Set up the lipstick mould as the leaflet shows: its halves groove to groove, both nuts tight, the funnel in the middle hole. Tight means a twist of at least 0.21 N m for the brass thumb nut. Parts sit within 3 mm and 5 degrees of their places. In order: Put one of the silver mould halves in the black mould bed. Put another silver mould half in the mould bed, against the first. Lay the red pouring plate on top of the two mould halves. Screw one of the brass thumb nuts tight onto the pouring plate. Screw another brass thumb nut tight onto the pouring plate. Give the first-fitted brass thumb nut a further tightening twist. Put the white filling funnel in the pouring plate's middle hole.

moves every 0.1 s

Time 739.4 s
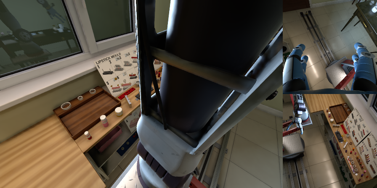C543 R613550334563577506537476410126t518426647i518574647m482574647r482426647e512467269 E451543

hold
B500497500
B500490500
B500481500
B500471500
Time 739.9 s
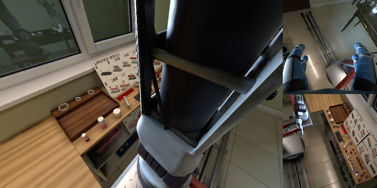C542 R613550336563577506537477410126t518426647i518574647m482574647r482426647e512467271 E451543

B500461500
B500452500
B500445500
B500439500
B500435500
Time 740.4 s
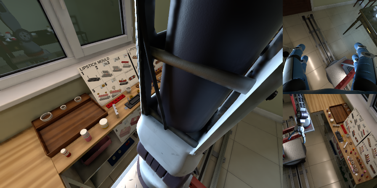C541 R616550340563577506537477410126t518426647i518574647m482574647r482426647e512467273 E451543

B500432500
B500430500
B500428500
B500429500
B500432500
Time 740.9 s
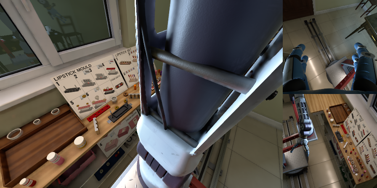C543 R613550339563577506537477410126t518426647i518574647m482574647r482426647e509467271 E451543

B500436500
B500440500
B500447500
B500454500
B500463500
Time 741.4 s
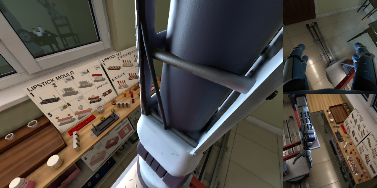C543 R616549337563577506537477410126t518426647i518574647m482574647r482426647e514466270 E451543

B500472500
B500482500
B500491500
hold
hold
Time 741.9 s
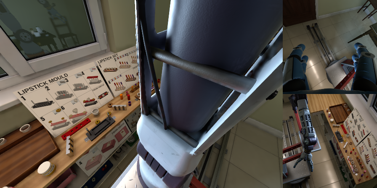C543 R613553340563577506538476410126t518426647i518574647m482574647r482426647e513470274 E451543

hold
hold
R496500505500498500500t500501500i500499500m500499500r500501500
R491499511500496501500t500504500i500496500m500496500r500504500
R484499520500493501500t500508500i500492500m500492500r500507500
R478498527500491501500t500510500i500491500m500491500r500509500
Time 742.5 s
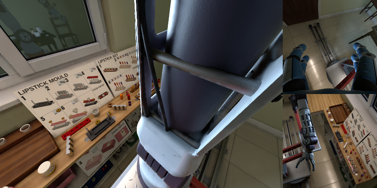C543 R609552345562578509542477413122t518431647i518569647m482569647r482431647e513470274 E451543

R468498535500487502500t500510500i500490500m500490500r500510500
R460497541500484502500t500508500i500490500m500490500r500511500
R454496542500482503500t500506500i500489500m500489500r500511500
R450496541501482503500t500505500i500491500m500491500r500509500
R447496538501481503500t500506500i500496500m500496500r500504500
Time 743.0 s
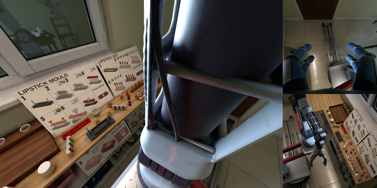C543 R588551365555580525565478428093t518444647i518553647m482553647r482447647e514470271 E451543

R445497535500481503500i500501500m500501500r500499500
R443497531500481503500t500503501i500488500m500488500r500512500
R442497527500481503500t500497500i500499500m500499500r500500499
R457497518500486503500t500500499i500499499m500499499r500500499
R480499508t500503500i500498500m500498500r500502500
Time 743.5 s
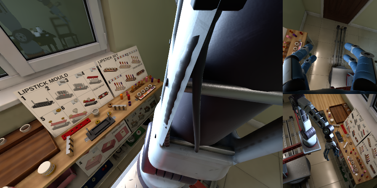C543 R560549380541582540585481451086t518446647i518548647m482548647r482451647e516470268 E451543

Rt500504500i500502500m500502500r500499500
R500500500t500502500i500502500m500502500
hold
hold
E502499
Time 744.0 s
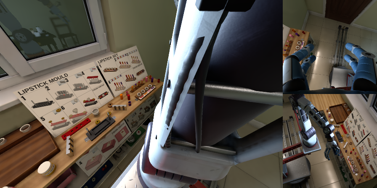C543 R559549381540582540586482452084t518450647i518550647m482550647r482450647e516470268 E451543

E519496
E548489
E580481
E601476
E604475
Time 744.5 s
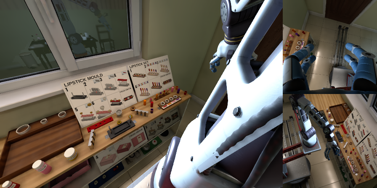C539 R592550356549582529571482432084t518450647i518550647m482550647r482450647e522470259 E469538

E585480
hold
hold
hold
hold
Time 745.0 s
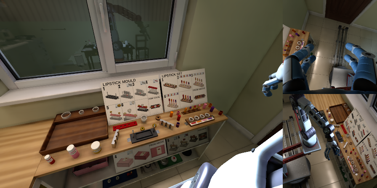C535 R625550321555582513548482414084t518450647i518550647m482550647r482450647e529471248 E483535

hold
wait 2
R496500504500498500500
R491499510500496501500
R483498519500493501500
R476498527501489501500
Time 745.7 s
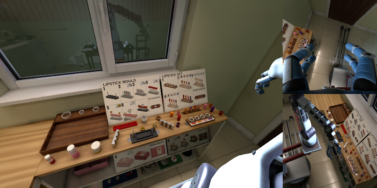C535 R620550327554583517554482418084t518450647i518550647m482550647r482450647e530471248 E483535

R465497534501485502500
R457497538501483503500
R450496539501482503500
R447496538501481503500
R444495535501480503500
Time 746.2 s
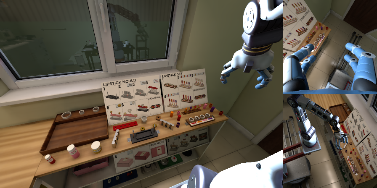C535 R596548346543584533577485438084t518450647i518550647m482550647r482450647e532472244 E483535

R442495531501480503500
R439495526501480503500
R438495523501480504500
R437495519501479504500
R436495515500479504500
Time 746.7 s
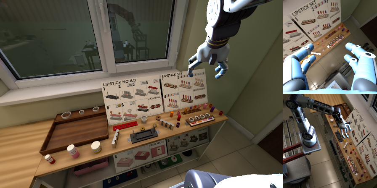C535 R567546358526585545593489466084t518450647i518550647m482550647r482450647e536472240 E483535

R435495510500479503500
R434495507500480503500
R434494502501480504500
R434494498500479504500
R435493493500479504500
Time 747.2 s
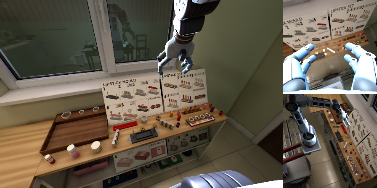C535 R529542360503586551600494505084t518450647i518550647m482550647r482450647e541472238 E483535

R435494489500479504500
R437494484500480504500
R441494482499480504500
R450495482499482503500
R460496484500486503500
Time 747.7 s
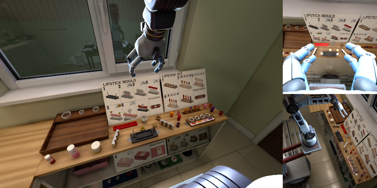C535 R499540352482586548593498538084t518450647i518550647m482550647r482450647e548473237 E483535

R472497488500490502500
R482497492500494502500
R491498496
R497499498500499501500
hold
hold
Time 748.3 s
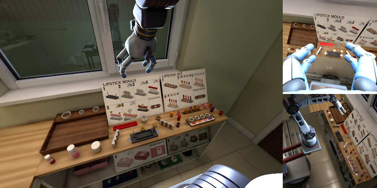C535 R492539349477586546590500545084t518450647i518550647m482550647r482450647e550473237 E483535

hold
R500502501
R500506501e499506501
R500511500e500512501
R500516500e500518500
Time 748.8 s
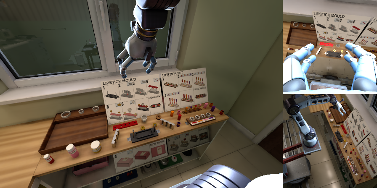C536 R496539349477586546590500544084t518450647i518550647m482550647r482450647e552473237 E483535

R500519500e500520500
R500524500e500522501
R500526500e500522501
R500526500e500522501
R500522500e500522500
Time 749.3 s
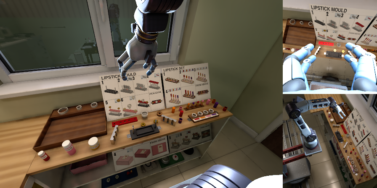C535 R496543347477585546589500545084t518450647i518550647m482550647r482450647e554475236 E483535

R500520500e500522500
R500521500e500522500
R500522499e500522500
R500522499e500522500
R500521499e500522500
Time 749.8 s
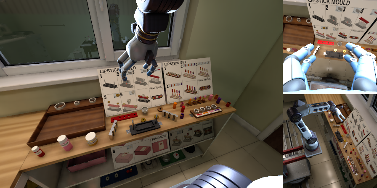C535 R495541348477586546589500545084t518450647i518550647m482550647r482450647e553474237 E483535

R500522500e500522500
R500521500e500522500
R501522500e499522500
R501521499e500522499
R500522499e499521500
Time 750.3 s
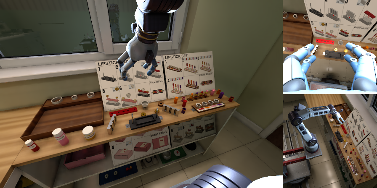C535 R499539346477586547590500544084t518450647i518550647m482550647r482450647e556471235 E483535

R500521500e499520500
R500520500e499520500
R500520500e499521500
R500521499e499521500
R500522500e499520500
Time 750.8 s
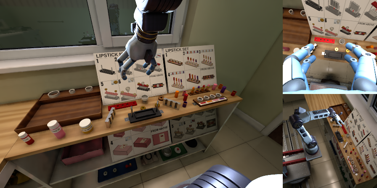C535 R494543351477586546589500545084t518450647i518550647m482550647r482450647e551476240 E483535

R500520500e499520500
R500521500e499520500
R500520499e499520499
R500520500e499520499
R500521500e498520500
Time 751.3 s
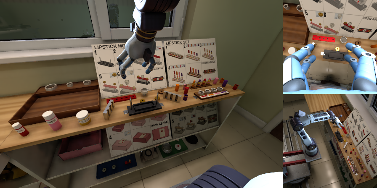C535 R492543351477586547590500544084t518450647i518550647m482550647r482450647e548474239 E483535

R500522500e498520500
R500519501e498520500
R500514501e498520499
R500510501e499515499
R500506500
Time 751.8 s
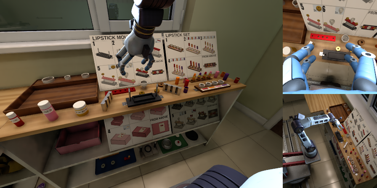C535 R493537353477586547590500544084t518450647i518550647m482550647r482450647e549471241 E483535

hold
R500501500
hold
hold
R495502498500497498500t500504500i500497500m500497500r500504500
R490504497500494496500t500507500i500493500m500493500r500507500
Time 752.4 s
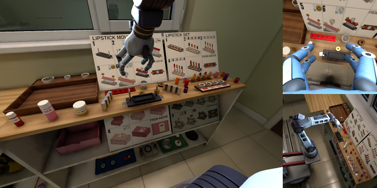C535 R492537353477586546589499545083t518451647i518550647m482550647r482451647e548471242 E483535

R485506497500487492500t500510500i500490500m500490500r500510500
R483507496500480487500t500509500i500489500m500489500r500511500
R481509495500471483500t500506500i500489500m500489500r500511500
R479510495499463480500t500506500i500489500m500489500r500512500
R478512495499458480500t500508500i500488500m500488500r500511500
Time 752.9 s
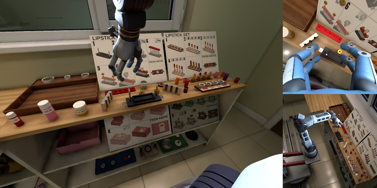C535 R485541351481590539566482573057t518462647i518536647m482536647r482465647e545469250 E483535

R478512495499456480500t500510500i500495500m500495500r500505500
R479513495499455482500t500505500i500495500m500495500r500504500
R479514495498454483500i500499500m500499500r500501500
R479515496497454485500t500504498i500492498m500492498r500508498
R480516496496454486500t500502500i500499500m500499500r500501500
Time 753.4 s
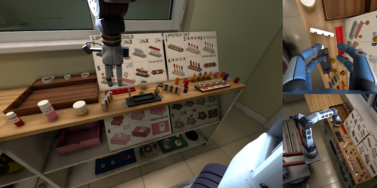C535 R472548348489597523477475594038t518472646i518526646m482526646r482474646e537469262 E483535

R481518496495453487500t500504499i500496499m500496499r500504499
R483518496495454489500t500500501i500502501m500502501r500498501
R484519496494454490500
R486518497494456492500
R489518498493461494500i500501500m500501500
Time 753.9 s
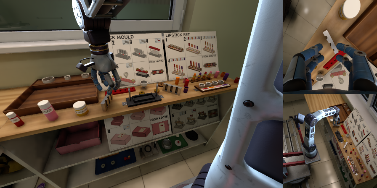C535 R464558346497600507411494546035t518474647i518525647m482525647r482475647e526471274 E483535

R492515498494467496500r500499500
R494511499496476497500
R496506499498485499500
R499503500499493500500
hold
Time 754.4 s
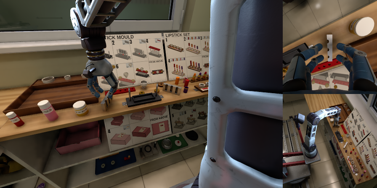C535 R461563345500600500400500510036t518474647i518526647m482526647r482474647e521473279 E483535

hold
hold
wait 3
R499505500500501500500
R499510501
R500517501499501499500
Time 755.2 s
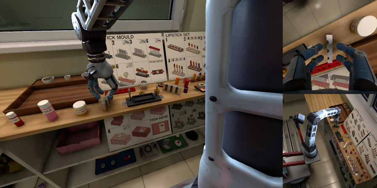C535 R461565345500600500400500510036t518474647i518526647m482526647r482474647e521473279 E483535

R501521501
R500519500
R500513499
hold
R500502500
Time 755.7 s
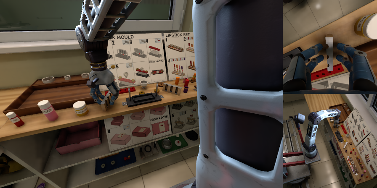C535 R461573345501600499401501510036t518474647i518526647m482526647r482474647e519474282 E483535

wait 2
Rt500502500i500498500m500498500r500502500
Rt500506500i500495500m500495500r500505500
Rm500495500
Rt500506500i500495500m500495500r500505500
Rt500506500i500495500m500495500r500505500
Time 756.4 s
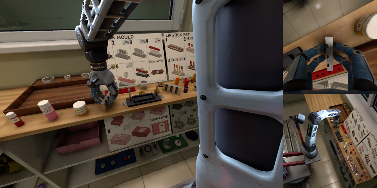C535 R461573345501600499401501510023t518481647i518520647m482520647r482480647e519474282 E483535

Rt500506500i500495500m500495500r500505500
Rt500506500i500495500m500495500r500505500
Rt500506500i500495500m500495500r500505500
Rt500500499i500495500m500495500r500505500
Ri500499500m500499500r500505500
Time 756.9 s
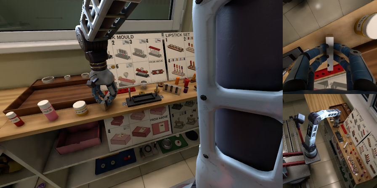C535 R461573345501600499401501510014t518486647i518515647m482515647r482486647e519474282 E483535

Rt500507497i500492497m500492497r500507497
Rt500519492i500477489m500477489r500522489
Rt500528487i500464479m500464479r500535479
Rt500529484i500460474m500460474r500538475
R500499500
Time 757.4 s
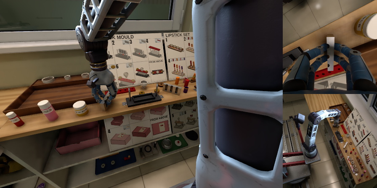C535 R461573345501600499401501510009t518489646i518514647m482514646r482488646e519474282 E483535

R500494500
R500486500
R500473500
R499463501
R499458501
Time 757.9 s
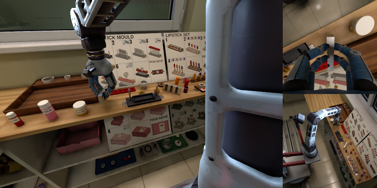C535 R461561345501600499401501510009t519489646i518514647m482514646r482488646e521473279 E483535

R500460500
R502467496500501500500
R507475493500504500500
R519481487500514500500
R533485483500525500500
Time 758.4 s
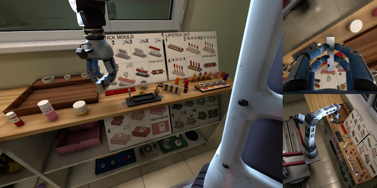C535 R467546341500600500403500524009t519489646i518514647m482514646r482488646e526471274 E483535

R546493483500531500500
R554502487500534500500
R556512494500534499500
R555519503500533499500
R548526515500532499500
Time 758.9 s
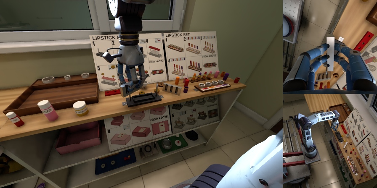C535 R491550337500600500429500571009t519489646i518514647m482514646r482488646e539469260 E483535

R540528524501531499500
R526528531500527499500
R513523532500522499500
R504517526501515499500
R500509517501509500500t500527485i500459473r500536476
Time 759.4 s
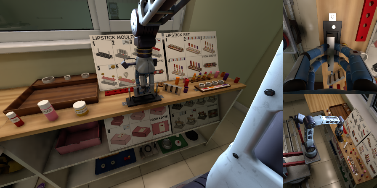C535 R503563352500600500468500595009t519489646i518514647m482514646r482488646e536470269 E483535

R499504509
hold
hold
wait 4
R499504502500499500500
R499509504501498501500
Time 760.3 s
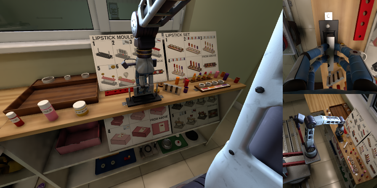C535 R503564354500600500470500595009t519489646i518514647m482514646r482488646e535470272 E483535

R499512503
R500510501
R500510500
R500509500
hold
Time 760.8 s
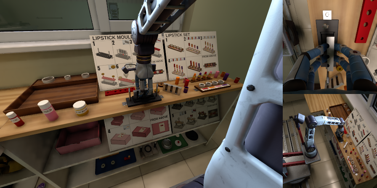C535 R503570355499600501468499595009t519489646i518514646m482513646r482488645e534471274 E483535

hold
hold
Rt500514494i500477490m500478490r500520491
Rt500501500i500499500m500499500r500501500
R500500500t500499500i500501500m500501500r500500499
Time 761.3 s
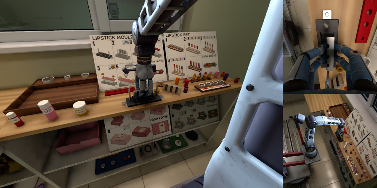C535 R503570355499600501468499595012t519488647i518516647m482515647r482487646e534470274 E483535

R500498500r500500499
R500494500t500500499i500500499m500500499r500500499
R500487500t500499499
R501476501499499500500t500495500i500504500m500504500r500496500
R504468503497496501500t500490500i500508500m500508500r500490501
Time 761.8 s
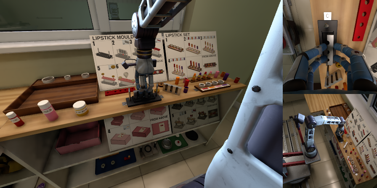C535 R503563355499600500467500594019t519484646i518519647m482518646r482484646e535470272 E483535

R515467507493489505500t500488501i500511500m500512500r500487501
R528471511489482508500t500489500i500511500m500512500r500487500
R542479517486478511500t500489500i500511500m500511500r500488500
R550487520485476513500t500489500i500511500m500511500r500489500
R555498522486476515500t500489500i500511500m500511500r500489500
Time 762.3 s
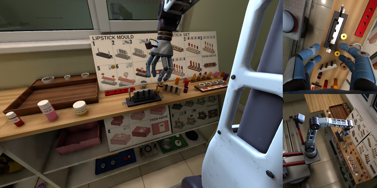C535 R521551362485596476436509576054t519465647i518535647m482535646r482465646e538472283 E483535

R554507521487477516500t500489500i500511500m500512500r500489500
R546515517489480516500t500489500i500512500m500512500r500488500
R535519513491483514500t500489500i500512500m500512500r500488500
R522517508493488510500t500489500i500512500m500512500r500488500
R512513505495493507500t500489500i500511500m500511500r500489500
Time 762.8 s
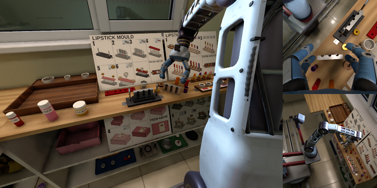C535 R540557368473585455415501552089t519447647i518553647m482553647r482448647e546481306 E483535

R505506502t500489500i500511500m500511500r500489500
R501502501500499501500t500492500i500508500m500508500r500491500
R500500500r500495500
hold
hold
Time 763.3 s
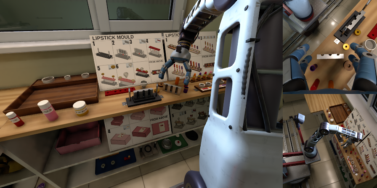C535 R540558368472584454414500551108t519438647i518562647m482562647r482438647e547482308 E483535

hold
hold
R499504499499499500500
R499510499
R499517499
R499520499
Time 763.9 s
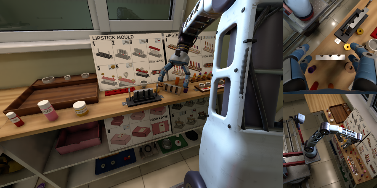C535 R540563368473584453413500550108t519438647i518562647m482562647r482438647e547483309 E483535

R500518500
R500512500
R500506500
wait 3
Rt500505500i500498500m500497500r500503500
Rt500508500i500495500m500494500r500506500
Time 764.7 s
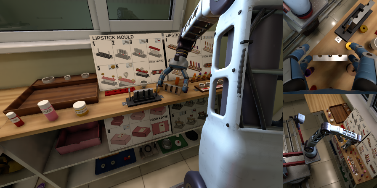C535 R540568368473584453413500550107t519439647i518562647m482562647r482439647e547483311 E483535

Rt500511500i500491500m500491500r500509500
Rt500509500i500490500m500490500r500511500
Ri500490500m500489500r500511500
Rt500504500i500490500m500501500r500499500
Rt500504500i500490500
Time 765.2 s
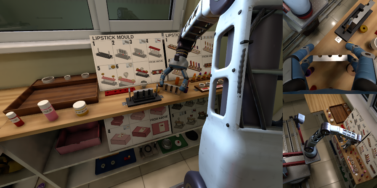C535 R540568368473584453413500550081t519451647i518548647m482555647r482446647e547483311 E483535

Rt500505500i500496500
Rt500506500i500496500
Rt500498500i500495499m500493500r500507500
Rt500505500i500484498m500481500r500519500
Rt500512498i500475495m500470498r500530498
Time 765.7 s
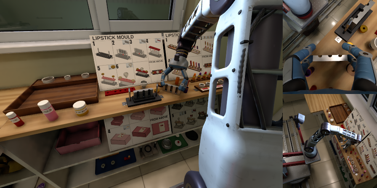C535 R540568368473584453413500550065t519456647i518537646m482554646r482446647e547483311 E483535

Rt500515498i500477495m500468498r500532498
Rm500469498
R500497500t500492501i500521504m500487500r500513500
R500492500m500484500r500515500
R500486497500502500500i500521503m500482499r500517499
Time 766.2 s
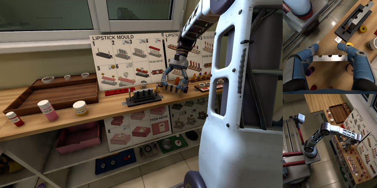C535 R540566368473584453413500550055t519462646i518533647m482554646r482447647e547483310 E483535

R500483493500506500500m500479499r500520499
R499483487500513500500m500477499r500522499
R498484483500522500500m500475498r500525498
R494486480500529500500m500473498r500527498
R491488478500533500500m500470497r500529497
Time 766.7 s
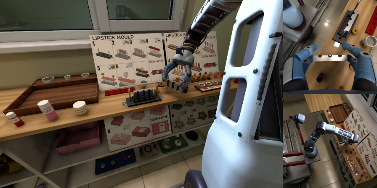C535 R539559362462584461428500569066t519459646i518541647m482553646r482447646e548477297 E483535

R488490477499534500500m500468497r500532497
R485491477499535500500m500466496r500534496
R482492477500535499500m500464496r500536496
R480493477500535499500m500462495r500538495
R478496479500535500500m500460494r500540494
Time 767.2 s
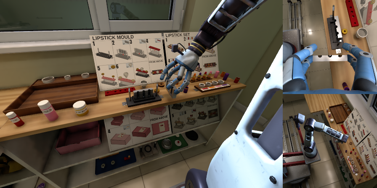C535 R529555350446584493489501599066t519459646i518541647m482553646r482447646e543470269 E483535

R477498481500534500500m500458493r500542493
R476499484500534499500m500456492r500544492
R475500487500535499500m500454491r500546491
R475501491500535500500m500453491r500547491
R475503496500534500500m500451490r500549490
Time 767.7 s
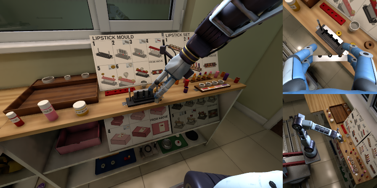C535 R517555343453584527550501586066t519459646i518541647m482553646r482447646e539471239 E483535

R477504501500532499500m500450490r500550490
R480504505500528499500
R483504507501525500500
R484505510501523500500
R485505512500522500500
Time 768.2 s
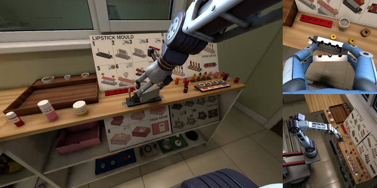C535 R507558347472584546586500552066t519459646i518541647m482553646r482447646e547472233 E483535

R487504514500520500500
R490503512500515500500
R494502508500510501500
R497501504
hold
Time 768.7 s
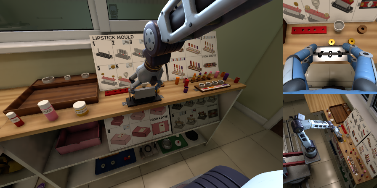C535 R503559352483584551595501531066t519459646i518541647m482553646r482447646e548471240 E483535

hold
hold
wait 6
R500501503501500499500
R500503506
R500507505501500500500
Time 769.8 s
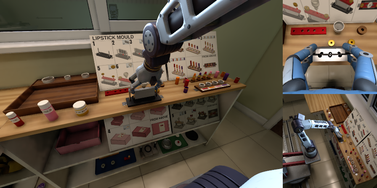C535 R503560353484584552595500530066t519459646i518541647m482553646r482447646e547470242 E483535

R500509503
R500509501501500500500
R501508500
R501507499
R500506500
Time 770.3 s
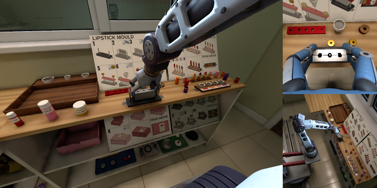C535 R503564354483583553595500530066t519459646i518541647m482552646r482447646e546470244 E483535

hold
hold
hold
hold
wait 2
Rm500489501r500512501
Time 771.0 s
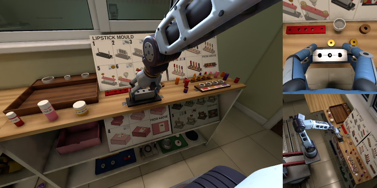C535 R503565354483583553595500530066t519459646i518541647m482552646r482447646e546470244 E483535

Rm500509499r500491499
Rm500511498r500489498
Rm500511498r500489498
Rm500506499r500495499
Rm500503500r500499501
Rm500501501r500502502
Rm500500501r500504502
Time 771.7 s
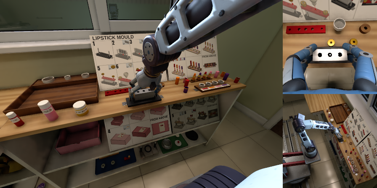C535 R503565354483583553595500530066t519459646i518541647m482559646r482440646e546470244 E483535

Rm500499501r500504502
Rm500500501r500500501
Rm500501501r500498499
Rm500503500r500497499
R500500500m500506499
R501495497m500509498
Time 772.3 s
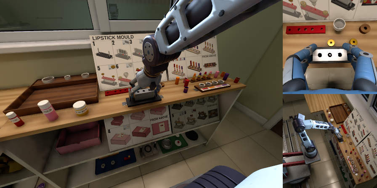C535 R503565354484583553595500530066t519459646i518541647m482558647r482440647e546470244 E483535

R503487493
R504476488m500507497
R504469486m500500499
R503472490m500496501
R501480496
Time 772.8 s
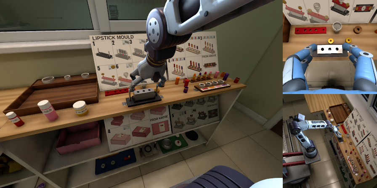C535 R505553349483583553595500530066t519459646i518541647m482563646r482440647e551472234 E483535

R500490499m500497501
hold
Rm500499500
hold
R500499500t500493500i500498500m500498500r500502500
R500494500t500496500i500495500m500494500r500505500
R500487500t500501500i500491500m500491500r500508500
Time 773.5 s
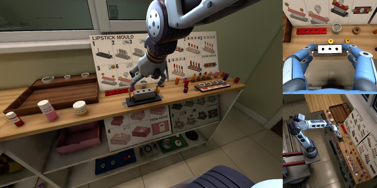C535 R505550348483583553595500530069t519455646i518539647m482559646r482442647e551473233 E483535

R500476501t500507500i500489500m500489500r500510500
R500465501t500507500i500495500m500489500r500511500
R499455501499499500500i500495500m500489500r500511500
R498451501498496499500t500504500i500496500m500489500r500512500
R497457503495487498500t500507500m500489500r500512500
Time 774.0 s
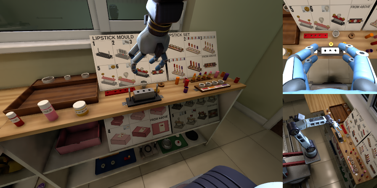C535 R505531348483584552595499533051t519463646i518529647m482543646r482457647e552473230 E483535

R494466505493478496500t500509500m500488500r500512500
R492476508491471494500t500505500m500488500r500511500
R490484509490467493500t500505500m500495500r500505500
R487490510490465491500m500495500r500505500
R483494512491464489500i500496499r500504499
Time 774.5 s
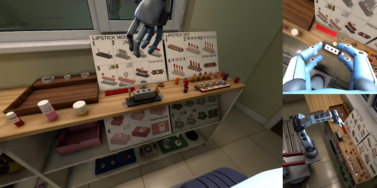C535 R500519351473593526566498575039t519472647i518527647m482530646r482470647e544470246 E483535

R477500514493462487500t500506499i500490498m500490498r500510498
R473506516494461487500t499500500i500501500m500499500r500501500
R467516519496462487500t500499501
R463527521498464487500t500497500
R462536521500470488500t500499500
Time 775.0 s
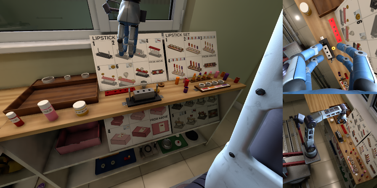C535 R485524360488599503503498600037t518473647i518526646m482527646r482474646e533471274 E483535

R465542519501477491500
R469547517501483494500
R474550514501488496500
R480553511501492498500
R485553508501494499500
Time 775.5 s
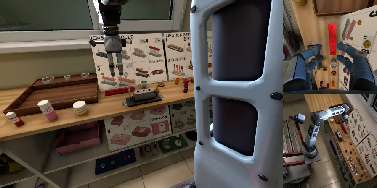C535 R470549368499600502473498596038t518473647i518527646m482527646r482473646e521476289 E483535

R491548505
R496541502501499500500
R499529501
R500518500
R501508499
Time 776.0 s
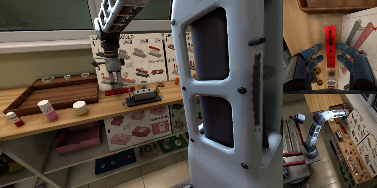C535 R468568370500600503470497595038t518473647i518527646m482527646r482473646e517478293 E483535

hold
hold
hold
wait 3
R500503502
R501508503500499500500
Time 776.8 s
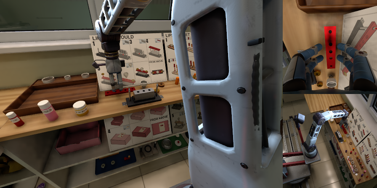C535 R468569370499600503470497595038t518473647i518527646m482527646r482473646e517478294 E483535

R501515502
R500519500
R500516500
R500511500
R500505500
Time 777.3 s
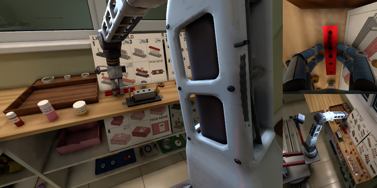C535 R468577370499600503470497595038t518473646i518527646m482527646r482473646e516479296 E483535

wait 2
Rt500503500i500497500m500497500r500503500
Rt500507500i500494500m500494500r500506500
Rt500510500i500490500m500490500r500510500
Rt500501500i500499500m500499500r500501500
R500502501500500500500t500503498i500495498m500495498r500504498
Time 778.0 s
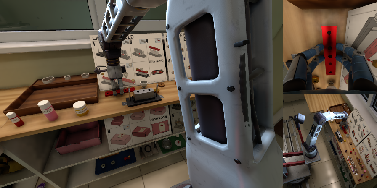C535 R468576370499600503470497595030t518477647i518524647m482524647r482477647e516479296 E483535

Rt500506497i500490496m500489496r500509496
R500499500t500508497i500488496m500488496r500512496
R500493500r500511497
R501482500
R504470499
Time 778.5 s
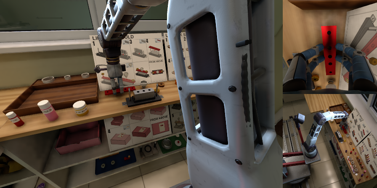C535 R468573370499600502469497595029t518477646i518523646m482523646r482477646e516479295 E483535

R512462496
R524460492
R537465488t500505499i500493498m500493498r500507498
R546474485t500495503i500506504m500506504r500494504
R539484487t500498503i500504504m500504504r500496504
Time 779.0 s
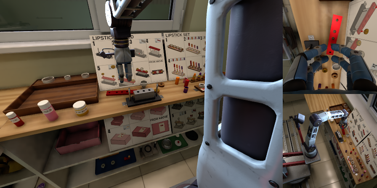C535 R480557366499600503469497595009t518486644i518511643m482511643r482489643e527473283 E483535

R520493493t500496502i500506503m500506503r500495503
Rt500503499i500496499m500496499r500504499
R500501500t500501500i500499500m500499500r500501500
Ri500498500m500498500r500502500
R500500500t500503499i500495498m500495498r500505498
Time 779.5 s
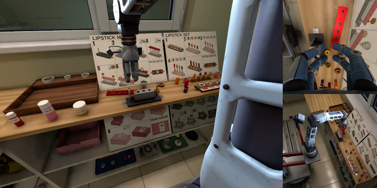C535 R488554363499600503470497595015t518483646i518515646m482515646r482485646e529472280 E483535

R496501501t500501500i500498499m500498499r500503499
R491504503500501500500t500495500i500506500m500506500r500495500
R481510505499505500500t500489501i500514502m500514502r500486502
R472516507499508500500t500490501i500514502m500514502r500485502
R468524508499509500500m500509501r500490501
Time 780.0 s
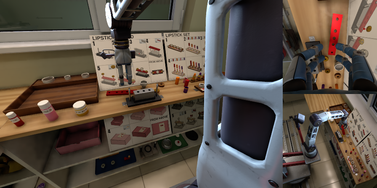C535 R479559366500600502477498597034t518474647i518524647m482525647r482476647e525474285 E483535

R471528508499510500500
R478525505499509500500i500502500
R487518503499506500500
R494510502
hold
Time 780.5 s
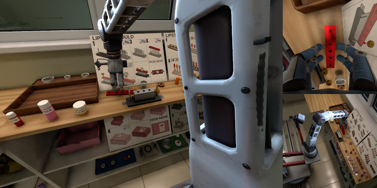C535 R471569368500600500488500599038t518473647i518527647m482527647r482473647e518478293 E483535

hold
hold
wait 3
R500504500500501500500
R500509501500502500500
R500515501
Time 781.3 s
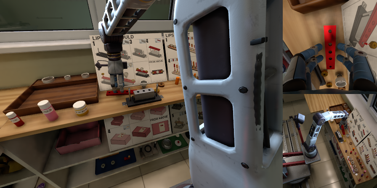C535 R471571368500600500489500599038t518473647i518527647m482527647r482473647e518478294 E483535

R500518500
R500517500
R500511500
R500506500
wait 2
Rt500502500i500498500m500498500r500502500
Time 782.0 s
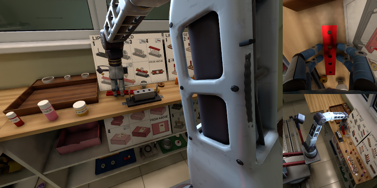C535 R471577368500600500489500599038t518473647i518527647m482527647r482473647e517479295 E483535

Rt500506500i500495500m500495500r500506500
Rt500509500i500491500m500491500r500509500
Rt500506500i500489500m500490500r500511500
Rt500503499i500497499m500496499r500502499
Rt500506497i500492497m500491497r500507497
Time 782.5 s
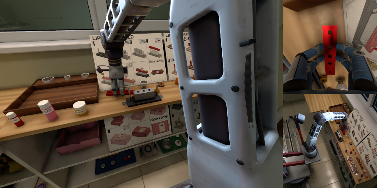C535 R471576369500600500489500599031t518478647i518524647m482524647r482477647e517479295 E483535

R500503499t500510496i500487495m500487495r500512495
R500497499
R501490499t500509497i500488496r500511496
R502478500
R505468499500499500500
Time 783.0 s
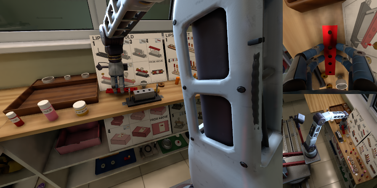C535 R471571368500600500489500599029t518478647i518523646m482523646r482478646e518478294 E483535

R515461495500496500500
R526460491500494500500
R537467488501493500500
R544476486501492500500
R543486486500492500500
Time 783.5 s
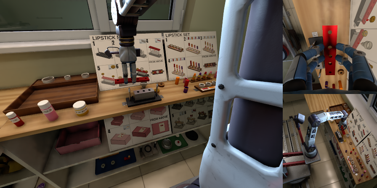C535 R489554362499600501477499597029t518478647i518523646m482523646r482478646e528472281 E483535

R536492489500493499500
R525497492500495499500
R516499495500496499500
R508500497
hold
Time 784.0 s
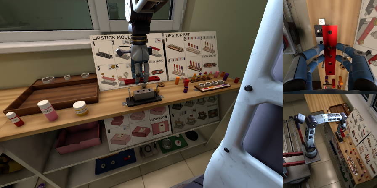C535 R498553359500600501470499595029t518478647i518523646m482523646r482478646e533471274 E483535

hold
hold
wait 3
R501499496
R503500490500499500500
R504500485
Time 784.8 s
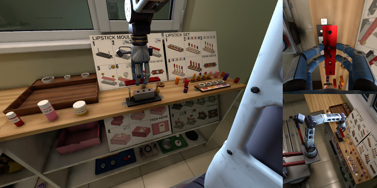C535 R499554356500600501470499595029t518478647i518523646m482523646r482478646e534470273 E483535

R504501483500499500500
R503503487499499500500
R502505494
R501506499500499500500
R500505500
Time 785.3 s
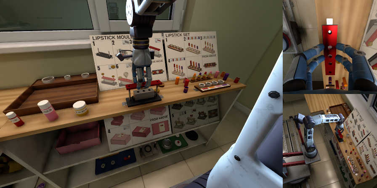C535 R500556352500600501468499595029t518478647i518523646m482523646r482478646e536470269 E483535

R500505500
R500505500
hold
hold
hold
R499503499r500510497
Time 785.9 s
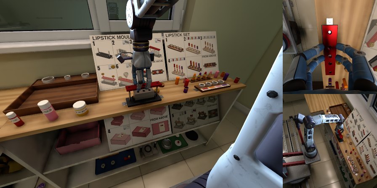C535 R500557352500600501468499595029t518478647i518523646m482523646r482478646e536470269 E483535

R499506499
R500508499
R500509500
R500509500
R500508500
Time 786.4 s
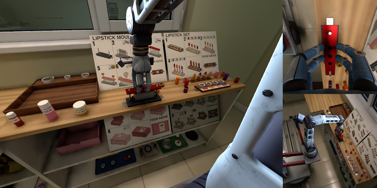C535 R500561352500600501468499595029t518478647i518523646m482523646r482477646e535470270 E483535

hold
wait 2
Rt500504499i500494499m500493498r500505499
R500499500t500501500i500499500m500499500r500501500
R500498500t500499500i500501500m500501500r500499500
R500497500
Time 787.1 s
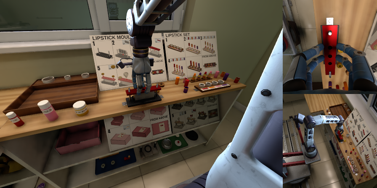C535 R500562352500600501468499595032t518477647i518525647m482524647r482476647e535470270 E483535

R500492500t500499500i500501500m500501500r500499500
R501485500t500499500i500501500m500501500
R503473503500496500500t500495500i500504500m500504500r500496500
R506465506499490500500
R512466514499482500500i500502500
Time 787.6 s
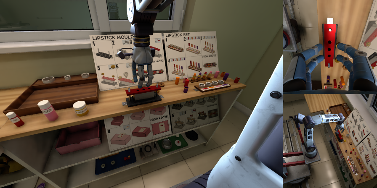C535 R501552353500600501462499592039t518473647i518528646m482527647r482473646e536470268 E483535

R520475521499474500500r500498500
R529492529500469500500m500501500
R534509534500468500500
R534527534500469499500
R530539530500470499500
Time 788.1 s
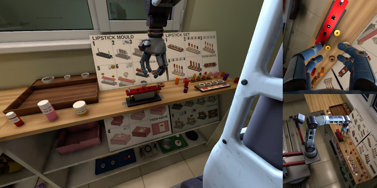C535 R516550368500600500421500561040t518472647i518528647m482528647r482472646e536471278 E483535

R523543522500474500500
R516541515500480500500
R509531509501486499500
R504520504501491499500
R501509501
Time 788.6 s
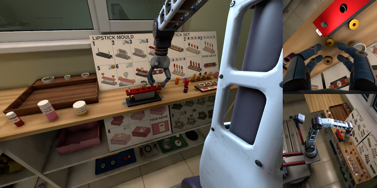C535 R523567375500600500405500532040t518472647i518528647m482528647r482472646e536474289 E483535

R501504500500499500500
hold
hold
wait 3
R499503500
R498508501
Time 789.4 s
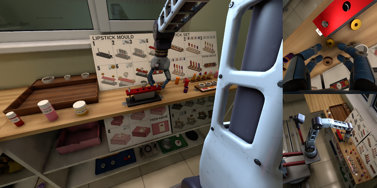C535 R523569375500600500405500531040t518472647i518528647m482528647r482472646e536474289 E483535

R499514501500500501500
R500516500
R500514500
R500510499
R500505500
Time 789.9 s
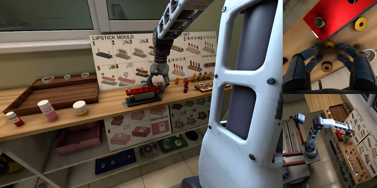C535 R523576376500600500405500531040t518472647i518528647m482528647r482472646e536475292 E483535

hold
hold
hold
Rt500504500i500497500m500496500r500503500
Rt500508500i500493500m500493500r500507500
Rt500510500i500490500m500490500r500510500
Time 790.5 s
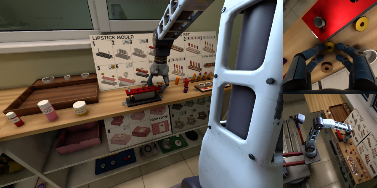C535 R523577376500600500405500531030t518477647i518524647m482524647r482476646e536475292 E483535

Rt500506500i500489500m500489500r500511500
Ri500499500m500495500r500505500
Rt500500499i500501499m500496500r500505500
Rt500507498i500492497m500495498r500504498
Rt500511496i500485495m500489495r500510496
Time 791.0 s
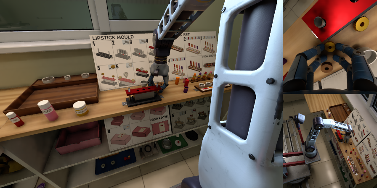C535 R523576376500600500405500531026t518480647i518522647m482515646r482485646e536475292 E483535

Rt500514495i500480493m500486493r500513494
Rm500490495
R500497500m500494498
R500492500m500496499
R500483500
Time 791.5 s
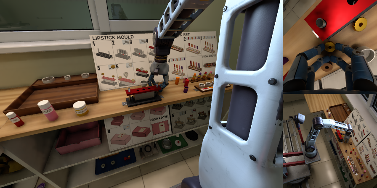C535 R523574376500600500405500531023t518481647i518520646m482506642r482493642e536475291 E483535

R500472500500499500500
R499463499500492500500
R497458496500481500500
R494458493500469500500
R492462489500460500500
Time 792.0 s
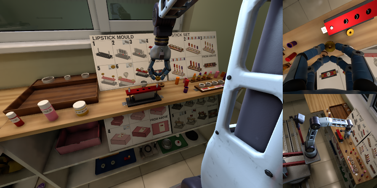C535 R522557374500600501400500505023t518481647i518520646m482506642r482493642e536472284 E483535

R490470486499454500500
R488477483499452500500
R487486481500452500500
R487494481500453501500
R487501482499453501500
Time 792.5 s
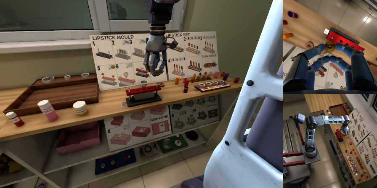C535 R515546364500600500436500423023t518481647i518520646m482506642r482493642e537470275 E483535

R488507483499453500500
R490511485500457500500
R492513489500463501500
R495512493500472501500
R497509496500481500500
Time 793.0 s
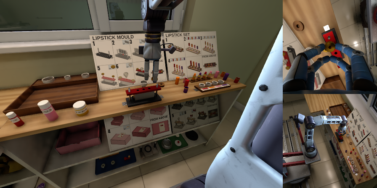C535 R511552358500600500497500400023t518481647i518520646m482506642r482493642e537470271 E483535

R499505498500489500500
hold
hold
hold
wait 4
R505500501
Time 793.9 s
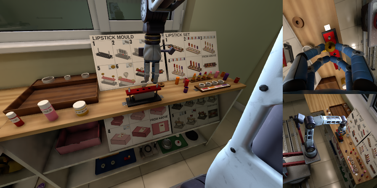C535 R511553358500600500503500400023t518481647i518520646m482506642r482493642e537470271 E483535

R510501501
R511504501501499500500
R508507501
R504508501
R501508500
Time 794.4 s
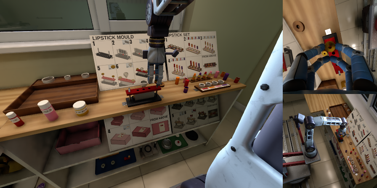C535 R515556358500600500504500400023t518481647i518520646m482506642r482493642e537470270 E483535

R500507500
R500507500
R500507500
R500507500
hold
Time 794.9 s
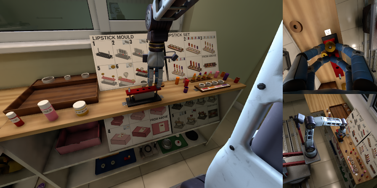C535 R515559358500600500504500400023t518482646i518521646m482506642r482493642e537470271 E483535

hold
R500501502500508500500
R500501504500518500500
R501501506500536500500
R502501508500551500500
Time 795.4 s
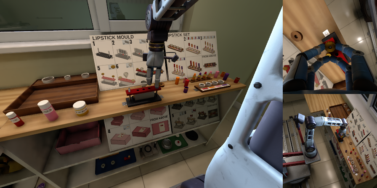C535 R515559360500600500468500405023t518482646i518521646m482506642r482493642e537470272 E483535

R504502508500559500500
R506501508500561500500
R507501506500561500500
R508501504500561500500
R509501502500561500500
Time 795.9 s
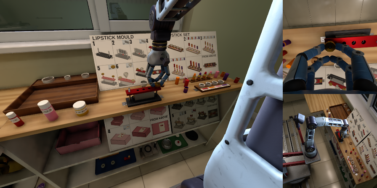C535 R519559363500600500401500485023t518482646i518520646m482506642r482493642e537471275 E483535

R509501501500562500500
R508501499500562499500
R508501497500561499500
R507501495501561500500
R505501493501562500500
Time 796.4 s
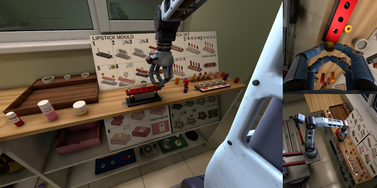C535 R523559361500600500442500582022t518480647i518519646m482506642r482493642e538470273 E483535

R503501492500562500500i500484494
R501501492500561500500
R499501492501561500500
R498501492501562499500
R496501493500562499500
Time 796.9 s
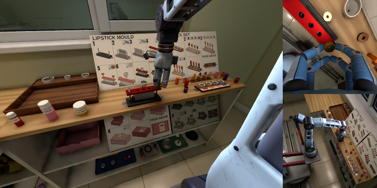C535 R523560356500600500547500588022t518480647i518518646m482506642r482493642e539470269 E483535

R494500494500561500500
R492500495501561500500t501515495i499485495
R491501497501562500500
R491501499500562500500
R490500501500561500500
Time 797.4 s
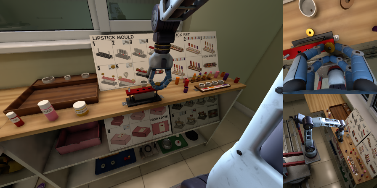C535 R520560354500600500600500509022t518480647i518519646m482506642r482493642e539469267 E483535

R490500503500561500500
R491501504500561500500
R493501506500561500500i499482494
R494501507500557500500
R496501505500537500500
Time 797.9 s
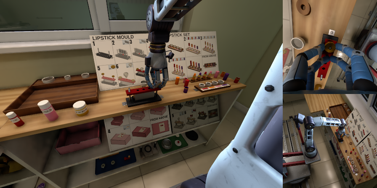C535 R516560356500600500548500413022t518482647i518520646m482506642r482493642e538470269 E483535

R499501503500515500500
R500500501
hold
R500501500500499500500t500509497i500486496m500497499r500503499
R500501500500495500500t500503499i500495499m500499500r500501500
R500501499500491500500t500499500i500501500m500501500r500499500
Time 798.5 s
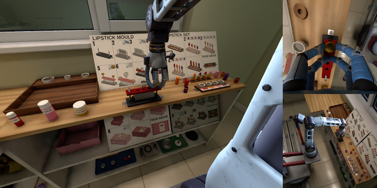C535 R515560356500600500545500411023t518482647i518521647m482506642r482493643e537470270 E483535

R501501499500488500500
R502501498500483500500t500499500m500501500
R504500496500467500500t500499500i500500499m500501500r500499500
R506499495500450501500t500497500i500502500m500503500r500497500
R508499496500442501500t500494500i500506500m500511502r500490502
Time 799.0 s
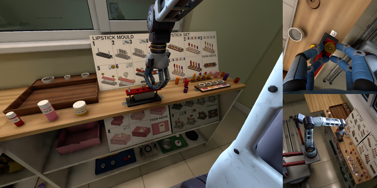C535 R517560355500600500576500435027t519479647i518523646m482508642r482491643e538470268 E483535

R508500497500440500500i500505500m500514503r500488503
R508500499500439500500t500498500i500502500m500513503r500488503
R509500501500439500500i500499500m500508502r500492502
R509500503500439500500i500498500m500505501r500495501
R508500504500439500500i500498500
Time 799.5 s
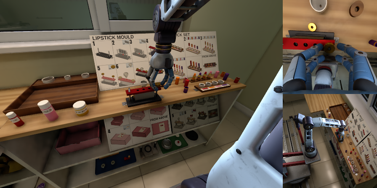C535 R521560355500600501588500547035t519475647i518526647m482523646r482477646e539469267 E483535

R507500506500440500500
R505500507500440500500
R503500508500439500500
R501500509500439500500
R499500510500440500500
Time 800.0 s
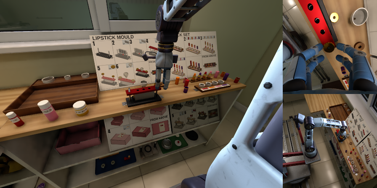C535 R524560359500600501498499600034t519475647i518525647m482525646r482476646e538470270 E483535

R498500509500440500500
R496500508500439500500
R494500507500439500500
R492500505500440500500
R491500503500440500500
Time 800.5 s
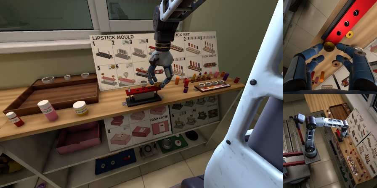C535 R521560362500600500410500544034t519475647i518525647m482525646r482476646e537470274 E483535

R491500502500439500500
R491500500500439500500
R491500498500440500500
R492500496500440500500
R493500494500439500500
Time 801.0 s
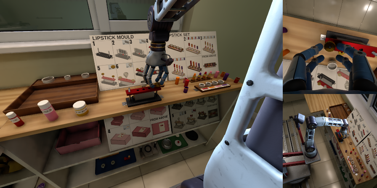C535 R517560362500600501420501440034t519475647i518525647m482525646r482476646e537470275 E483535

R495499493500439500500
R496499492500440500500
R498500492499444500500
R499500494499464500500
R500500498500486500500
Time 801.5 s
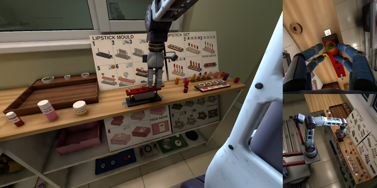C535 R515560358500600500503500400034t519475647i518525647m482525646r482476646e537470272 E483535

hold
hold
R500500500500505500500t500503500i500498500m500500501r500501501
R500501501500509500500t500506500i500495500m500496501r500504501
R500501501500510500500t500506500m500492500r500505500
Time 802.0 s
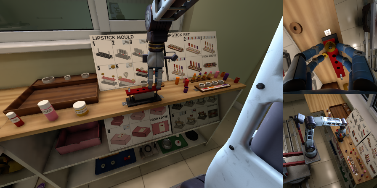C535 R515560358500600500499500400029t519478647i518523647m482524647r482477647e537470272 E483535

R500500502500511500500t500506500i500495500m500495500r500506500
R500500502500512500500t500502500i500501500m500494500r500506500
R501500502500515500500t500505498i500494498m500495498r500505498
R502500504500531500500t500510496i500484495m500487495r500513495
R503500507500548500500t500516493i500476490m500481491r500519491
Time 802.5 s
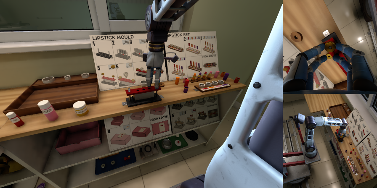C535 R515560360500600500468501405024t518481647i518521647m482513645r482487645e537470273 E483535

R505500507500558500500t500517493i500476490m500484492
R507500506500560500500t500518493i500475490m500489495r500511495
R508499505500560500500m500491496
R508499503500560500500t500517493r500509496
R508500501500560500500i500477491m500491497
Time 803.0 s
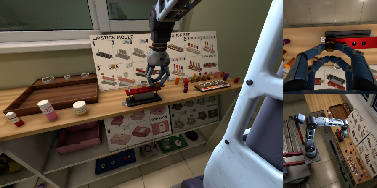C535 R518560363500600500404500472022t518482647i518520646m482506642r482494642e537471275 E483535

R509500500500560499500t500516494m500492497r500508497
R508499498500560499500i500479492m500493497r500507497
R507499496500560500500t500515494m500494497r500507497
R506499495501560500500t500515494i500481493r500506497
R505499493500560500500i500483494m500496498r500504498
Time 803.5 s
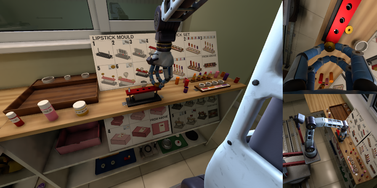C535 R523560361500600500430500572022t518481647i518519646m482506642r482494642e538470273 E483535

R503499492500560500500t500514495i500484495
R501499492500560500500m500497499
R499499492500560499500
R498500492500560499500i500485495r500503499
R496500493501560500500
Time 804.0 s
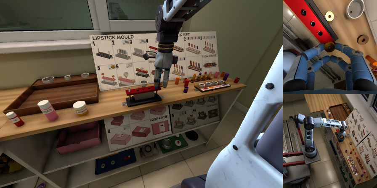C535 R524560357500600500530500595023t518480647i518519647m482506643r482494642e539470269 E483535

R494499494501560500500t501513495i499486495m500498499r500502499
R492499495500560500500i499487495
R492500497500560500500i499487495m500499499r500502499
R491500499500560500500i499487495
R491499501500560499500
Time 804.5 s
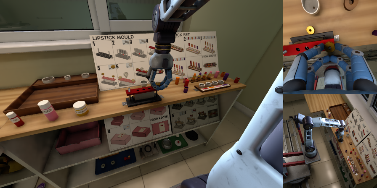C535 R520560354500600500598500518023t518480647i518519647m482507643r482493643e539469267 E483535

R491499503500560499500t500514495i499485495m500496499r500504499
R492499505501560499500t500515494i499483494m500495498r500505498
R493499506501560500500i499483494
R494500507501556500500t500514495i499483494r500504498
R497499505500536500500i499484494m500497498r500503498
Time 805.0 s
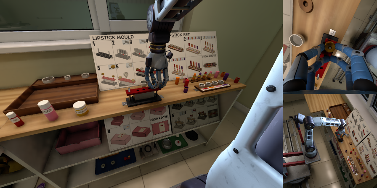C535 R516560356500600500555500416023t518481647i518520647m482506642r482494643e538470269 E483535

R499499502500514500500
Rt501512496i499484494m500498499r500502499
Ri499484494
Ri499484494
Ri499484494
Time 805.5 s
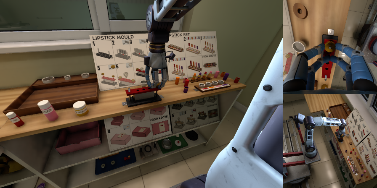C535 R515560356500600500544500410023t519482647i518520647m482507642r482493643e537470270 E483535

R501499500500498499500t500506498i499492498m500499500r500501500
R501499500500494499500t499500500i500499500m500499500r500501500
R501500499500490500500t500499500i500501500m500501500r500499500
R501500498500487500500
R503500497500476500500t500499500i500500499m500501500r500499500
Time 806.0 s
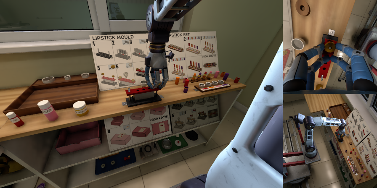C535 R516560356500600500555500416026t518480647i518522647m482508643r482492643e538470269 E483535

R505500496500458500500i500501500m500502500r500498500
R507500495500445500500t500495499i500505499m500506500r500494500
R508500496500440500500t500493499i500506500m500512502r500488502
R509500498500439501500t500496499i500503500m500513503r500487503
R509500500500439500500i500499500m500510503r500490503
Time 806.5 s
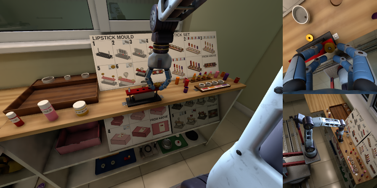C535 R519560354500600500600500495037t518473647i518527647m482518644r482482645e538469267 E483535

R509500502500440500500t500501500m500506502r500494502
R508500503500440500500t500501500m500504501r500496501
R507500505499439500500
R506500507500439500500
R504500509500440500500
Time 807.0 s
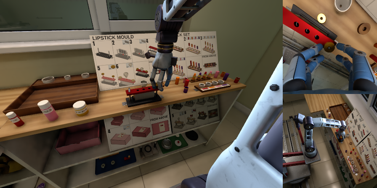C535 R523560356500600500559500580035t518474646i518525647m482524646r482476646e539470268 E483535

R502500509500440500500
R500500509500439500500
R498500509500439500500
R497500508500440500500
R495500507500440500500
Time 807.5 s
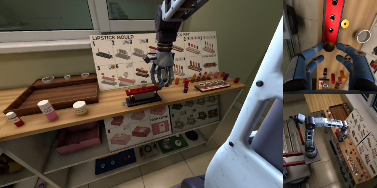C535 R523560360500600500456500590035t518475646i518525647m482525646r482475646e538470272 E483535

R493500506500440500500
R492500505500440500500
R491500503500439500500
R491500501500439500500
R491500499499440500500
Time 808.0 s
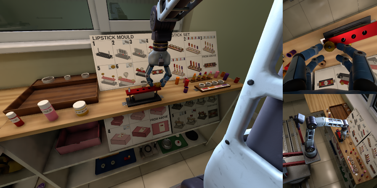C535 R519560363500600501400500502035t518475646i518525647m482525646r482475646e537470275 E483535

R491500497499440500500
R492500495500440501500
R494500493500440501500
R496500492500439500500
R497500491500439500500
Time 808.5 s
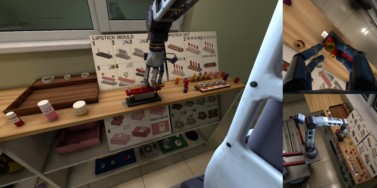C535 R515560360500600500462500407035t518475646i518525647m482525646r482475646e537470273 E483535

R498500493500453500500
R499500497500476500500
R500500499
hold
hold
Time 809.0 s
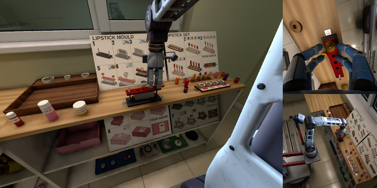C535 R515560358500600500505500400035t518475646i518525647m482525646r482475646e537470271 E483535

R500500501500505500500t500503500i500496500m500497500r500503500
R500500502500509500500t500507500i500495500m500494500r500505500
R501500502500511500500t500505500i500495500m500496500
R501500502500511500500t500505500i500498500m500496500r500505500
R500500502500511500500t500500501i500500499m500496500r500505500
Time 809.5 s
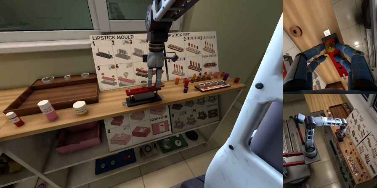C535 R515560359500600500490500400026t518480647i518522647m482520646r482480646e537470272 E483535

R500500502500515500500
R502500504500531500500t500504499i500493498m500497499r500504499
R503500507500549500500t500511496i500485496m500489496r500511496
R505500508500558500500t500517493i500477492m500482492r500518492
R506500507500559500500t500517493i500476491m500482492r500517492
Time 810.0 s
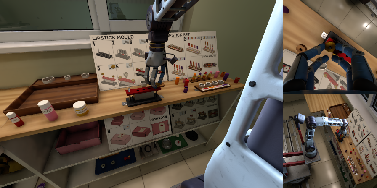C535 R516560361500600500440500420023t518482647i518521646m482512644r482490644e537470274 E483535

R508500505500559500500t500518493i500475490r500512494
R508500503500560500500t500517493i500475491m500490496r500510496
R509500502500560499500i500476491m500491496r500509496
R509500500500560499500t500516493i500477491
R508500498500560500500t500516494i500478492m500493497r500508496
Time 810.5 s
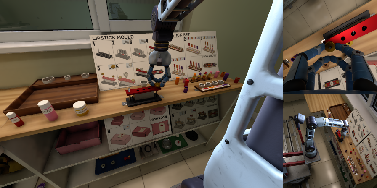C535 R521560362500600500403500526022t518482647i518520646m482506642r482495642e537470275 E483535

R508499496501560500500t500515494i500479492r500507497
R506499495501560499500i500480493m500494498
R505500494500560499500t500515494i500481493r500506497
R503500493500560500500i500482494m500495498r500505498
R502500492500560500500
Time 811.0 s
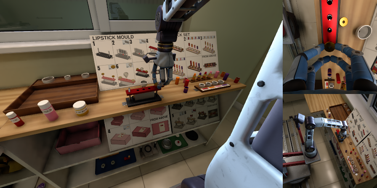C535 R524560359500600500477500597022t518480647i518519646m482506643r482494642e538470271 E483535

R500499492500560500500i500484495
R498499492500560500500
R496500493500560499500
R494500494500560499500t500515494m500496498
R493500495501560499500t500515495i500485495r500504498
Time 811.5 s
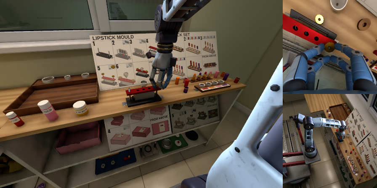C535 R523560355500600500568500574022t518480647i518519647m482506643r482494643e539470268 E483535

R492500496501560500500
R491500498500560500500
R491500500500560500500
R491500503500560500500t501514495i500485495m500497499r500503499
R492500504500560500500t501513495i500486495m500498499
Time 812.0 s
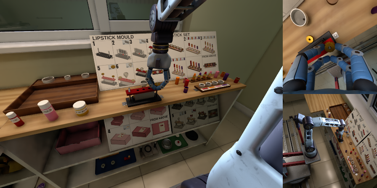C535 R518560354500600500593500464022t518481647i518520647m482507643r482494643e538469267 E483535

R493500506500560500500t501512495i500486495r500502499
R494500507500556500500t500511496i500487496m500499500r500501500
R497500505500536500500m500499500
R499500502500514500500i500486495r500501499
hold
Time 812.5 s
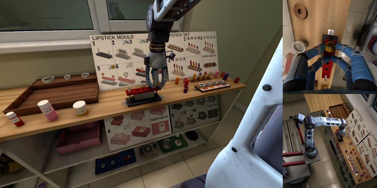C535 R515560356500600500543500410023t518482647i518521647m482507643r482493643e537470270 E483535

hold
R501500499500496500500t500508498i500490497m500499500r500501500
R501500499500491500500t500503499i500496499m500499500
R501500498500488500500t500500499i500501500m500501500r500500501
R502500498500483500500t500499500r500499500
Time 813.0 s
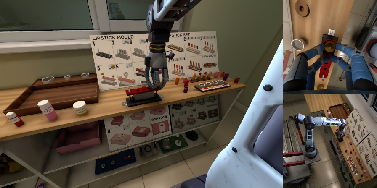C535 R516560356500600500553500415025t518481647i518522647m482508643r482493644e537470270 E483535

R504500496500467500500i500501500m500501500
R506500495500450500500t500499500m500502500r500498500
R507499495500442500500t500498499i500503500m500504500r500496500
R508500497500440500500t500494499i500506499m500511501r500489501
R509500499500439500500i500504499m500512502r500487502
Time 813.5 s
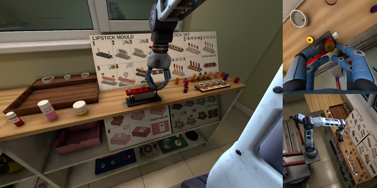C535 R519560354500600500599500483032t518477647i518525647m482513644r482488644e538469267 E483535

R509500501500439501500t500497500i500501500m500511503r500488503
R509500503500440501500t500501500i500499500m500507502
R508500505500440500500m500504501r500496501
R507500506500439500500i500499500r500498500
R505500507500439500500
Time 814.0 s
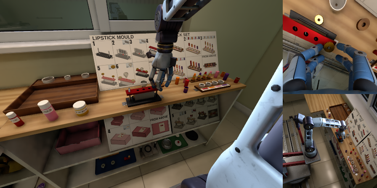C535 R523560356500600500560500580035t518475646i518526647m482524646r482476646e539470268 E483535

R503500508500440500500r500499500
R501500509500440500500m500501500
R499500510500439500500
R497500509500439500500
R496500508500439500500
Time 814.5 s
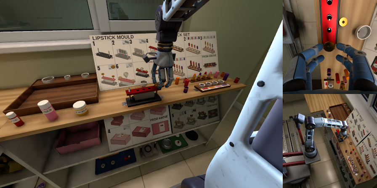C535 R523560360500600500456500590034t518475646i518525647m482525646r482475646e538470272 E483535

R494500507500440500500
R493501505500440500500
R492500503500440500500
R491500502500439501500
R490500500500439501500
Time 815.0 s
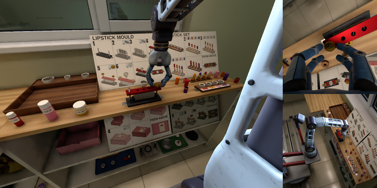C535 R520560363500600500400500502034t518475646i518525647m482525646r482475646e537470275 E483535

R491500498500440500500
R492500496500440500500
R493500494500440500500
R494500493500439500500
R496499492500439500500
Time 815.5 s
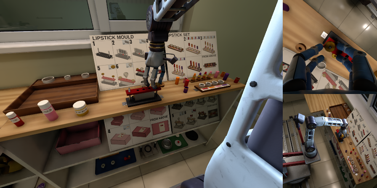C535 R516560361500600500443500418034t518475646i518525647m482525646r482475646e537470273 E483535

R498500492500444500500
R499500494500464500500
hold
hold
hold
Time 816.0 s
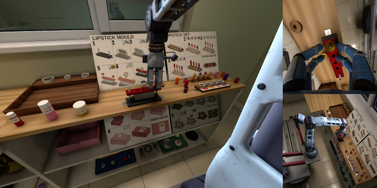C535 R515560358500600501505501400034t518475646i518525647m482525646r482475646e537470271 E483535

R501500501500504500500t500503500i500496500m500497500r500503500
R501500502500509500500t500505500i500495500m500494500r500504500
R500500502500511500500i500495500m500496500r500504500
R500500502500511500500t500505500i500499500m500496500r500504500
R500500502500511500500t500505500m500496500r500504500
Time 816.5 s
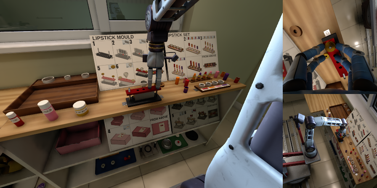C535 R515560359500600501491501400026t518480647i518522647m482520646r482480646e537470272 E483535

R500500502500515500500t500502500m500496500r500504500
R502500504500531500500t500502499i500494498m500497499r500503499
R504501506500548500500t500509497i500485495m500490496r500511496
R505501507500558500500t501515493i500477491m500482492r500518492
R506500507500560500500t501516493i500476490m500482492r500518492
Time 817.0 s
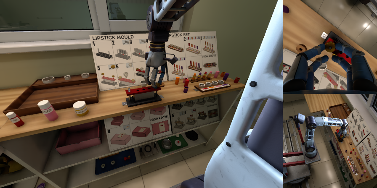C535 R516560361500600500432500427023t518482646i518521646m482509643r482492643e537470274 E483535

R507499505500560500500t500517494i500475491
R508499504500560500500t500517494
R509499502500560500500m500491496r500509496
R509500500500560500500t500517493
R508500498500559499500t500516493i500478491m500492497r500508497
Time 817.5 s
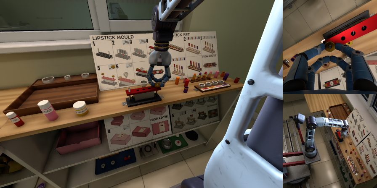C535 R521560362500600500403500526022t519482647i518520647m482506642r482494642e537470275 E483535

R508500497500560499500t500516494i500479492m500493498r500507498
R507499495501560500500t500515494i500480493m500494498r500506498
R505499493501560500500i500481493
R503500492500560500500t500514495i500483494m500495498r500505498
R502500492500560500500i501484494m500497498r500503498
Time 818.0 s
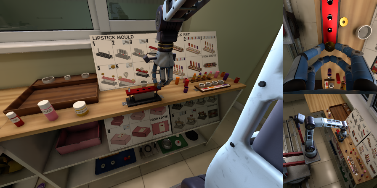C535 R524560359500600500477500597022t519481647i518519647m482506643r482494643e538470271 E483535

R500499492500560499500t500513495i501485495m500497499r500503499
R498499492500560499500i501486495m500498499r500502499
R496500493500560500500i501487495
R494500494501560500500i501487495
R493499495500560500500i501487496
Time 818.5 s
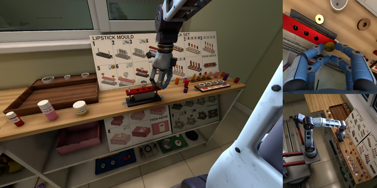C535 R523560355500600500568500574023t519480647i518519646m482507643r482493643e539469267 E483535

R492499497500560500500i501486496m500497499
R491500499500560499500t500514495i501486495m500497498r500503498
R491500501500560499500
R491500503501560500500
R492500504501560500500
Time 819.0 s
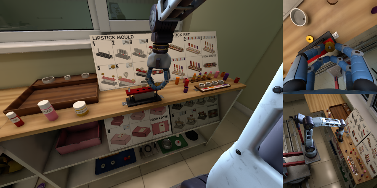C535 R518560354500600500594500465023t518481647i518520647m482507642r482494642e538470267 E483535

R493499506500560499500t500514494i501484494m500496498
R495499507500556499500i501484494m500496499r500504499
R497500505500536500500i501484494
R499500502500514500500t501514494i501482493m500495498r500505498
R500499500t501514495i501481493
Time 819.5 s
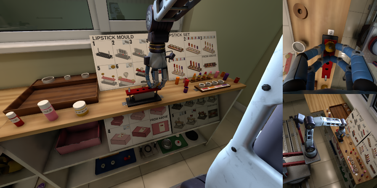C535 R515560357500600500544500410022t518482646i518521647m482506643r482494643e537470270 E483535

Ri501482493
Rt500510496i501486495m500497498r500503498
R501499499501496500500t500504499i500495499m500499500r500501500
R501499499500491500500t500500499i500501500m500501500r500499500
R502500498500488500500t500499500
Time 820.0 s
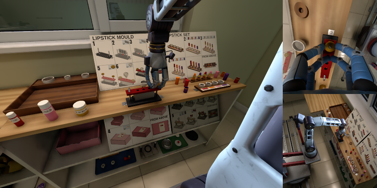C535 R516560356500600500549500413025t518481647i518521647m482507643r482493643e537470270 E483535

R502500498500483500500i500501500m500501500r500499500
R504500496500467500500t500499500m500501500r500499500
R506500495500451500500t500498499i500503499m500503500r500497500
R507500495500442500500t500494500i500506500m500510502r500490502
R508500497500440500500t500494500i500504500m500513503r500487503
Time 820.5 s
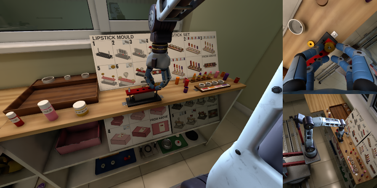C535 R518560354500600500593500462032t518477647i518525647m482511643r482489643e538469267 E483535

R509500499500439500500t500497500i500501500m500512503r500488503
R509500501500439501500t500501500i500499500m500508502r500492502
R509500503499440500500m500505501r500495501
R508500505500440500500
R506500506500440500500i500499500
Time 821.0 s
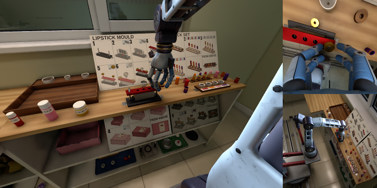C535 R522560355500600500576500565034t518475647i518526647m482524646r482476646e539469267 E483535

R505500507500440500500
R503500509500439500500
R502500509500443500500
R501500506500464500500
R500500502500486500500
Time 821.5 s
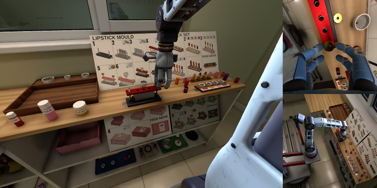C535 R524560359500600500490500600034t518475647i518525647m482524646r482476646e538470271 E483535

hold
hold
R500500499500505500500t500502500i500498500m500499501r500501501
R500500498500509500500t500505500i500494500m500496501r500504501
R500500498500511500500t500505500m500495500r500505500
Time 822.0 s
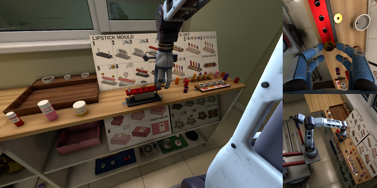C535 R524560359500600500494500600030t518477647i518523647m482523647r482477647e538470270 E483535

R500500498500511500500t500501500i500494500m500494500r500506500
R500500498500511500500t500499500i500495500m500494500r500506500
R499500498500515500500t500507498i500491497m500492497r500508497
R498500496500531500500t500514495i500483493m500485493r500515493
R498500493500547500500t500518493i500477489m500481490r500519490
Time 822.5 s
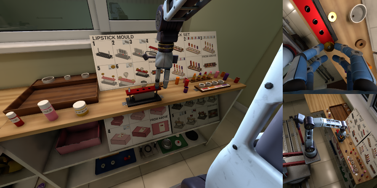C535 R524560357500600500526500597023t518479647i518518647m482511644r482489644e539470269 E483535

R496500492500556500500m500486493r500514493
R494499493500558500500t500518493i500477489m500490496r500510496
R493499495500558500500i500477490
R492499496500558500500i500476490
R491499498500558500500
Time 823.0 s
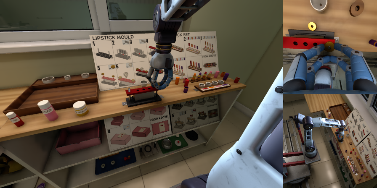C535 R521560354500600500596500528022t518480646i518518646m482506642r482494642e539469267 E483535

R490500500500558500500
R491500502500558500500
R492499504500559500500
R492499506500559500500
R493500507500554499500
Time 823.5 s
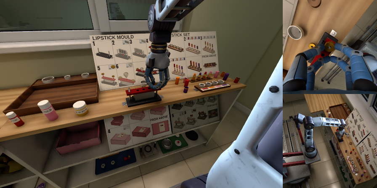C535 R516560355500600500571500430022t518481646i518519647m482506642r482494642e538470269 E483535

R496500505501534500500
R499499502501513500500
R500499501t501515494
R500500501500500500500
Rt500512496i500481492m500493497r500507497
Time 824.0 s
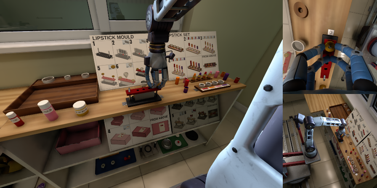C535 R515560356500600500547500412022t519481646i518519647m482506642r482494642e537470270 E483535

R500499501t500504499i500493498m500498499r500502499
R500498501t499500500i500500501m500501500r500499500
R500498500t500499500i500501500
R500497500
R500492500t500499500m500501500r500499500
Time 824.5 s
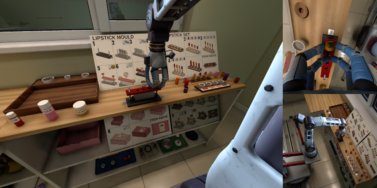C535 R515559356500600500547500412026t518480647i518522648m482507642r482493642e537470269 E483535

R500486500500498500500t500497499i500502499m500503500r500497500
R499478501500489500500t500493500i500505499m500511502r500489502
R498473502500478500500t500495500i500504499m500514503r500486503
R497475503500466500500m500513503r500487503
R496480504500456500500m500509502r500491502
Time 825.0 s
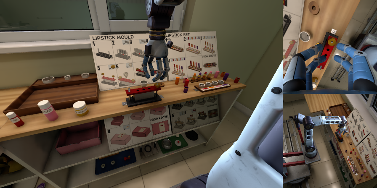C535 R515548357500600501570501429036t518474646i518526646m482520645r482480645e538470268 E483535

R494485504499450500500
R493488505500448500500m500503501r500497501
R493492506500448500500
R493495506500448500500
R492498507500448500500
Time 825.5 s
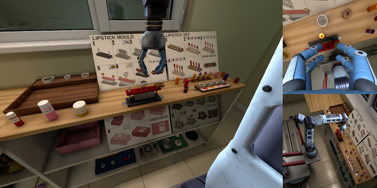C535 R511542360500600500599500514036t518474646i518526646m482525646r482475646e537470270 E483535

R492499507500448500500
R491502507499447500500
R491505507499447501500
R491508507500448501500
R492509507500448501500
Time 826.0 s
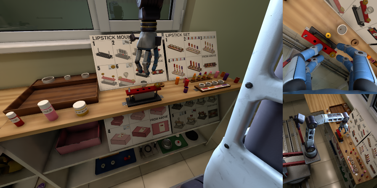C535 R507544363500600500546500589036t518474646i518526646m482525646r482475646e535471275 E483535

R492511507500448500500
R493513507500448500500
R493515506500447500500
R493518505500447500500
R494520504500448501500
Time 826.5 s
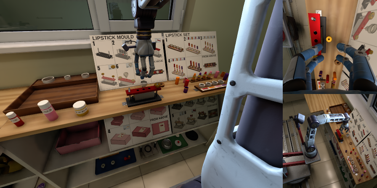C535 R503551367501600500454500589036t518474646i518526646m482525646r482475646e533472280 E483535

R496521504500448501500
R497522503500448500500
R497523502500449500500
R498522501500455500500
R499519501500463500500
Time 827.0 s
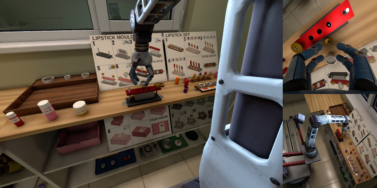C535 R501563368500600500402500519036t518474646i518526646m482525646r482475646e531473284 E483535

R500514500500473500500
R501510500500481500500
R501505500500490500500
hold
hold
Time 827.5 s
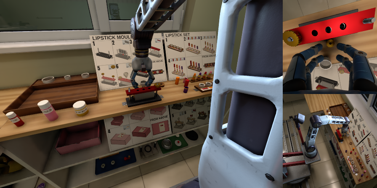C535 R501567368500600500401500489036t518474646i518526646m482525646r482475646e531473286 E483535

hold
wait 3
R500505500500500501500
R500510500
R500514501
R500514501
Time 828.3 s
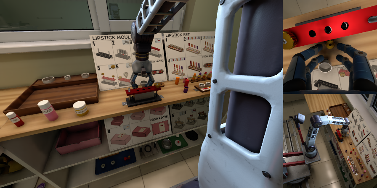C535 R501570369500600500401500489036t518474646i518526646m482525646r482475646e530474287 E483535

R499513501
R498511501
R498510501
R499508501
R500504500
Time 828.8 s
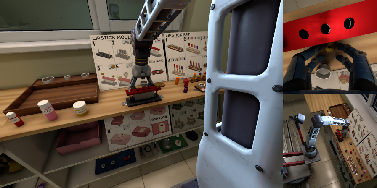C535 R501576369500600500401500489036t518474646i518526646m482525646r482475646e529474289 E483535

hold
hold
hold
R500500500500502500500t500503500i500497500m500497500r500503500
R501500500500503500500t500504500i500496500m500496500r500504500
R501500500500504500500t500504500i500496500m500496500r500504500
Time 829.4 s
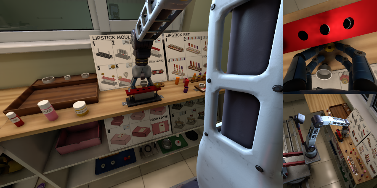C535 R501576369500600500400500492030t518477646i518523646m482523646r482477646e529474289 E483535

R501500500500503500500t500504500i500496500m500496500r500504500
R500500500500502500500t500502500i500499500m500499500r500501500
Rt500506498i500491497m500491497r500509497
R500497500t500514495i500480492m500480492r500520492
R500493500t500520491i500472487m500473487r500527487
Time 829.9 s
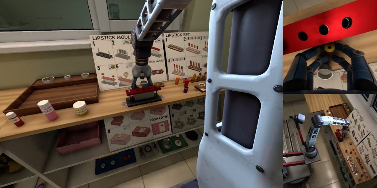C535 R501576369500600500400500495023t518480646i518519645m482508642r482492642e529474289 E483535

R501489499t500518492i500474489m500481491r500519491
R502487498t500517493i500476490m500490496r500510496
R502484499t500515495i500478492m500493498r500507498
R502483499t500514495i500480493m500494498r500506498
R501480499t500512496i500482494m500496499r500504499
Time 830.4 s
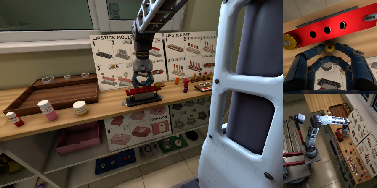C535 R502568368500600500400500495022t518481646i518519646m482506642r482494642e531473286 E483535

R500477499499498500500t500511497i500484495m500498500r500502500
R496472497500488500500t500509497i500487496m500500501r500500501
R493470494500476500500t500508498i500489497m500502501r500498501
R488472488500465500500t500506498i500492498m500504501r500496501
R484478484500459500500t500504499i500494499m500506502r500494502
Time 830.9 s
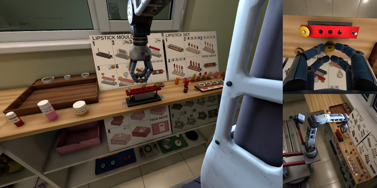C535 R498554364500600500410500457024t518480647i518520646m482509643r482491643e532472280 E483535

R479483480500455500500t500503499i500495499m500506502r500494502
R477487476500453500500i500496499m500506502r500495502
R475492475499452501500t500502499r500496501
R475497474499452501500r500498500
R477502476500453500500t500504499i500494498m500499500r500501500
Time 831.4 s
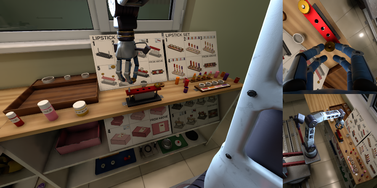C535 R486550352500600500473500404025t518480647i518521647m482516646r482485645e532471273 E483535

R479504478500455500500t500507498i500491497m500495498r500504498
R484506483500460501500t500508498i500489497m500493498r500506498
R488507488500467501500m500495498
R493506493500477500500t500506498i500491497m500499500r500502500
R496504497499485500500t500505499i500493498m500502501r500498501
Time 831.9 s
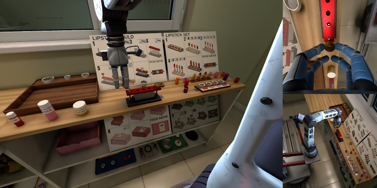C535 R479553345500600500532500405024t518480647i518520647m482510644r482490644e532470270 E483535

R499502499t500503498i500494498m500505501r500496501
Rt500503499i500496499m500505502r500495502
Rt500502499i500497499m500505501r500495501
Rt500504499i500495498m500501500r500499500
Rt500506498i500492497m500497499r500503499
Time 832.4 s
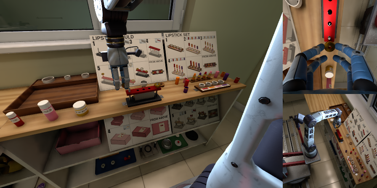C535 R479553345500600499535500406024t518480647i518520647m482515645r482485645e531470271 E483535

Rt500507498i500490497m500494498r500506498
Rt500508497i500489496m500494498r500506498
R500500500501499500500t500509498
Rt500508498i500490497r500501500
R500500499500500500500t500507498i500491498m500501501r500499501
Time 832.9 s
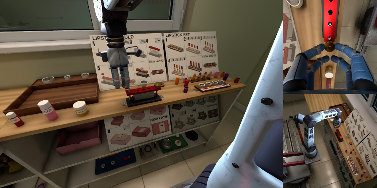C535 R479553345500600500536500407023t518480647i518520646m482509643r482491643e532470270 E483535

R500500500t500505499i500494499m500504502r500496502
R504500502t500504499i500495499m500505502r500495502
R509501504t500503499i500495499m500505502r500495502
R510504504t500502499i500496499m500504501r500496501
R508506504
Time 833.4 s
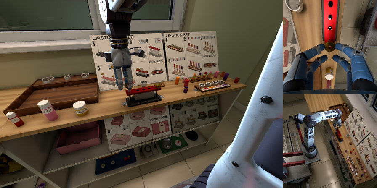C535 R482554346499600500536500407025t518480647i518521647m482515646r482485646e532470270 E483535

R504507502i500497499m500502500r500498500
R501507501
R500508500i500496499
R500508500t500504499i500494498m500498500r500502500
R500507500t500505498i500492497m500496499r500504499
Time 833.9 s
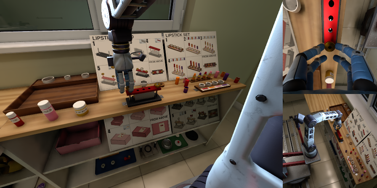C535 R483558347500600500536500407025t518480647i518521647m482516646r482484646e532470271 E483535

R500505500
R500503500i500493498m500498499r500502499
Rt500504499i500494499
Ri500493498
Rt500505499i500492498m500499500r500501500
R500501500500502500500
R499501501500508500500
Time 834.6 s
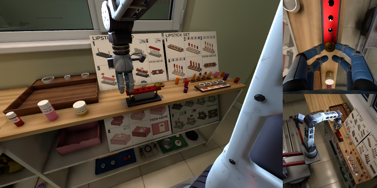C535 R483559347500600500535500406024t518480647i518520646m482512645r482488645e532470271 E483535

R499501502500517500500t500504499i500493498m500501500r500499500
R499501505500535500500i500494499m500502501
R500501508500552500500t500503499i500495499m500503501r500497501
R502501509500560500500i500496499
R504502509500561500500
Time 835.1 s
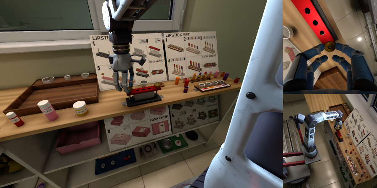C535 R483559350500600500467500406024t518480647i518520647m482514646r482486645e531471273 E483535

R505502508499561500500i500495499
R506501506500561500500i500494499m500499500r500501500
R508500505500561499500t501504499i500493498m500498499r500502499
R509500503500561499500t501505499
R509501501500561500500
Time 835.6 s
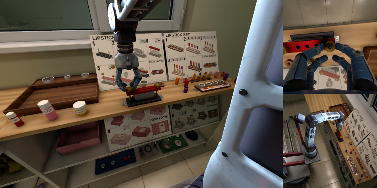C535 R487559353500600500401500487024t518480647i518520647m482513645r482487645e531471275 E483535

R509501499500561500500
R509500497500561499500m500501500
R508500495500561499500t500504499i500495499r500499501
R506501493500561499500
R505501492500561500500m500501501
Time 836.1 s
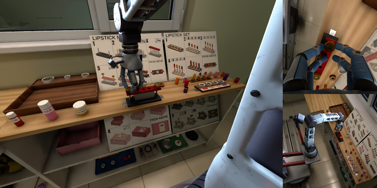C535 R491559351500600499443501582024t519480647i518520647m482514645r482486646e533470272 E483535

R503500491501561500500
R501500491500561499500i500496499r500499500
R498500491500561499500t500503499m500501500
R497501492500561499500i500496499r500498500
R495501493500561500500i500497499m500502500
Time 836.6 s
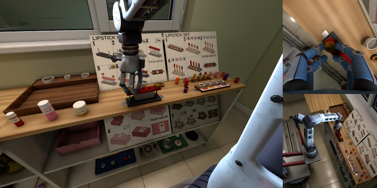C535 R491559346500600500548500588025t518479647i518520647m482515646r482485646e535470268 E483535

R493501494500561500500i500496499m500501500
R492500495500561499500t500506498i500494498m500498499r500502499
R491500497500561499500t500507498i500492498m500495499r500505499
R491500499500562499500i500491497m500495498r500505498
R491500500500561500500t500507498i500490497m500496499r500504499
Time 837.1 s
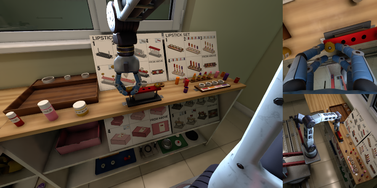C535 R487559344500600500600500496024t518480647i518520647m482513645r482488645e534470268 E483535

R492501502500561500500t500506498i500491498m500499500r500501500
R492501504500557500500t500505499i500493498m500501501r500499501
R495500503500537499500t500504499i500495499m500503501r500497501
Rm500504501r500497501
R500500500500502500500t500503499i500496499r500496501
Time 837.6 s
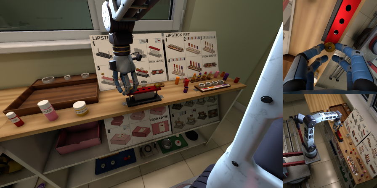C535 R484559345500600500570500428025t518480647i518521647m482513645r482487645e532470270 E483535

Rm500503501
R500501500t500502499i500497499
R500501499500496500500t500501500i500499500m500499500r500501500
R501500499500492500500t500499500i500501500
R501500499500488500500m500499499
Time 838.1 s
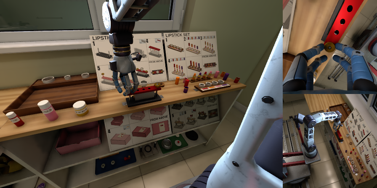C535 R484560345500600500572500431026t518479647i518521647m482515646r482485646e533470270 E483535

R502500499500483500500t500499500i500501500m500501500r500499500
R504500497500467501500t500499500i500501500m500502500
R507500497500450501500t500497500i500503500m500504500r500496500
R509500498500442501500t500496500i500504500m500507501r500492501
R510500500500440500500m500507501r500492501
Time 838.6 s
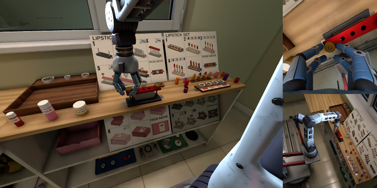C535 R486560344500600500599500483031t518476647i518524647m482517645r482483646e534470268 E483535

R509500502500439500500t500499500i500501500m500506501
R508500504500439500500r500497500
R507500506500440501500r500498500
R506499507500440501500
R504500508500439500500m500501500
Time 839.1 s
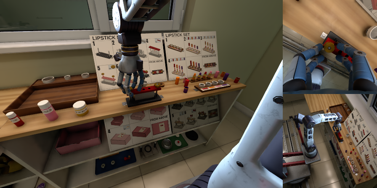C535 R491560346499600500552500586035t518474647i518526647m482524646r482476647e535470268 E483535

R503500508500439500500
R501500509500439500500
R499500509500440501500
R496500509500440500500
R495500508500439500500
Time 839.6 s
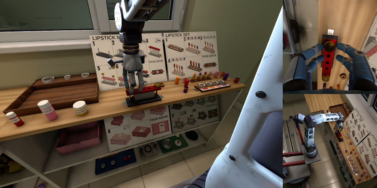C535 R491559351500600500448500585035t518474647i518526647m482525646r482475647e533470272 E483535

R493500506500439500500
R492500504500440501500
R491500502500440501500
R491500501500439500500
R491500499500439500500
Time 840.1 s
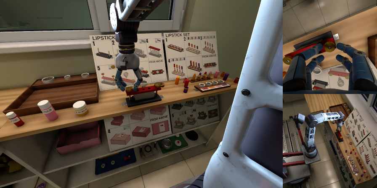C535 R487559353500600500400500492035t518474647i518526647m482525646r482475647e531471275 E483535

R491500497500439501500
R492500495500440501500
R494500493500440500500
R496500492500440500500
R497499491500439500500
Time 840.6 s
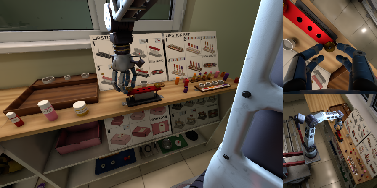C535 R483559350500600500462500408035t518474647i518526647m482525646r482475647e530471274 E483535

R499499491500439501500
R500500492499444501500
R501500495500464500500
R500500498500486500500
hold
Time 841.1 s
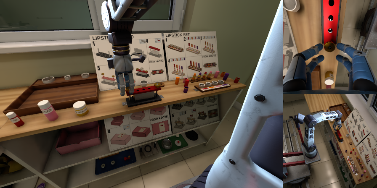C535 R483559347500600500536500407035t518474647i518526647m482525646r482475647e532470272 E483535

hold
R500500501500505500500t500503499i500497499m500499500r500502500
R500500501500509500500t500506499i500494499m500495500r500505500
R500500502500510500500t500506500
R500500502500511500500t500505500i500495500m500495500r500505500
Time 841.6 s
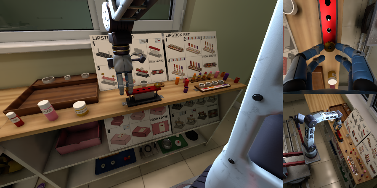C535 R483559347500600500527500404027t518479647i518522646m482521646r482479647e531470272 E483535

R500500502500511500500t500499500i500501500m500495500r500505500
R500500502500515500500m500495500
R500500505500531499500t500507498i500491498m500493498r500507498
R501500508500549499500t500514495i500482494m500486494r500514494
R503501508500558499500t500518493i500476490m500481490r500520490
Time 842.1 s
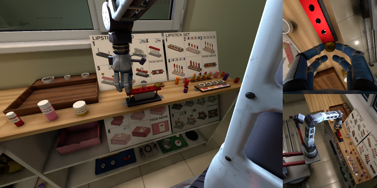C535 R483559349500600500480500402023t518481646i518520646m482511644r482489644e531471274 E483535

R504500508500560500500i500476490m500486493r500515493
R506500507500560500500t500517494i500476490
R507500506500560499500
R508500504500560499500
R509500502500560499500
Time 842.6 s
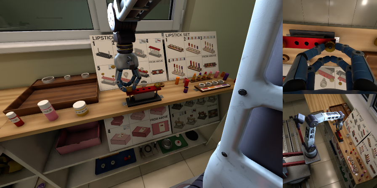C535 R486559352500600499404500472022t518482646i518520646m482506641r482495642e531471275 E483535

R509500500501560500500
R509500499500560499500
R508500497500560499500
R507500495500560500500
R506500494501560500500
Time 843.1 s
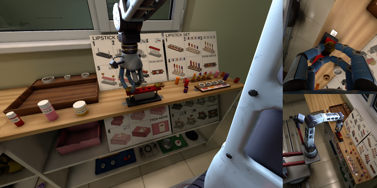C535 R490559351500600500431500572022t518481647i518520646m482506641r482495642e533470272 E483535

R504499493500560499500
R502500492500560499500i500478491m500492497
R501500491500560500500
R499499492500560500500i500479492r500508497
R497499492500560499500
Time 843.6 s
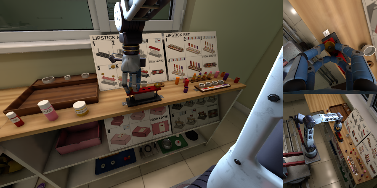C535 R491559347500600499531501595022t518481647i518519646m482506642r482495642e534470269 E483535

R495500493500560499500t501516493m500493497r500507497
R494500494501560499500t501516494i500480493
R493500495501560499500i500481493m500494497r500506497
R492500497500560500500t500515494
R491500500500560500500i500482493m500495498r500505497
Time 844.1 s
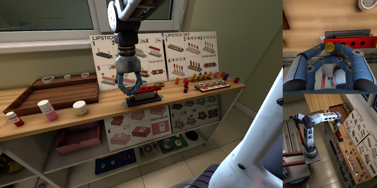C535 R488559344500600500596500528022t519481647i518519646m482506642r482494642e534470268 E483535

R491500501500560499500
R492500503500560499500r500505498
R493500504500556500500
R495500503500536500500
R498500501500515500500
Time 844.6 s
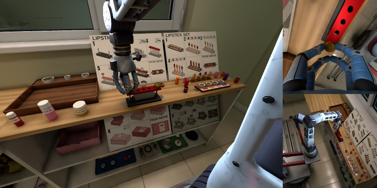C535 R484559345500600500571500430022t518481647i518519646m482506642r482494642e533470270 E483535

hold
hold
R501500499500495500500t500511496i500486495m500496498r500504498
R501499499500491500500t500504499i500495499m500499500r500502500
R502499499500488500500t500499500i500501500m500501500r500499500
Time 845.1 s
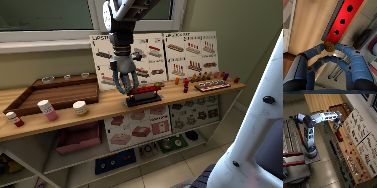C535 R484559345499600500572500431023t518481647i518520646m482506642r482494642e533470270 E483535

R502500499500483500500
R505500498500467500500t500499500m500501500r500499500
R507500497500450500500i500501500m500501500r500499500
R509500498500441500500t500497500i500502500m500503500r500497500
R509500499500440501500t500494500i500505500m500510502r500490502
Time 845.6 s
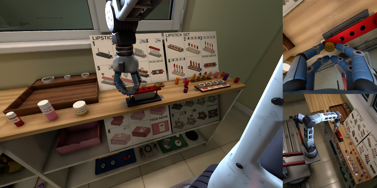C535 R487559344500600500600500494028t518478647i518522647m482509643r482492643e534470268 E483535

R509500502500440501500t500495500m500513503r500486503
R508500504500439500500t500498499m500512503r500487503
R507500506500439500500t500501499i500500499m500508502
R506500507500440501500i500499500r500495501
R504500508500440501500t500501500m500503501
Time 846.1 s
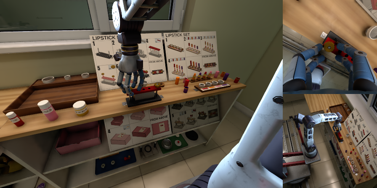C535 R491559346500600500561500580035t518474646i518526646m482523646r482477646e535470268 E483535

R502500508500439500500
R501500509500439500500
R499500509500439501500
R496500509500440501500
R495501507500440500500
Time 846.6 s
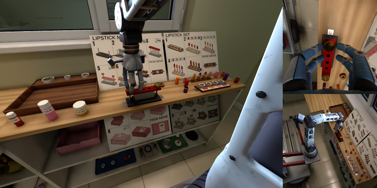C535 R491559351499600500447500585034t518475646i518525647m482525647r482475646e533470272 E483535

R493501506500439500500
R492500505500439501500
R491500503500439501500
R491500500500440500500
R491500498500440500500
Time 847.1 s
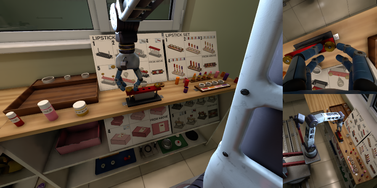C535 R487559353500600500400500492034t518475646i518525647m482525647r482475646e531471275 E483535

R492500497500439501500
R493500495500439501500
R494499494500440501500
R495499492500440500500
R496500491500440500500
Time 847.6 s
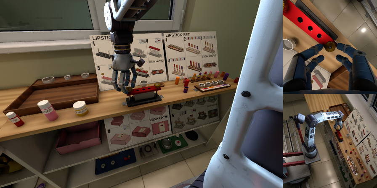C535 R483559350500600500462500408034t518475646i518525647m482525647r482475646e530471274 E483535

R499500491500439501500
R501500492500443501500
R501500495500464500500
R500500498500486500500
hold
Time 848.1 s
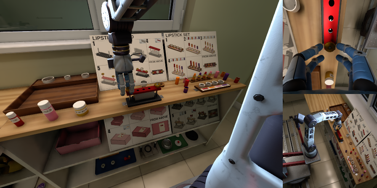C535 R483559347500600500537500407034t518475646i518525647m482525647r482475646e532470272 E483535

hold
R500500501500505500500t500501500i500498500m500498500r500501500
R499500501500509500500t500505500i500495500m500495500r500504500
R499500501500511500500i500495500m500495500
R499500502500511500500t500505500i500495500m500495500r500504500
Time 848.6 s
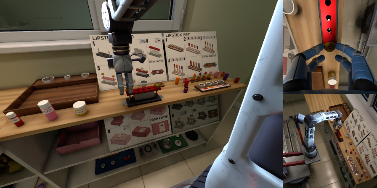C535 R483559347500600500529500404028t518478646i518522647m482522647r482477646e531470272 E483535

R500500502500511500500t500502500i500495500m500495500r500504500
R500500502500515500500t500499500i500499500m500496500r500504500
R500500505500531499500t500501500i500498499m500499500r500502500
R501501508500549499500t500508498i500490497m500492497r500507498
R503501509500558500500t500514495i500480492m500484493r500515494
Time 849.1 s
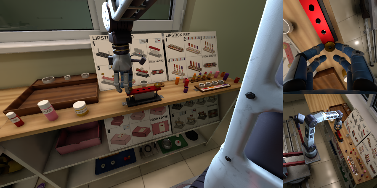C535 R483559349500600500490500400026t518479647i518521647m482517647r482482646e531471274 E483535

R504500508500560500500t500517493i500474489m500479490r500520491
R506500507500560499500m500485493
R507500506500560499500t500517493i500474489
R508499504500560500500t500517494
R509499502500560500500
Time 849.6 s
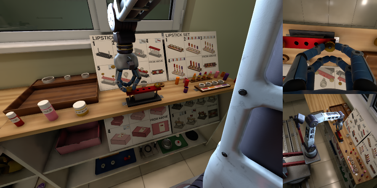C535 R486559352500600499404499472022t518481646i518519647m482505642r482493642e531471275 E483535

R509500500500560499500
R509500499500560499500
R508499497500560499500t500516493i500476490m500492496r500509496
R507499495500560499500t500516494i500477491m500492497r500508497
R506500493500560499500t500515494i500478491m500493497
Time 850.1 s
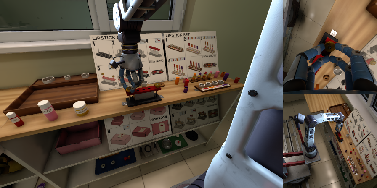C535 R490559351500600500431500572022t518481647i518519647m482505642r482493642e532470273 E483535

R505499492500560500500i500478492
R503499492500560500500i500479492r500507497
R501500491500560499500t500514494m500494497
R499499491500560499500t500514495i500480493m500494498r500506498
R497499492500560499500m500495498
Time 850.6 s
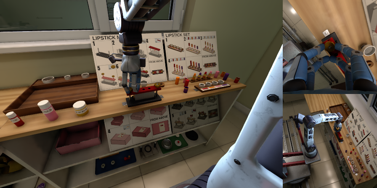C535 R491559347500600500531500595022t518481647i518519647m482505642r482493643e534470269 E483535

R495500493500560500500
R494500494500560500500t500514495i500482493m500495498r500505498
R492499495500560499500t501513495i500483494m500496498r500504498
R491499497500560499500t501512495i500484494m500497498r500503498
R491500499500560500500t500512496m500498499
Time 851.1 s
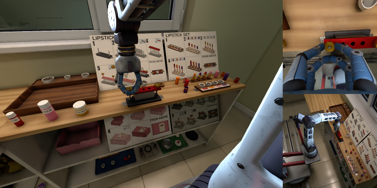C535 R488559344500600499599500517023t518480647i518519647m482505642r482493643e534470268 E483535

R491500501501560500500i500485494r500502499
R491500503500560499500i500483494m500496499r500504499
R492500504500556499500t500513495r500504498
R495499503500536500500
R498499501500514500500
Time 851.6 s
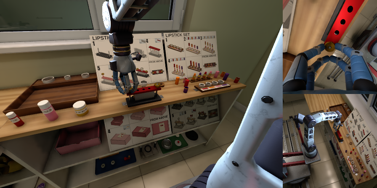C535 R484559345500600500573500432023t518481647i518520647m482505643r482492643e532470270 E483535

R500500500t501511496i499483494m500498499r500503499
hold
Rt500508497i499488496r500502499
R501499499500496500500t500503499i500496499m500499500r500501500
R501499499500491500500t499500500i500501500m500501500r500500499
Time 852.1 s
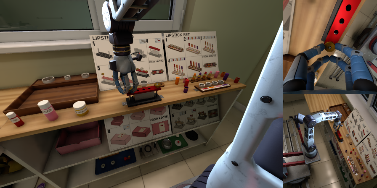C535 R484559345500600499571500429024t518480647i518520647m482505643r482492643e532470270 E483535

R501500499500488500500t499500500r500499500
R502500499500483500500t499500500i500501500m500501500
R505500497500467501500t500499500m500501500r500499500
R507500497500450501500t500497499i500502499m500503500r500497500
R509500498500442501500t501493499i500505499m500511501r500490501
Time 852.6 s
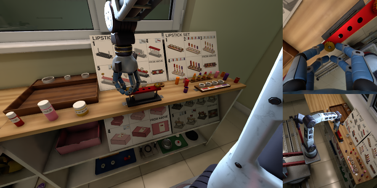C535 R486559344500600499596500472028t518478647i518522647m482507643r482490643e534470269 E483535

R510500500500440500500t501495499i500504499m500515502r500488502
R509500502500440500500t500498500i500502500m500513503r500489503
R508500504500439501500t500502500m500509502r500493502
R507500505500439501500r500496501
R506500507500439501500i500499500r500497501
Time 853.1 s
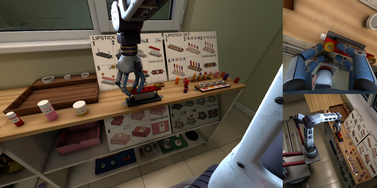C535 R490559345500600500569501572035t518475646i518526647m482523646r482477646e535470268 E483535

R504500508500439500500
R503500509500440500500
R501500509500440500500
R499500509500439501500
R496500509500439501500
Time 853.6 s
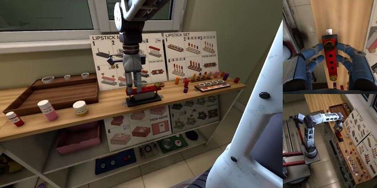C535 R491559350500600500467500594034t518475646i518525647m482524646r482475647e533470271 E483535

R495500508500440501500
R493500506500440500500
R492500504500439500500
R491501502500439500500
R491500501500439501500
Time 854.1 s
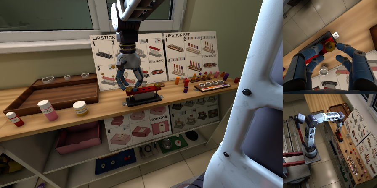C535 R488559353500600500401500514034t518475646i518525647m482524646r482475647e531471274 E483535

R491500499500440501500
R491500497500440501500
R492500495500439500500
R494500494500439500500
R495500492500440501500
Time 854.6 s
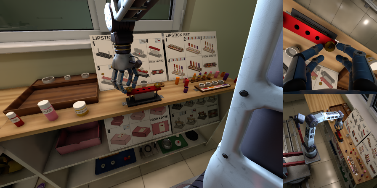C535 R484559351500600500443500418034t518475646i518525647m482524646r482475647e530471275 E483535

R497499491500440501500
R499499491500439500500
R501500491500443500500
R501501494500464500500
R500500498500486500500
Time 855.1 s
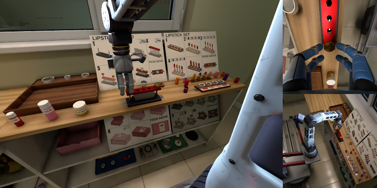C535 R483559347500600500532500405034t518475646i518525647m482524646r482475647e532470271 E483535

hold
hold
R500500501500505500500t500501500i500498500m500500501r500502500
R499500501500509500500t500505500i500494500m500496501r500505500
R499500502500511500500r500505500
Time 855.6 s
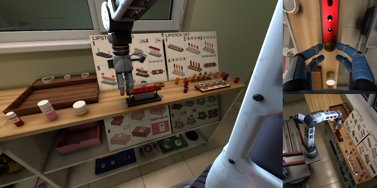C535 R483559347500600500531500405030t518477646i518523647m482524647r482477647e531470272 E483535

R499500502500511500500t500504500i500494500m500495500r500505500
R500500502500511500500t500504500i500499500m500494500r500505500
R500500502500515500500t500502499i500494498m500495498r500504498
R500500505500531500500t500508497i500485494m500488495r500511495
R501500507500549500500t500514495i500477491m500482492r500518492
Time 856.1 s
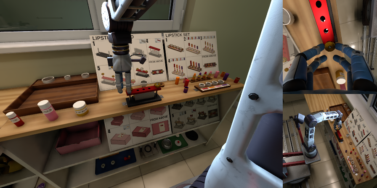C535 R483559348500600500500500400024t518480646i518520647m482514645r482486645e531471273 E483535

R503500509500558500500t500516494i500476490m500482492r500518492
R504500509500560499500t500517494i500475490m500488495r500512495
R506500507500560499500
R507500506500560499500
R508500504500560500500
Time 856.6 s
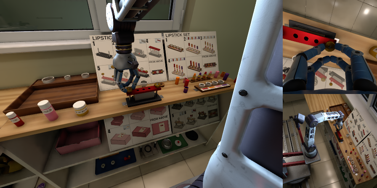C535 R485559352500600500418500443022t518481646i518519647m482506642r482494642e530471275 E483535

R509500502500560500500
R509499500500560499500
R509499498500560499500
R508500496500560499500
R508500495500560500500
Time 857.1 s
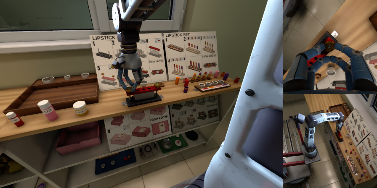C535 R490559352500600500417500555022t518481647i518519647m482506642r482494642e532471273 E483535

R506499493500560500500
R504499492500560499500i500477490m500492496r500509496
R502499492500560499500
R501500491500560499500
R499499491500560500500
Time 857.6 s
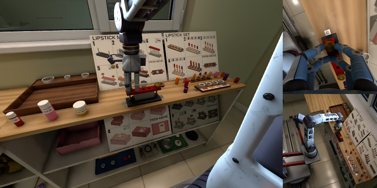C535 R492560348500600500510500599022t518481647i518519647m482506642r482494642e534470269 E483535

R497499492500560500500t500516494i500478491m500492497r500508497
R495500493500560499500
R493499494500560499500
R492499495500560500500i499479492r500507497
R491500497501560500500t501515494m500493497
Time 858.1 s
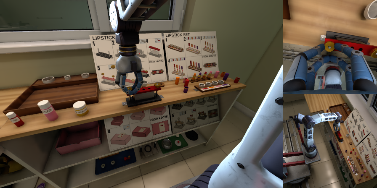C535 R489559344500600499593500538022t518481647i518519647m482506642r482494642e535470268 E483535

R491500499500560499500t501514494i499480492m500494497r500506497
R491499501500560499500
R491499503500560500500i499480493r500505498
R493499505501556500500i499480492r500506497
R496499504500536500500i499479492
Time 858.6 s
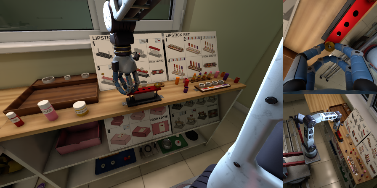C535 R484559345500600500578500437022t519481646i518519647m482506643r482494642e533470270 E483535

R498500502500514500500
hold
R500499500
Rt500511496i500483494m500495498r500505498
R501499500500496500500t500504499i500494498m500498499r500502499
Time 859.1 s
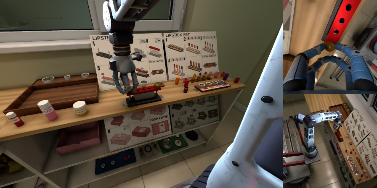C535 R484559345499600500570500428023t519481646i518520647m482506643r482494642e532470270 E483535

R501499499500491500500t500499500i500501500m500501500r500499500
R502500499500488500500
R502500498500483500500t500499500m500501500r500499500
R505500498500467500500i500501500m500501500r500499500
R507500497500450500500t500497500i500503500m500503500r500497500
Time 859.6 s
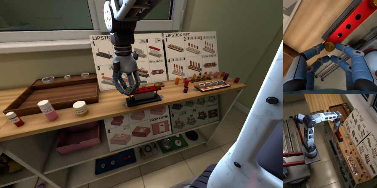C535 R486559344500600500593500462028t519479647i518522647m482508643r482492643e533470269 E483535

R509500498500442500500t500494499i500505499m500510501r500490501
R509500499500440501500t500494500i500503500m500513503r500487503
R509500502500439501500t500498500i500501499m500512503r500488503
R508500504500439501500t500501500m500508502r500492502
R507500506500440500500t500502500m500505501r500495501
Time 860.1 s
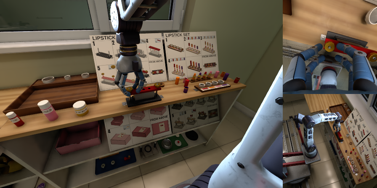C535 R490559345500600500576501565035t519474646i518525646m482522646r482478646e535470268 E483535

R506500507500440500500r500497501
R504500508500439500500
R503500508500439501500
R501500509500439501500
R499500509500440501500
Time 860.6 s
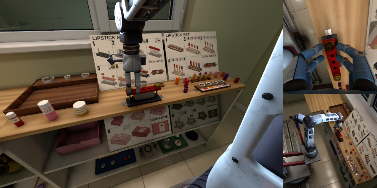C535 R491559349500600500477500597034t519475646i518525646m482524646r482475647e534470270 E483535

R496500509500440500500
R495500507500439500500
R493501506500439500500
R492500505500440501500
R491500503500440501500
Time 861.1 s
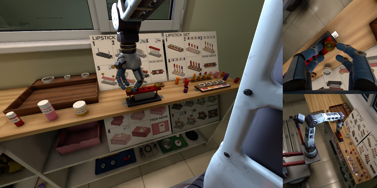C535 R488559353500600500403500525034t519475646i518525646m482524646r482475647e532471274 E483535

R491500500500440500500
R491500498500439500500
R491500497500439501500
R492500495500440501500
R494500494500440500500
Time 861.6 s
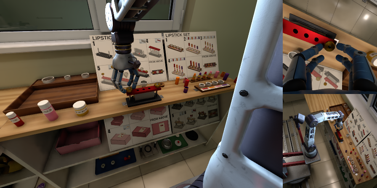C535 R484559351500600500434500425034t519475646i518525646m482524646r482475647e530471275 E483535

R496500492500439500500
R497500491500439501500
R499499491500440501500
R500500492500444500500
R501500495500464500500
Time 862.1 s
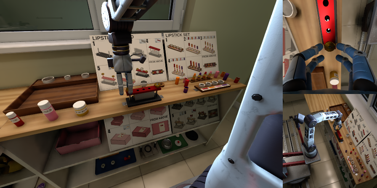C535 R483559347500600500531500405034t519475646i518525646m482524646r482475647e531470272 E483535

R500500498500486500500
hold
hold
R500500501500505500500t500501500i500499500m500499500r500502500
R500500501500509500500t500505500i500496500m500496500r500505500
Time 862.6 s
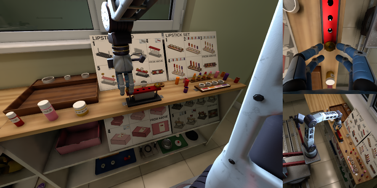C535 R483559347500600500532500405033t519476646i518525646m482524646r482476647e531470272 E483535

R500500502500510500500i500492500
R499500502500511500500t500505500i500496500m500496500r500505500
R499500502500511500500t500505500i500499500m500496500r500505500
R500500502500514500500t500499500i500501500m500496500
R501500504500529500500t500501500i500498500m500500501r500501500
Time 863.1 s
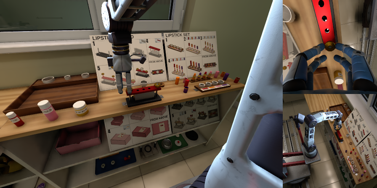C535 R483559348500600500509500400027t519479647i518522647m482518646r482483647e531470272 E483535

R501501507500546500500t500512496i500483494m500487495r500514494
R502501508500555500500t500523490i500469486m500473486r500527486
R503500508500557499500t500526487i500464481m500468482r500531482
R505500507500557499500t500523489i500467484m500482490r500518490
R506500506500556500500t500521491i500470487m500485493r500514493
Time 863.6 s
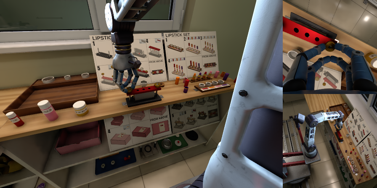C535 R485560352500600500421500438021t518482646i518520646m482506641r482496641e530471275 E483535

R507499504500557500500t500519492i500472488m500487494r500513494
R508499503500557500500t500518492i500473488m500488494r500512494
R508499501500557499500i500474489m500489495r500511495
R508499500500553499500t500517493i500476490m500490495r500510495
R505499500500534500500r500509495
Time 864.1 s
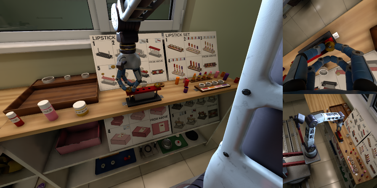C535 R489559352500600499405500530022t518481646i518519646m482506642r482495642e531471274 E483535

R502499500500513500500t500516494i500477491m500491496r500509496
Rt500516493i500478491
Rm500492496r500508496
R500500500500503500500t500519492i500474489m500488494r500512494
R503500499500522500500t500527486i500463480m500477486r500523486
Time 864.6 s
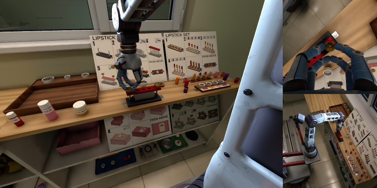C535 R489560352500600499408500540022t518481646i518519646m482506642r482495642e532471274 E483535

R505499497500542500500t500529485i500462478m500476484r500524484
R506499495500553499500t500531484i500460477m500474483r500525483
R505499494500555499500r500525484
R504499493501556499500
R502499493501556500500
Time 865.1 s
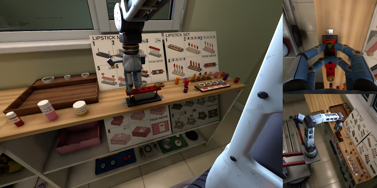C535 R491560349500600500479500598021t518482646i518519646m482506642r482496641e533470271 E483535

R500499492500555500500
R499499492500555500500
R497499493500556499500
R497499494500552499500
R498499496500533500500
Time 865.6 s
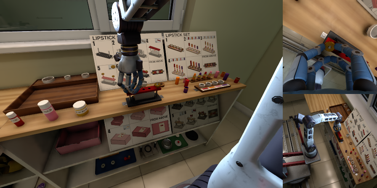C535 R490560345500600499567500574021t518481646i518519646m482506642r482496641e534470268 E483535

R499499499501513500500
hold
R500499500500500500500
R500499500500504500500
R498499499500522500500
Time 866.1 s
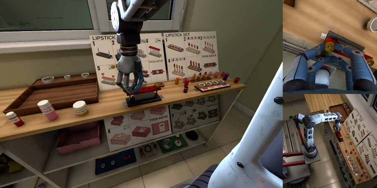C535 R490560345500600500575500566021t518481646i518519646m482506642r482496641e535470268 E483535

R495499497500541500500
R493499497500552500500
R493499498501551500500
R495499500501533499500
R498499500500513500500
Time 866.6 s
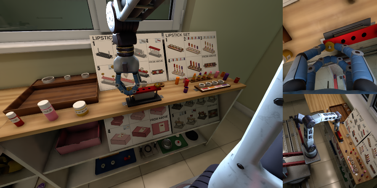C535 R487560344500600500600500500021t518482646i518519646m482506642r482496641e534470268 E483535

R500499500
hold
R500499500500504499500
R497499501500525499500
R494499502500544500500
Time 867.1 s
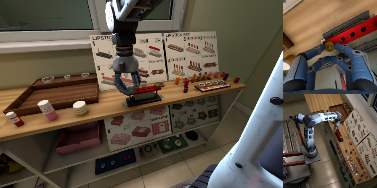C535 R486560344500600499599500486021t517482646i518519646m482506642r482496641e534470269 E483535

R495499501501535500500
R498499500501515500500
R500499500
Ri499460477m500474484
Ri499460477
Ri498460477
Ri498460478
R500498500i498460478
Ri498460478
Ri498460477
Ri498460477
Ri498460477
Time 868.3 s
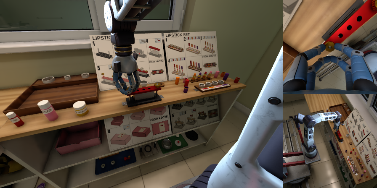C535 R485559344500600500590500457021t517482646i518519646m482506642r482496641e533470269 E483535

R499499501500512500500i497460477
R497499503500533499500i497460477
R496498503500537499500i497460477
R498499502500522500500i497460477
Rt501529485i497460477
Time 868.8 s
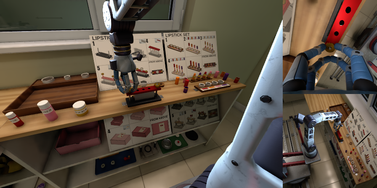C535 R484559346500600500569500428020t518483646i518519646m482506642r482496641e532470270 E483535

Ri497460477
Ri497460477
R498499497500499500500t500515494i498478491m500486493r500513493
R498499497500498500500t499500500i500499500m500499500r500501500
R499499497500497500500i500501500m500501500r500499500
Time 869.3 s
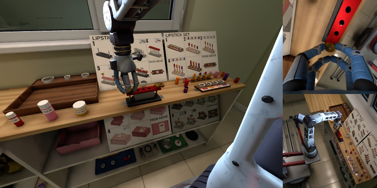C535 R484559346500600500569501428024t518481647i518521647m482507643r482495642e533470270 E483535

R499498498t500499500
R499495499m500500499r500500499
R500491499t500500499i500500499m500500499r500500499
R502488500499494500500t500496499i500504499m500504500r500495500
R506489502499483500500t500492500i500508500m500514503r500485503
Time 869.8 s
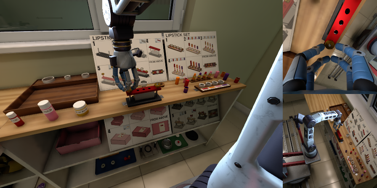C535 R485555345499600500574500433029t518478646i518523646m482510642r482492642e533470269 E483535

R511491505500471500500i500506500m500515503r500483504
R516492507500460500500t500497500i500502500m500513503r500486503
R520493508500453500500t500499500r500492502
R525495510500449500500m500504501r500495501
R528496511500448500500r500497501
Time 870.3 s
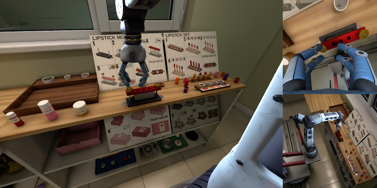C535 R495551349500600500600500505038t518473646i518527646m482526646r482474646e535470268 E483535

R531497513500448501500m500502501
R532498513500447501500
R533500513500447500500
R532502513501447500500
R531503512501447500500
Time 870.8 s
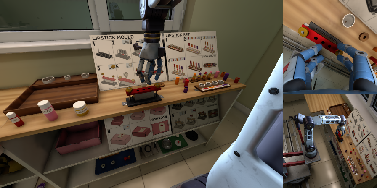C535 R511551356499600500554500584038t518473646i518527646m482527647r482473646e537470268 E483535

R529504511500448500500
R525505510500448500500
R520506508500448500500
R516507506500450500500
R510508504500458500500
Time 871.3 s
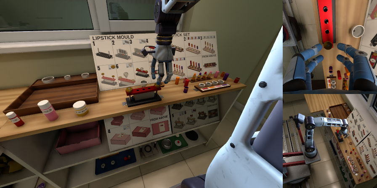C535 R523554360500600499466500594038t518473646i518527646m482527647r482473646e538470271 E483535

R505508502500468500500
R502509500500480500500
R501512500500491500500
R500511500
hold
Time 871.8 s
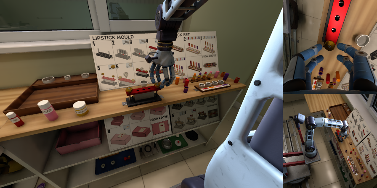C535 R523559361500600499444500583038t518473646i518527646m482527647r482473646e538470273 E483535

hold
R500500500
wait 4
R499501500
hold
R500501500
hold
hold
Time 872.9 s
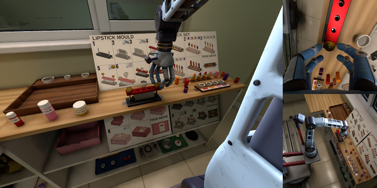C535 R523560361500600499444500583038t518473646i518527646m482527647r482473646e538470273 E483535

R500500500500504500500t500501500i500499500m500498499r500501500
R500500499500508500500t500504500i500496500m500494499r500505500
R500500499500511500500t500508500i500492500m500491500r500508500
R501500499500511500500t500510500i500490500m500490500r500510500
R501500499500511500500t500504500i500496500m500496500r500505500
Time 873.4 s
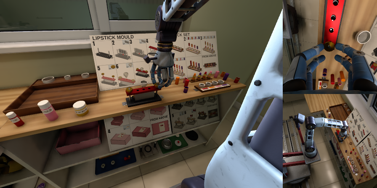C535 R523560360500600499456500590026t518479647i518521646m482519647r482480647e538470273 E483535

R501500498500511500500t500498500m500496500r500504500
R500500498500515499500t500511496i500486495m500487495r500512495
R501500498500517499500t500521491i500472487m500474487r500525487
R501500498500512500500t500528487i500464481m500468481r500532481
Rt501526488i500466482m500479488r500521488
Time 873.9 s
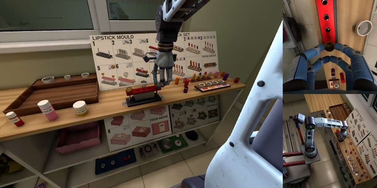C535 R524560359500600499477501597023t518480646i518519646m482505641r482494641e538470272 E483535

R500499500i500466483
Rt501524489i500467483m500482490r500518490
Rt500523490i500468485m500483491r500518491
Ri500469485m500484491r500517491
Rt500522491i500470486m500484492r500516492
R500498501i500471486m500485492
Rt500521491i500472487r500515492
Rm500486493r500514493
Rt500520491i500473488m500487493r500513493
Rt501520492i500474489m500487494r500513494
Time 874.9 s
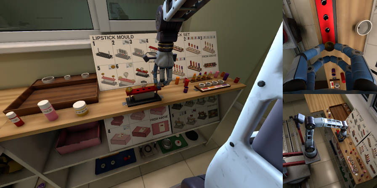C535 R524560359500600499479501598022t518480646i518518646m482505642r482494642e538470272 E483535

R500499499501511500500t501528487i500464481m500478487r500522487
R500499496501529500500t500530485i500462478m500475484r500525484
R499499494500542500500i500461478
R498499493500547500500r500525484
R497499494500549500500
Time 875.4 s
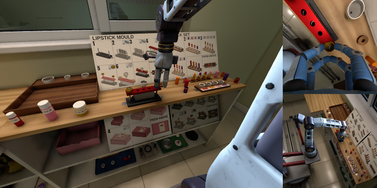C535 R524560357500600500537500593022t517480646i518518646m482505642r482495642e539470269 E483535

R496498494500549500500t501530485
R495498495500548500500
R494499496500548500500
R495499497500538500500
R497499499500520500500
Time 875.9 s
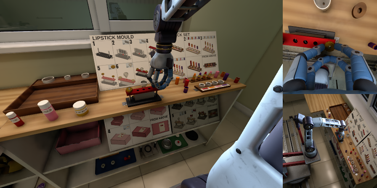C535 R521560354500600499591500542022t517481646i518518646m482505642r482495642e539469267 E483535

hold
hold
R496499500501525500500
R493499500501546499500
R494499499500537499500
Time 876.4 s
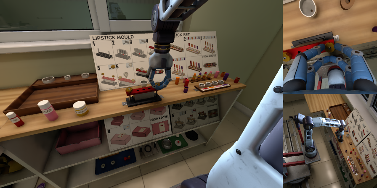C535 R520560354500600500600500509021t518481646i518519646m482505642r482495642e538469267 E483535

R498499498500515500500i499460477
hold
R500499500
R499499500500505500500
R496499501500525500500
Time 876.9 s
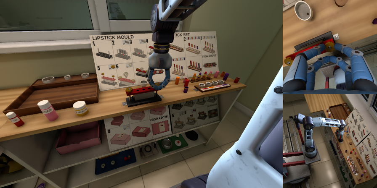C535 R519560354500600500600500490021t518481646i518519646m482505642r482495642e538469267 E483535

R493499502500543500500
R495499501500535500500
R498499500500515500500
R499499500
hold
R499499500500503500500t501528486i499460476
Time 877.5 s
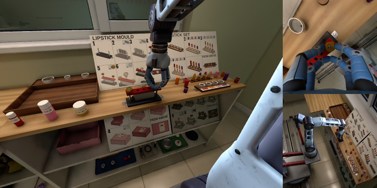C535 R517560354500600500589500454021t517482646i518519646m482505642r482495642e538470268 E483535

R498499501500514500500
R497499502500524500500
R497499502500520500500
Rt502528486i499460476
Ri499460476
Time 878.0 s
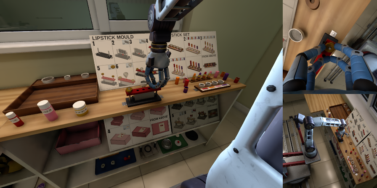C535 R517559355500600500575500434020t518482646i518519646m482505642r482495642e538470269 E483535

Ri499460476
Rt500521491i499468484m500481489r500519489
R498500498500499500500t500507498i500488496m500493497r500507497
R498500498500497500500t499500500i500500501m500500501r500500501
R499499498500497500500t500499500i500501500m500501500r500499500
R499497499
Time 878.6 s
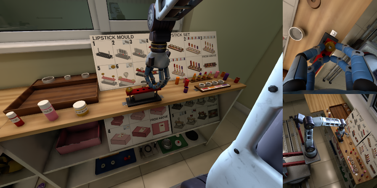C535 R517559355500600500577500436026t519480646i518522648m482507643r482493643e538470268 E483535

R499493499t500499500i500499499m500500499r500500499
R499489500500499500500t500498500i500501499m500502500r500498500
R499488504503495501500t500493500i500504499m500510502r500490502
R497489509506490501500t500490500i500508500m500518503r500482503
R492491517510482501500t500488500i500510500m500521503r500480503
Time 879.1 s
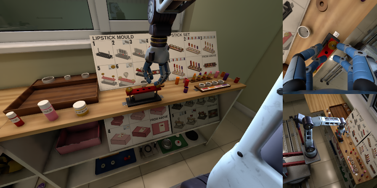C535 R515554358499600506583504444039t519472646i518527647m482519645r482481645e538469266 E483535

R488494526514475501500t500488500i500511500m500519502r500481502
R484499536518470501500t500493500m500513501r500487501
R480503543520468499500m500508501
R480507543522468497500r500496500
R482510538522469495500m500502500
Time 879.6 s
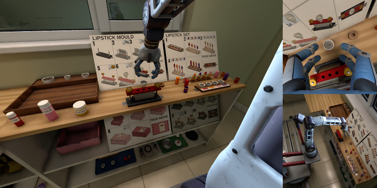C535 R507554376491594532599512493057t519463646i518536647m482535647r482465646e537470270 E483535

R488512526520474494500
R493512515517480495500
R498509505513487497500
R500507501509493498500
R500503499505497498500
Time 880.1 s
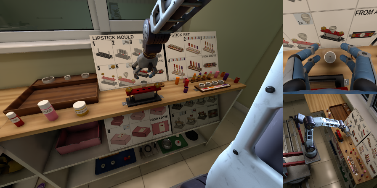C535 R503559384485584553596500527057t519463646i518536647m482536647r482464646e537470269 E483535

R500501499501499499500
R500500500
hold
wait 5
R500501500
hold
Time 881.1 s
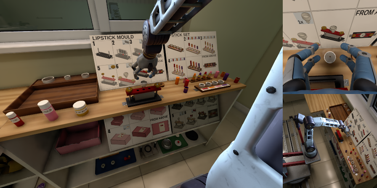C535 R503559384485584553596500527057t519463646i518536647m482536647r482464646e537470269 E483535

hold
hold
R500505500500499500500
R500510499
R500516499
R500519500501500501500
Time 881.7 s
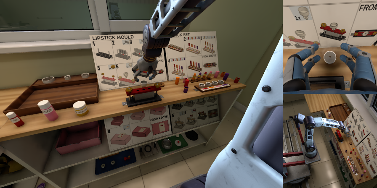C535 R503563384484584553596500528057t519463646i518536647m482536647r482464646e537470271 E483535

R500517500
R500511500
R500505500
hold
hold
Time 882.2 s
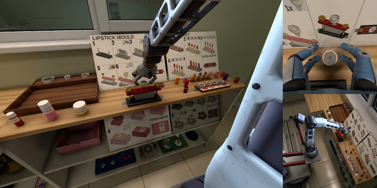C535 R503568384484583553596501528057t519463646i518536647m482536647r482464646e536470273 E483535

hold
Rt500503500i500497500m500497500r500503500
Rt500507500i500493500m500493500r500507500
Rt500510500i500490500m500490500r500510500
Rt500503499i500495499m500495499r500505499
Rt500513497i500481495m500481495r500518495
Rt500502500i500498500m500498500r500501500
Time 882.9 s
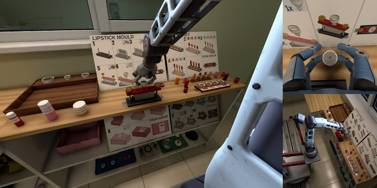C535 R503568384484583553596501528036t519473645i518525645m482527646r482473645e536470273 E483535

Rt500502500i500496500m500494499r500505500
Rt500508498i500488497m500481495r500519495
R500497500t500515494i500478491m500473490r500528490
R500491500t500510496i500485494m500478492r500522492
R500481498t500491504i500515505m500500501r500501501
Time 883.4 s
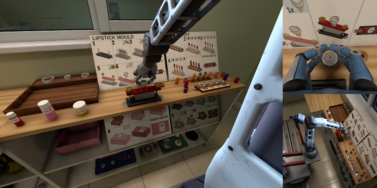C535 R503567384484583553596501528004t519487642i518507640m482526646r482474646e536470272 E483535

R500469495500499500500
R501462484
R502463469500499500500m500498500
R502469456500498500500m500497500r500503500
R502477448t500499500
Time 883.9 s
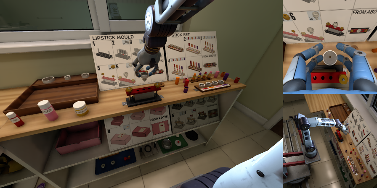C535 R504550372483583553595501530034t519475647i518525647m482528647r482473647e542469254 E483535

R503486446500498499500m500496499r500504499
R503492451
R502497462499498500500m500496499
R501499474m500496499r500504499
R501500486m500495499r500505499
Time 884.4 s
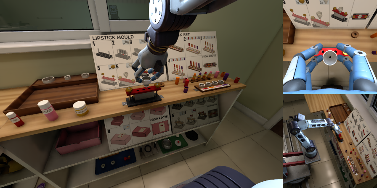C535 R505546350482583553594500533035t519474647i518525647m482527647r482473647e551473232 E483535

R500500494
hold
Rr500505498
Rm500494498r500506498
hold
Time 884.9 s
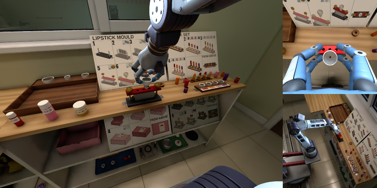C535 R505546348481583553594500533035t519474647i518525647m482527647r482473647e551473231 E483535

hold
hold
R498501506m500493499
R495502513r500507499
R494506517
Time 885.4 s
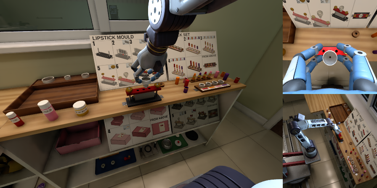C535 R504546351482583552594500533035t519474647i518525647m482527647r482473647e550472234 E483535

R494510516m500493498r500507498
R496511511
R498510505m500492498r500508498
R499508501
R500509500
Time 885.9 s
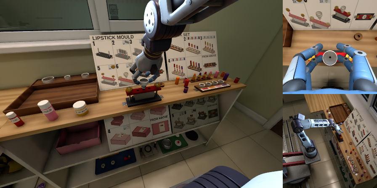C535 R502551356482583552594500533035t519474647i518525647m482527647r482473647e547471240 E483535

R500508500
R500508500
R500505500m500491498r500509498
hold
hold
Rt500497500i500504500m500495498r500505498
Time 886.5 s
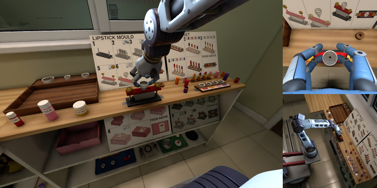C535 R502554356482583552594500533035t519474647i518525647m482526647r482473647e547471241 E483535

Rt500493500i500507500m500499499r500501499
Rt500490500i500510500m500504499r500496499
Rt500489500i500511500m500509500r500491500
Rt500489500i500512500m500514500r500486500
Rt500491500i500510500m500515501r500485501
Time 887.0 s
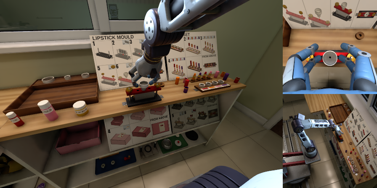C535 R502554356481583552594500533061t519461647i518538647m482535646r482465646e547471241 E483535

hold
Rr500495500
hold
hold
R500499500
hold
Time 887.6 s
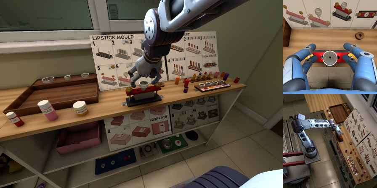C535 R502554356482583552594500533073t519456647i518544647m482545647r482455646e547471241 E483535

R500495500
R500490500
R500479500
R501467498
R502455495
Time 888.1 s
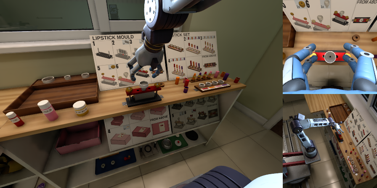C535 R503543355481583553594500533073t519456647i518544647m482545647r482455646e548471238 E483535

R503447490
R505449483
R508459476
R509474475
R507487480
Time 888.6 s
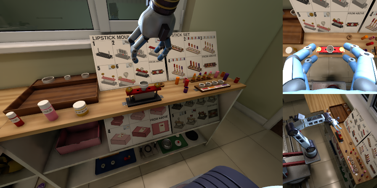C535 R506523346481583553594500533073t519456647i518544647m482545647r482455646e553474227 E483535

R505496488
R502500495
hold
hold
R500500500
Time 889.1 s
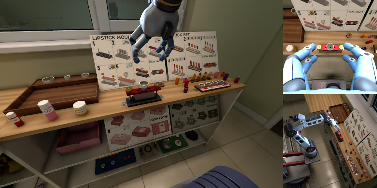C535 R507522343481583553594500533073t519456647i518544647m482545647r482455646e555476224 E483535

hold
hold
hold
hold
hold
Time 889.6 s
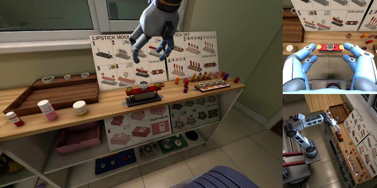C535 R507522342482583553594500533073t519456647i518544647m482545647r482455646e555476224 E483535

done
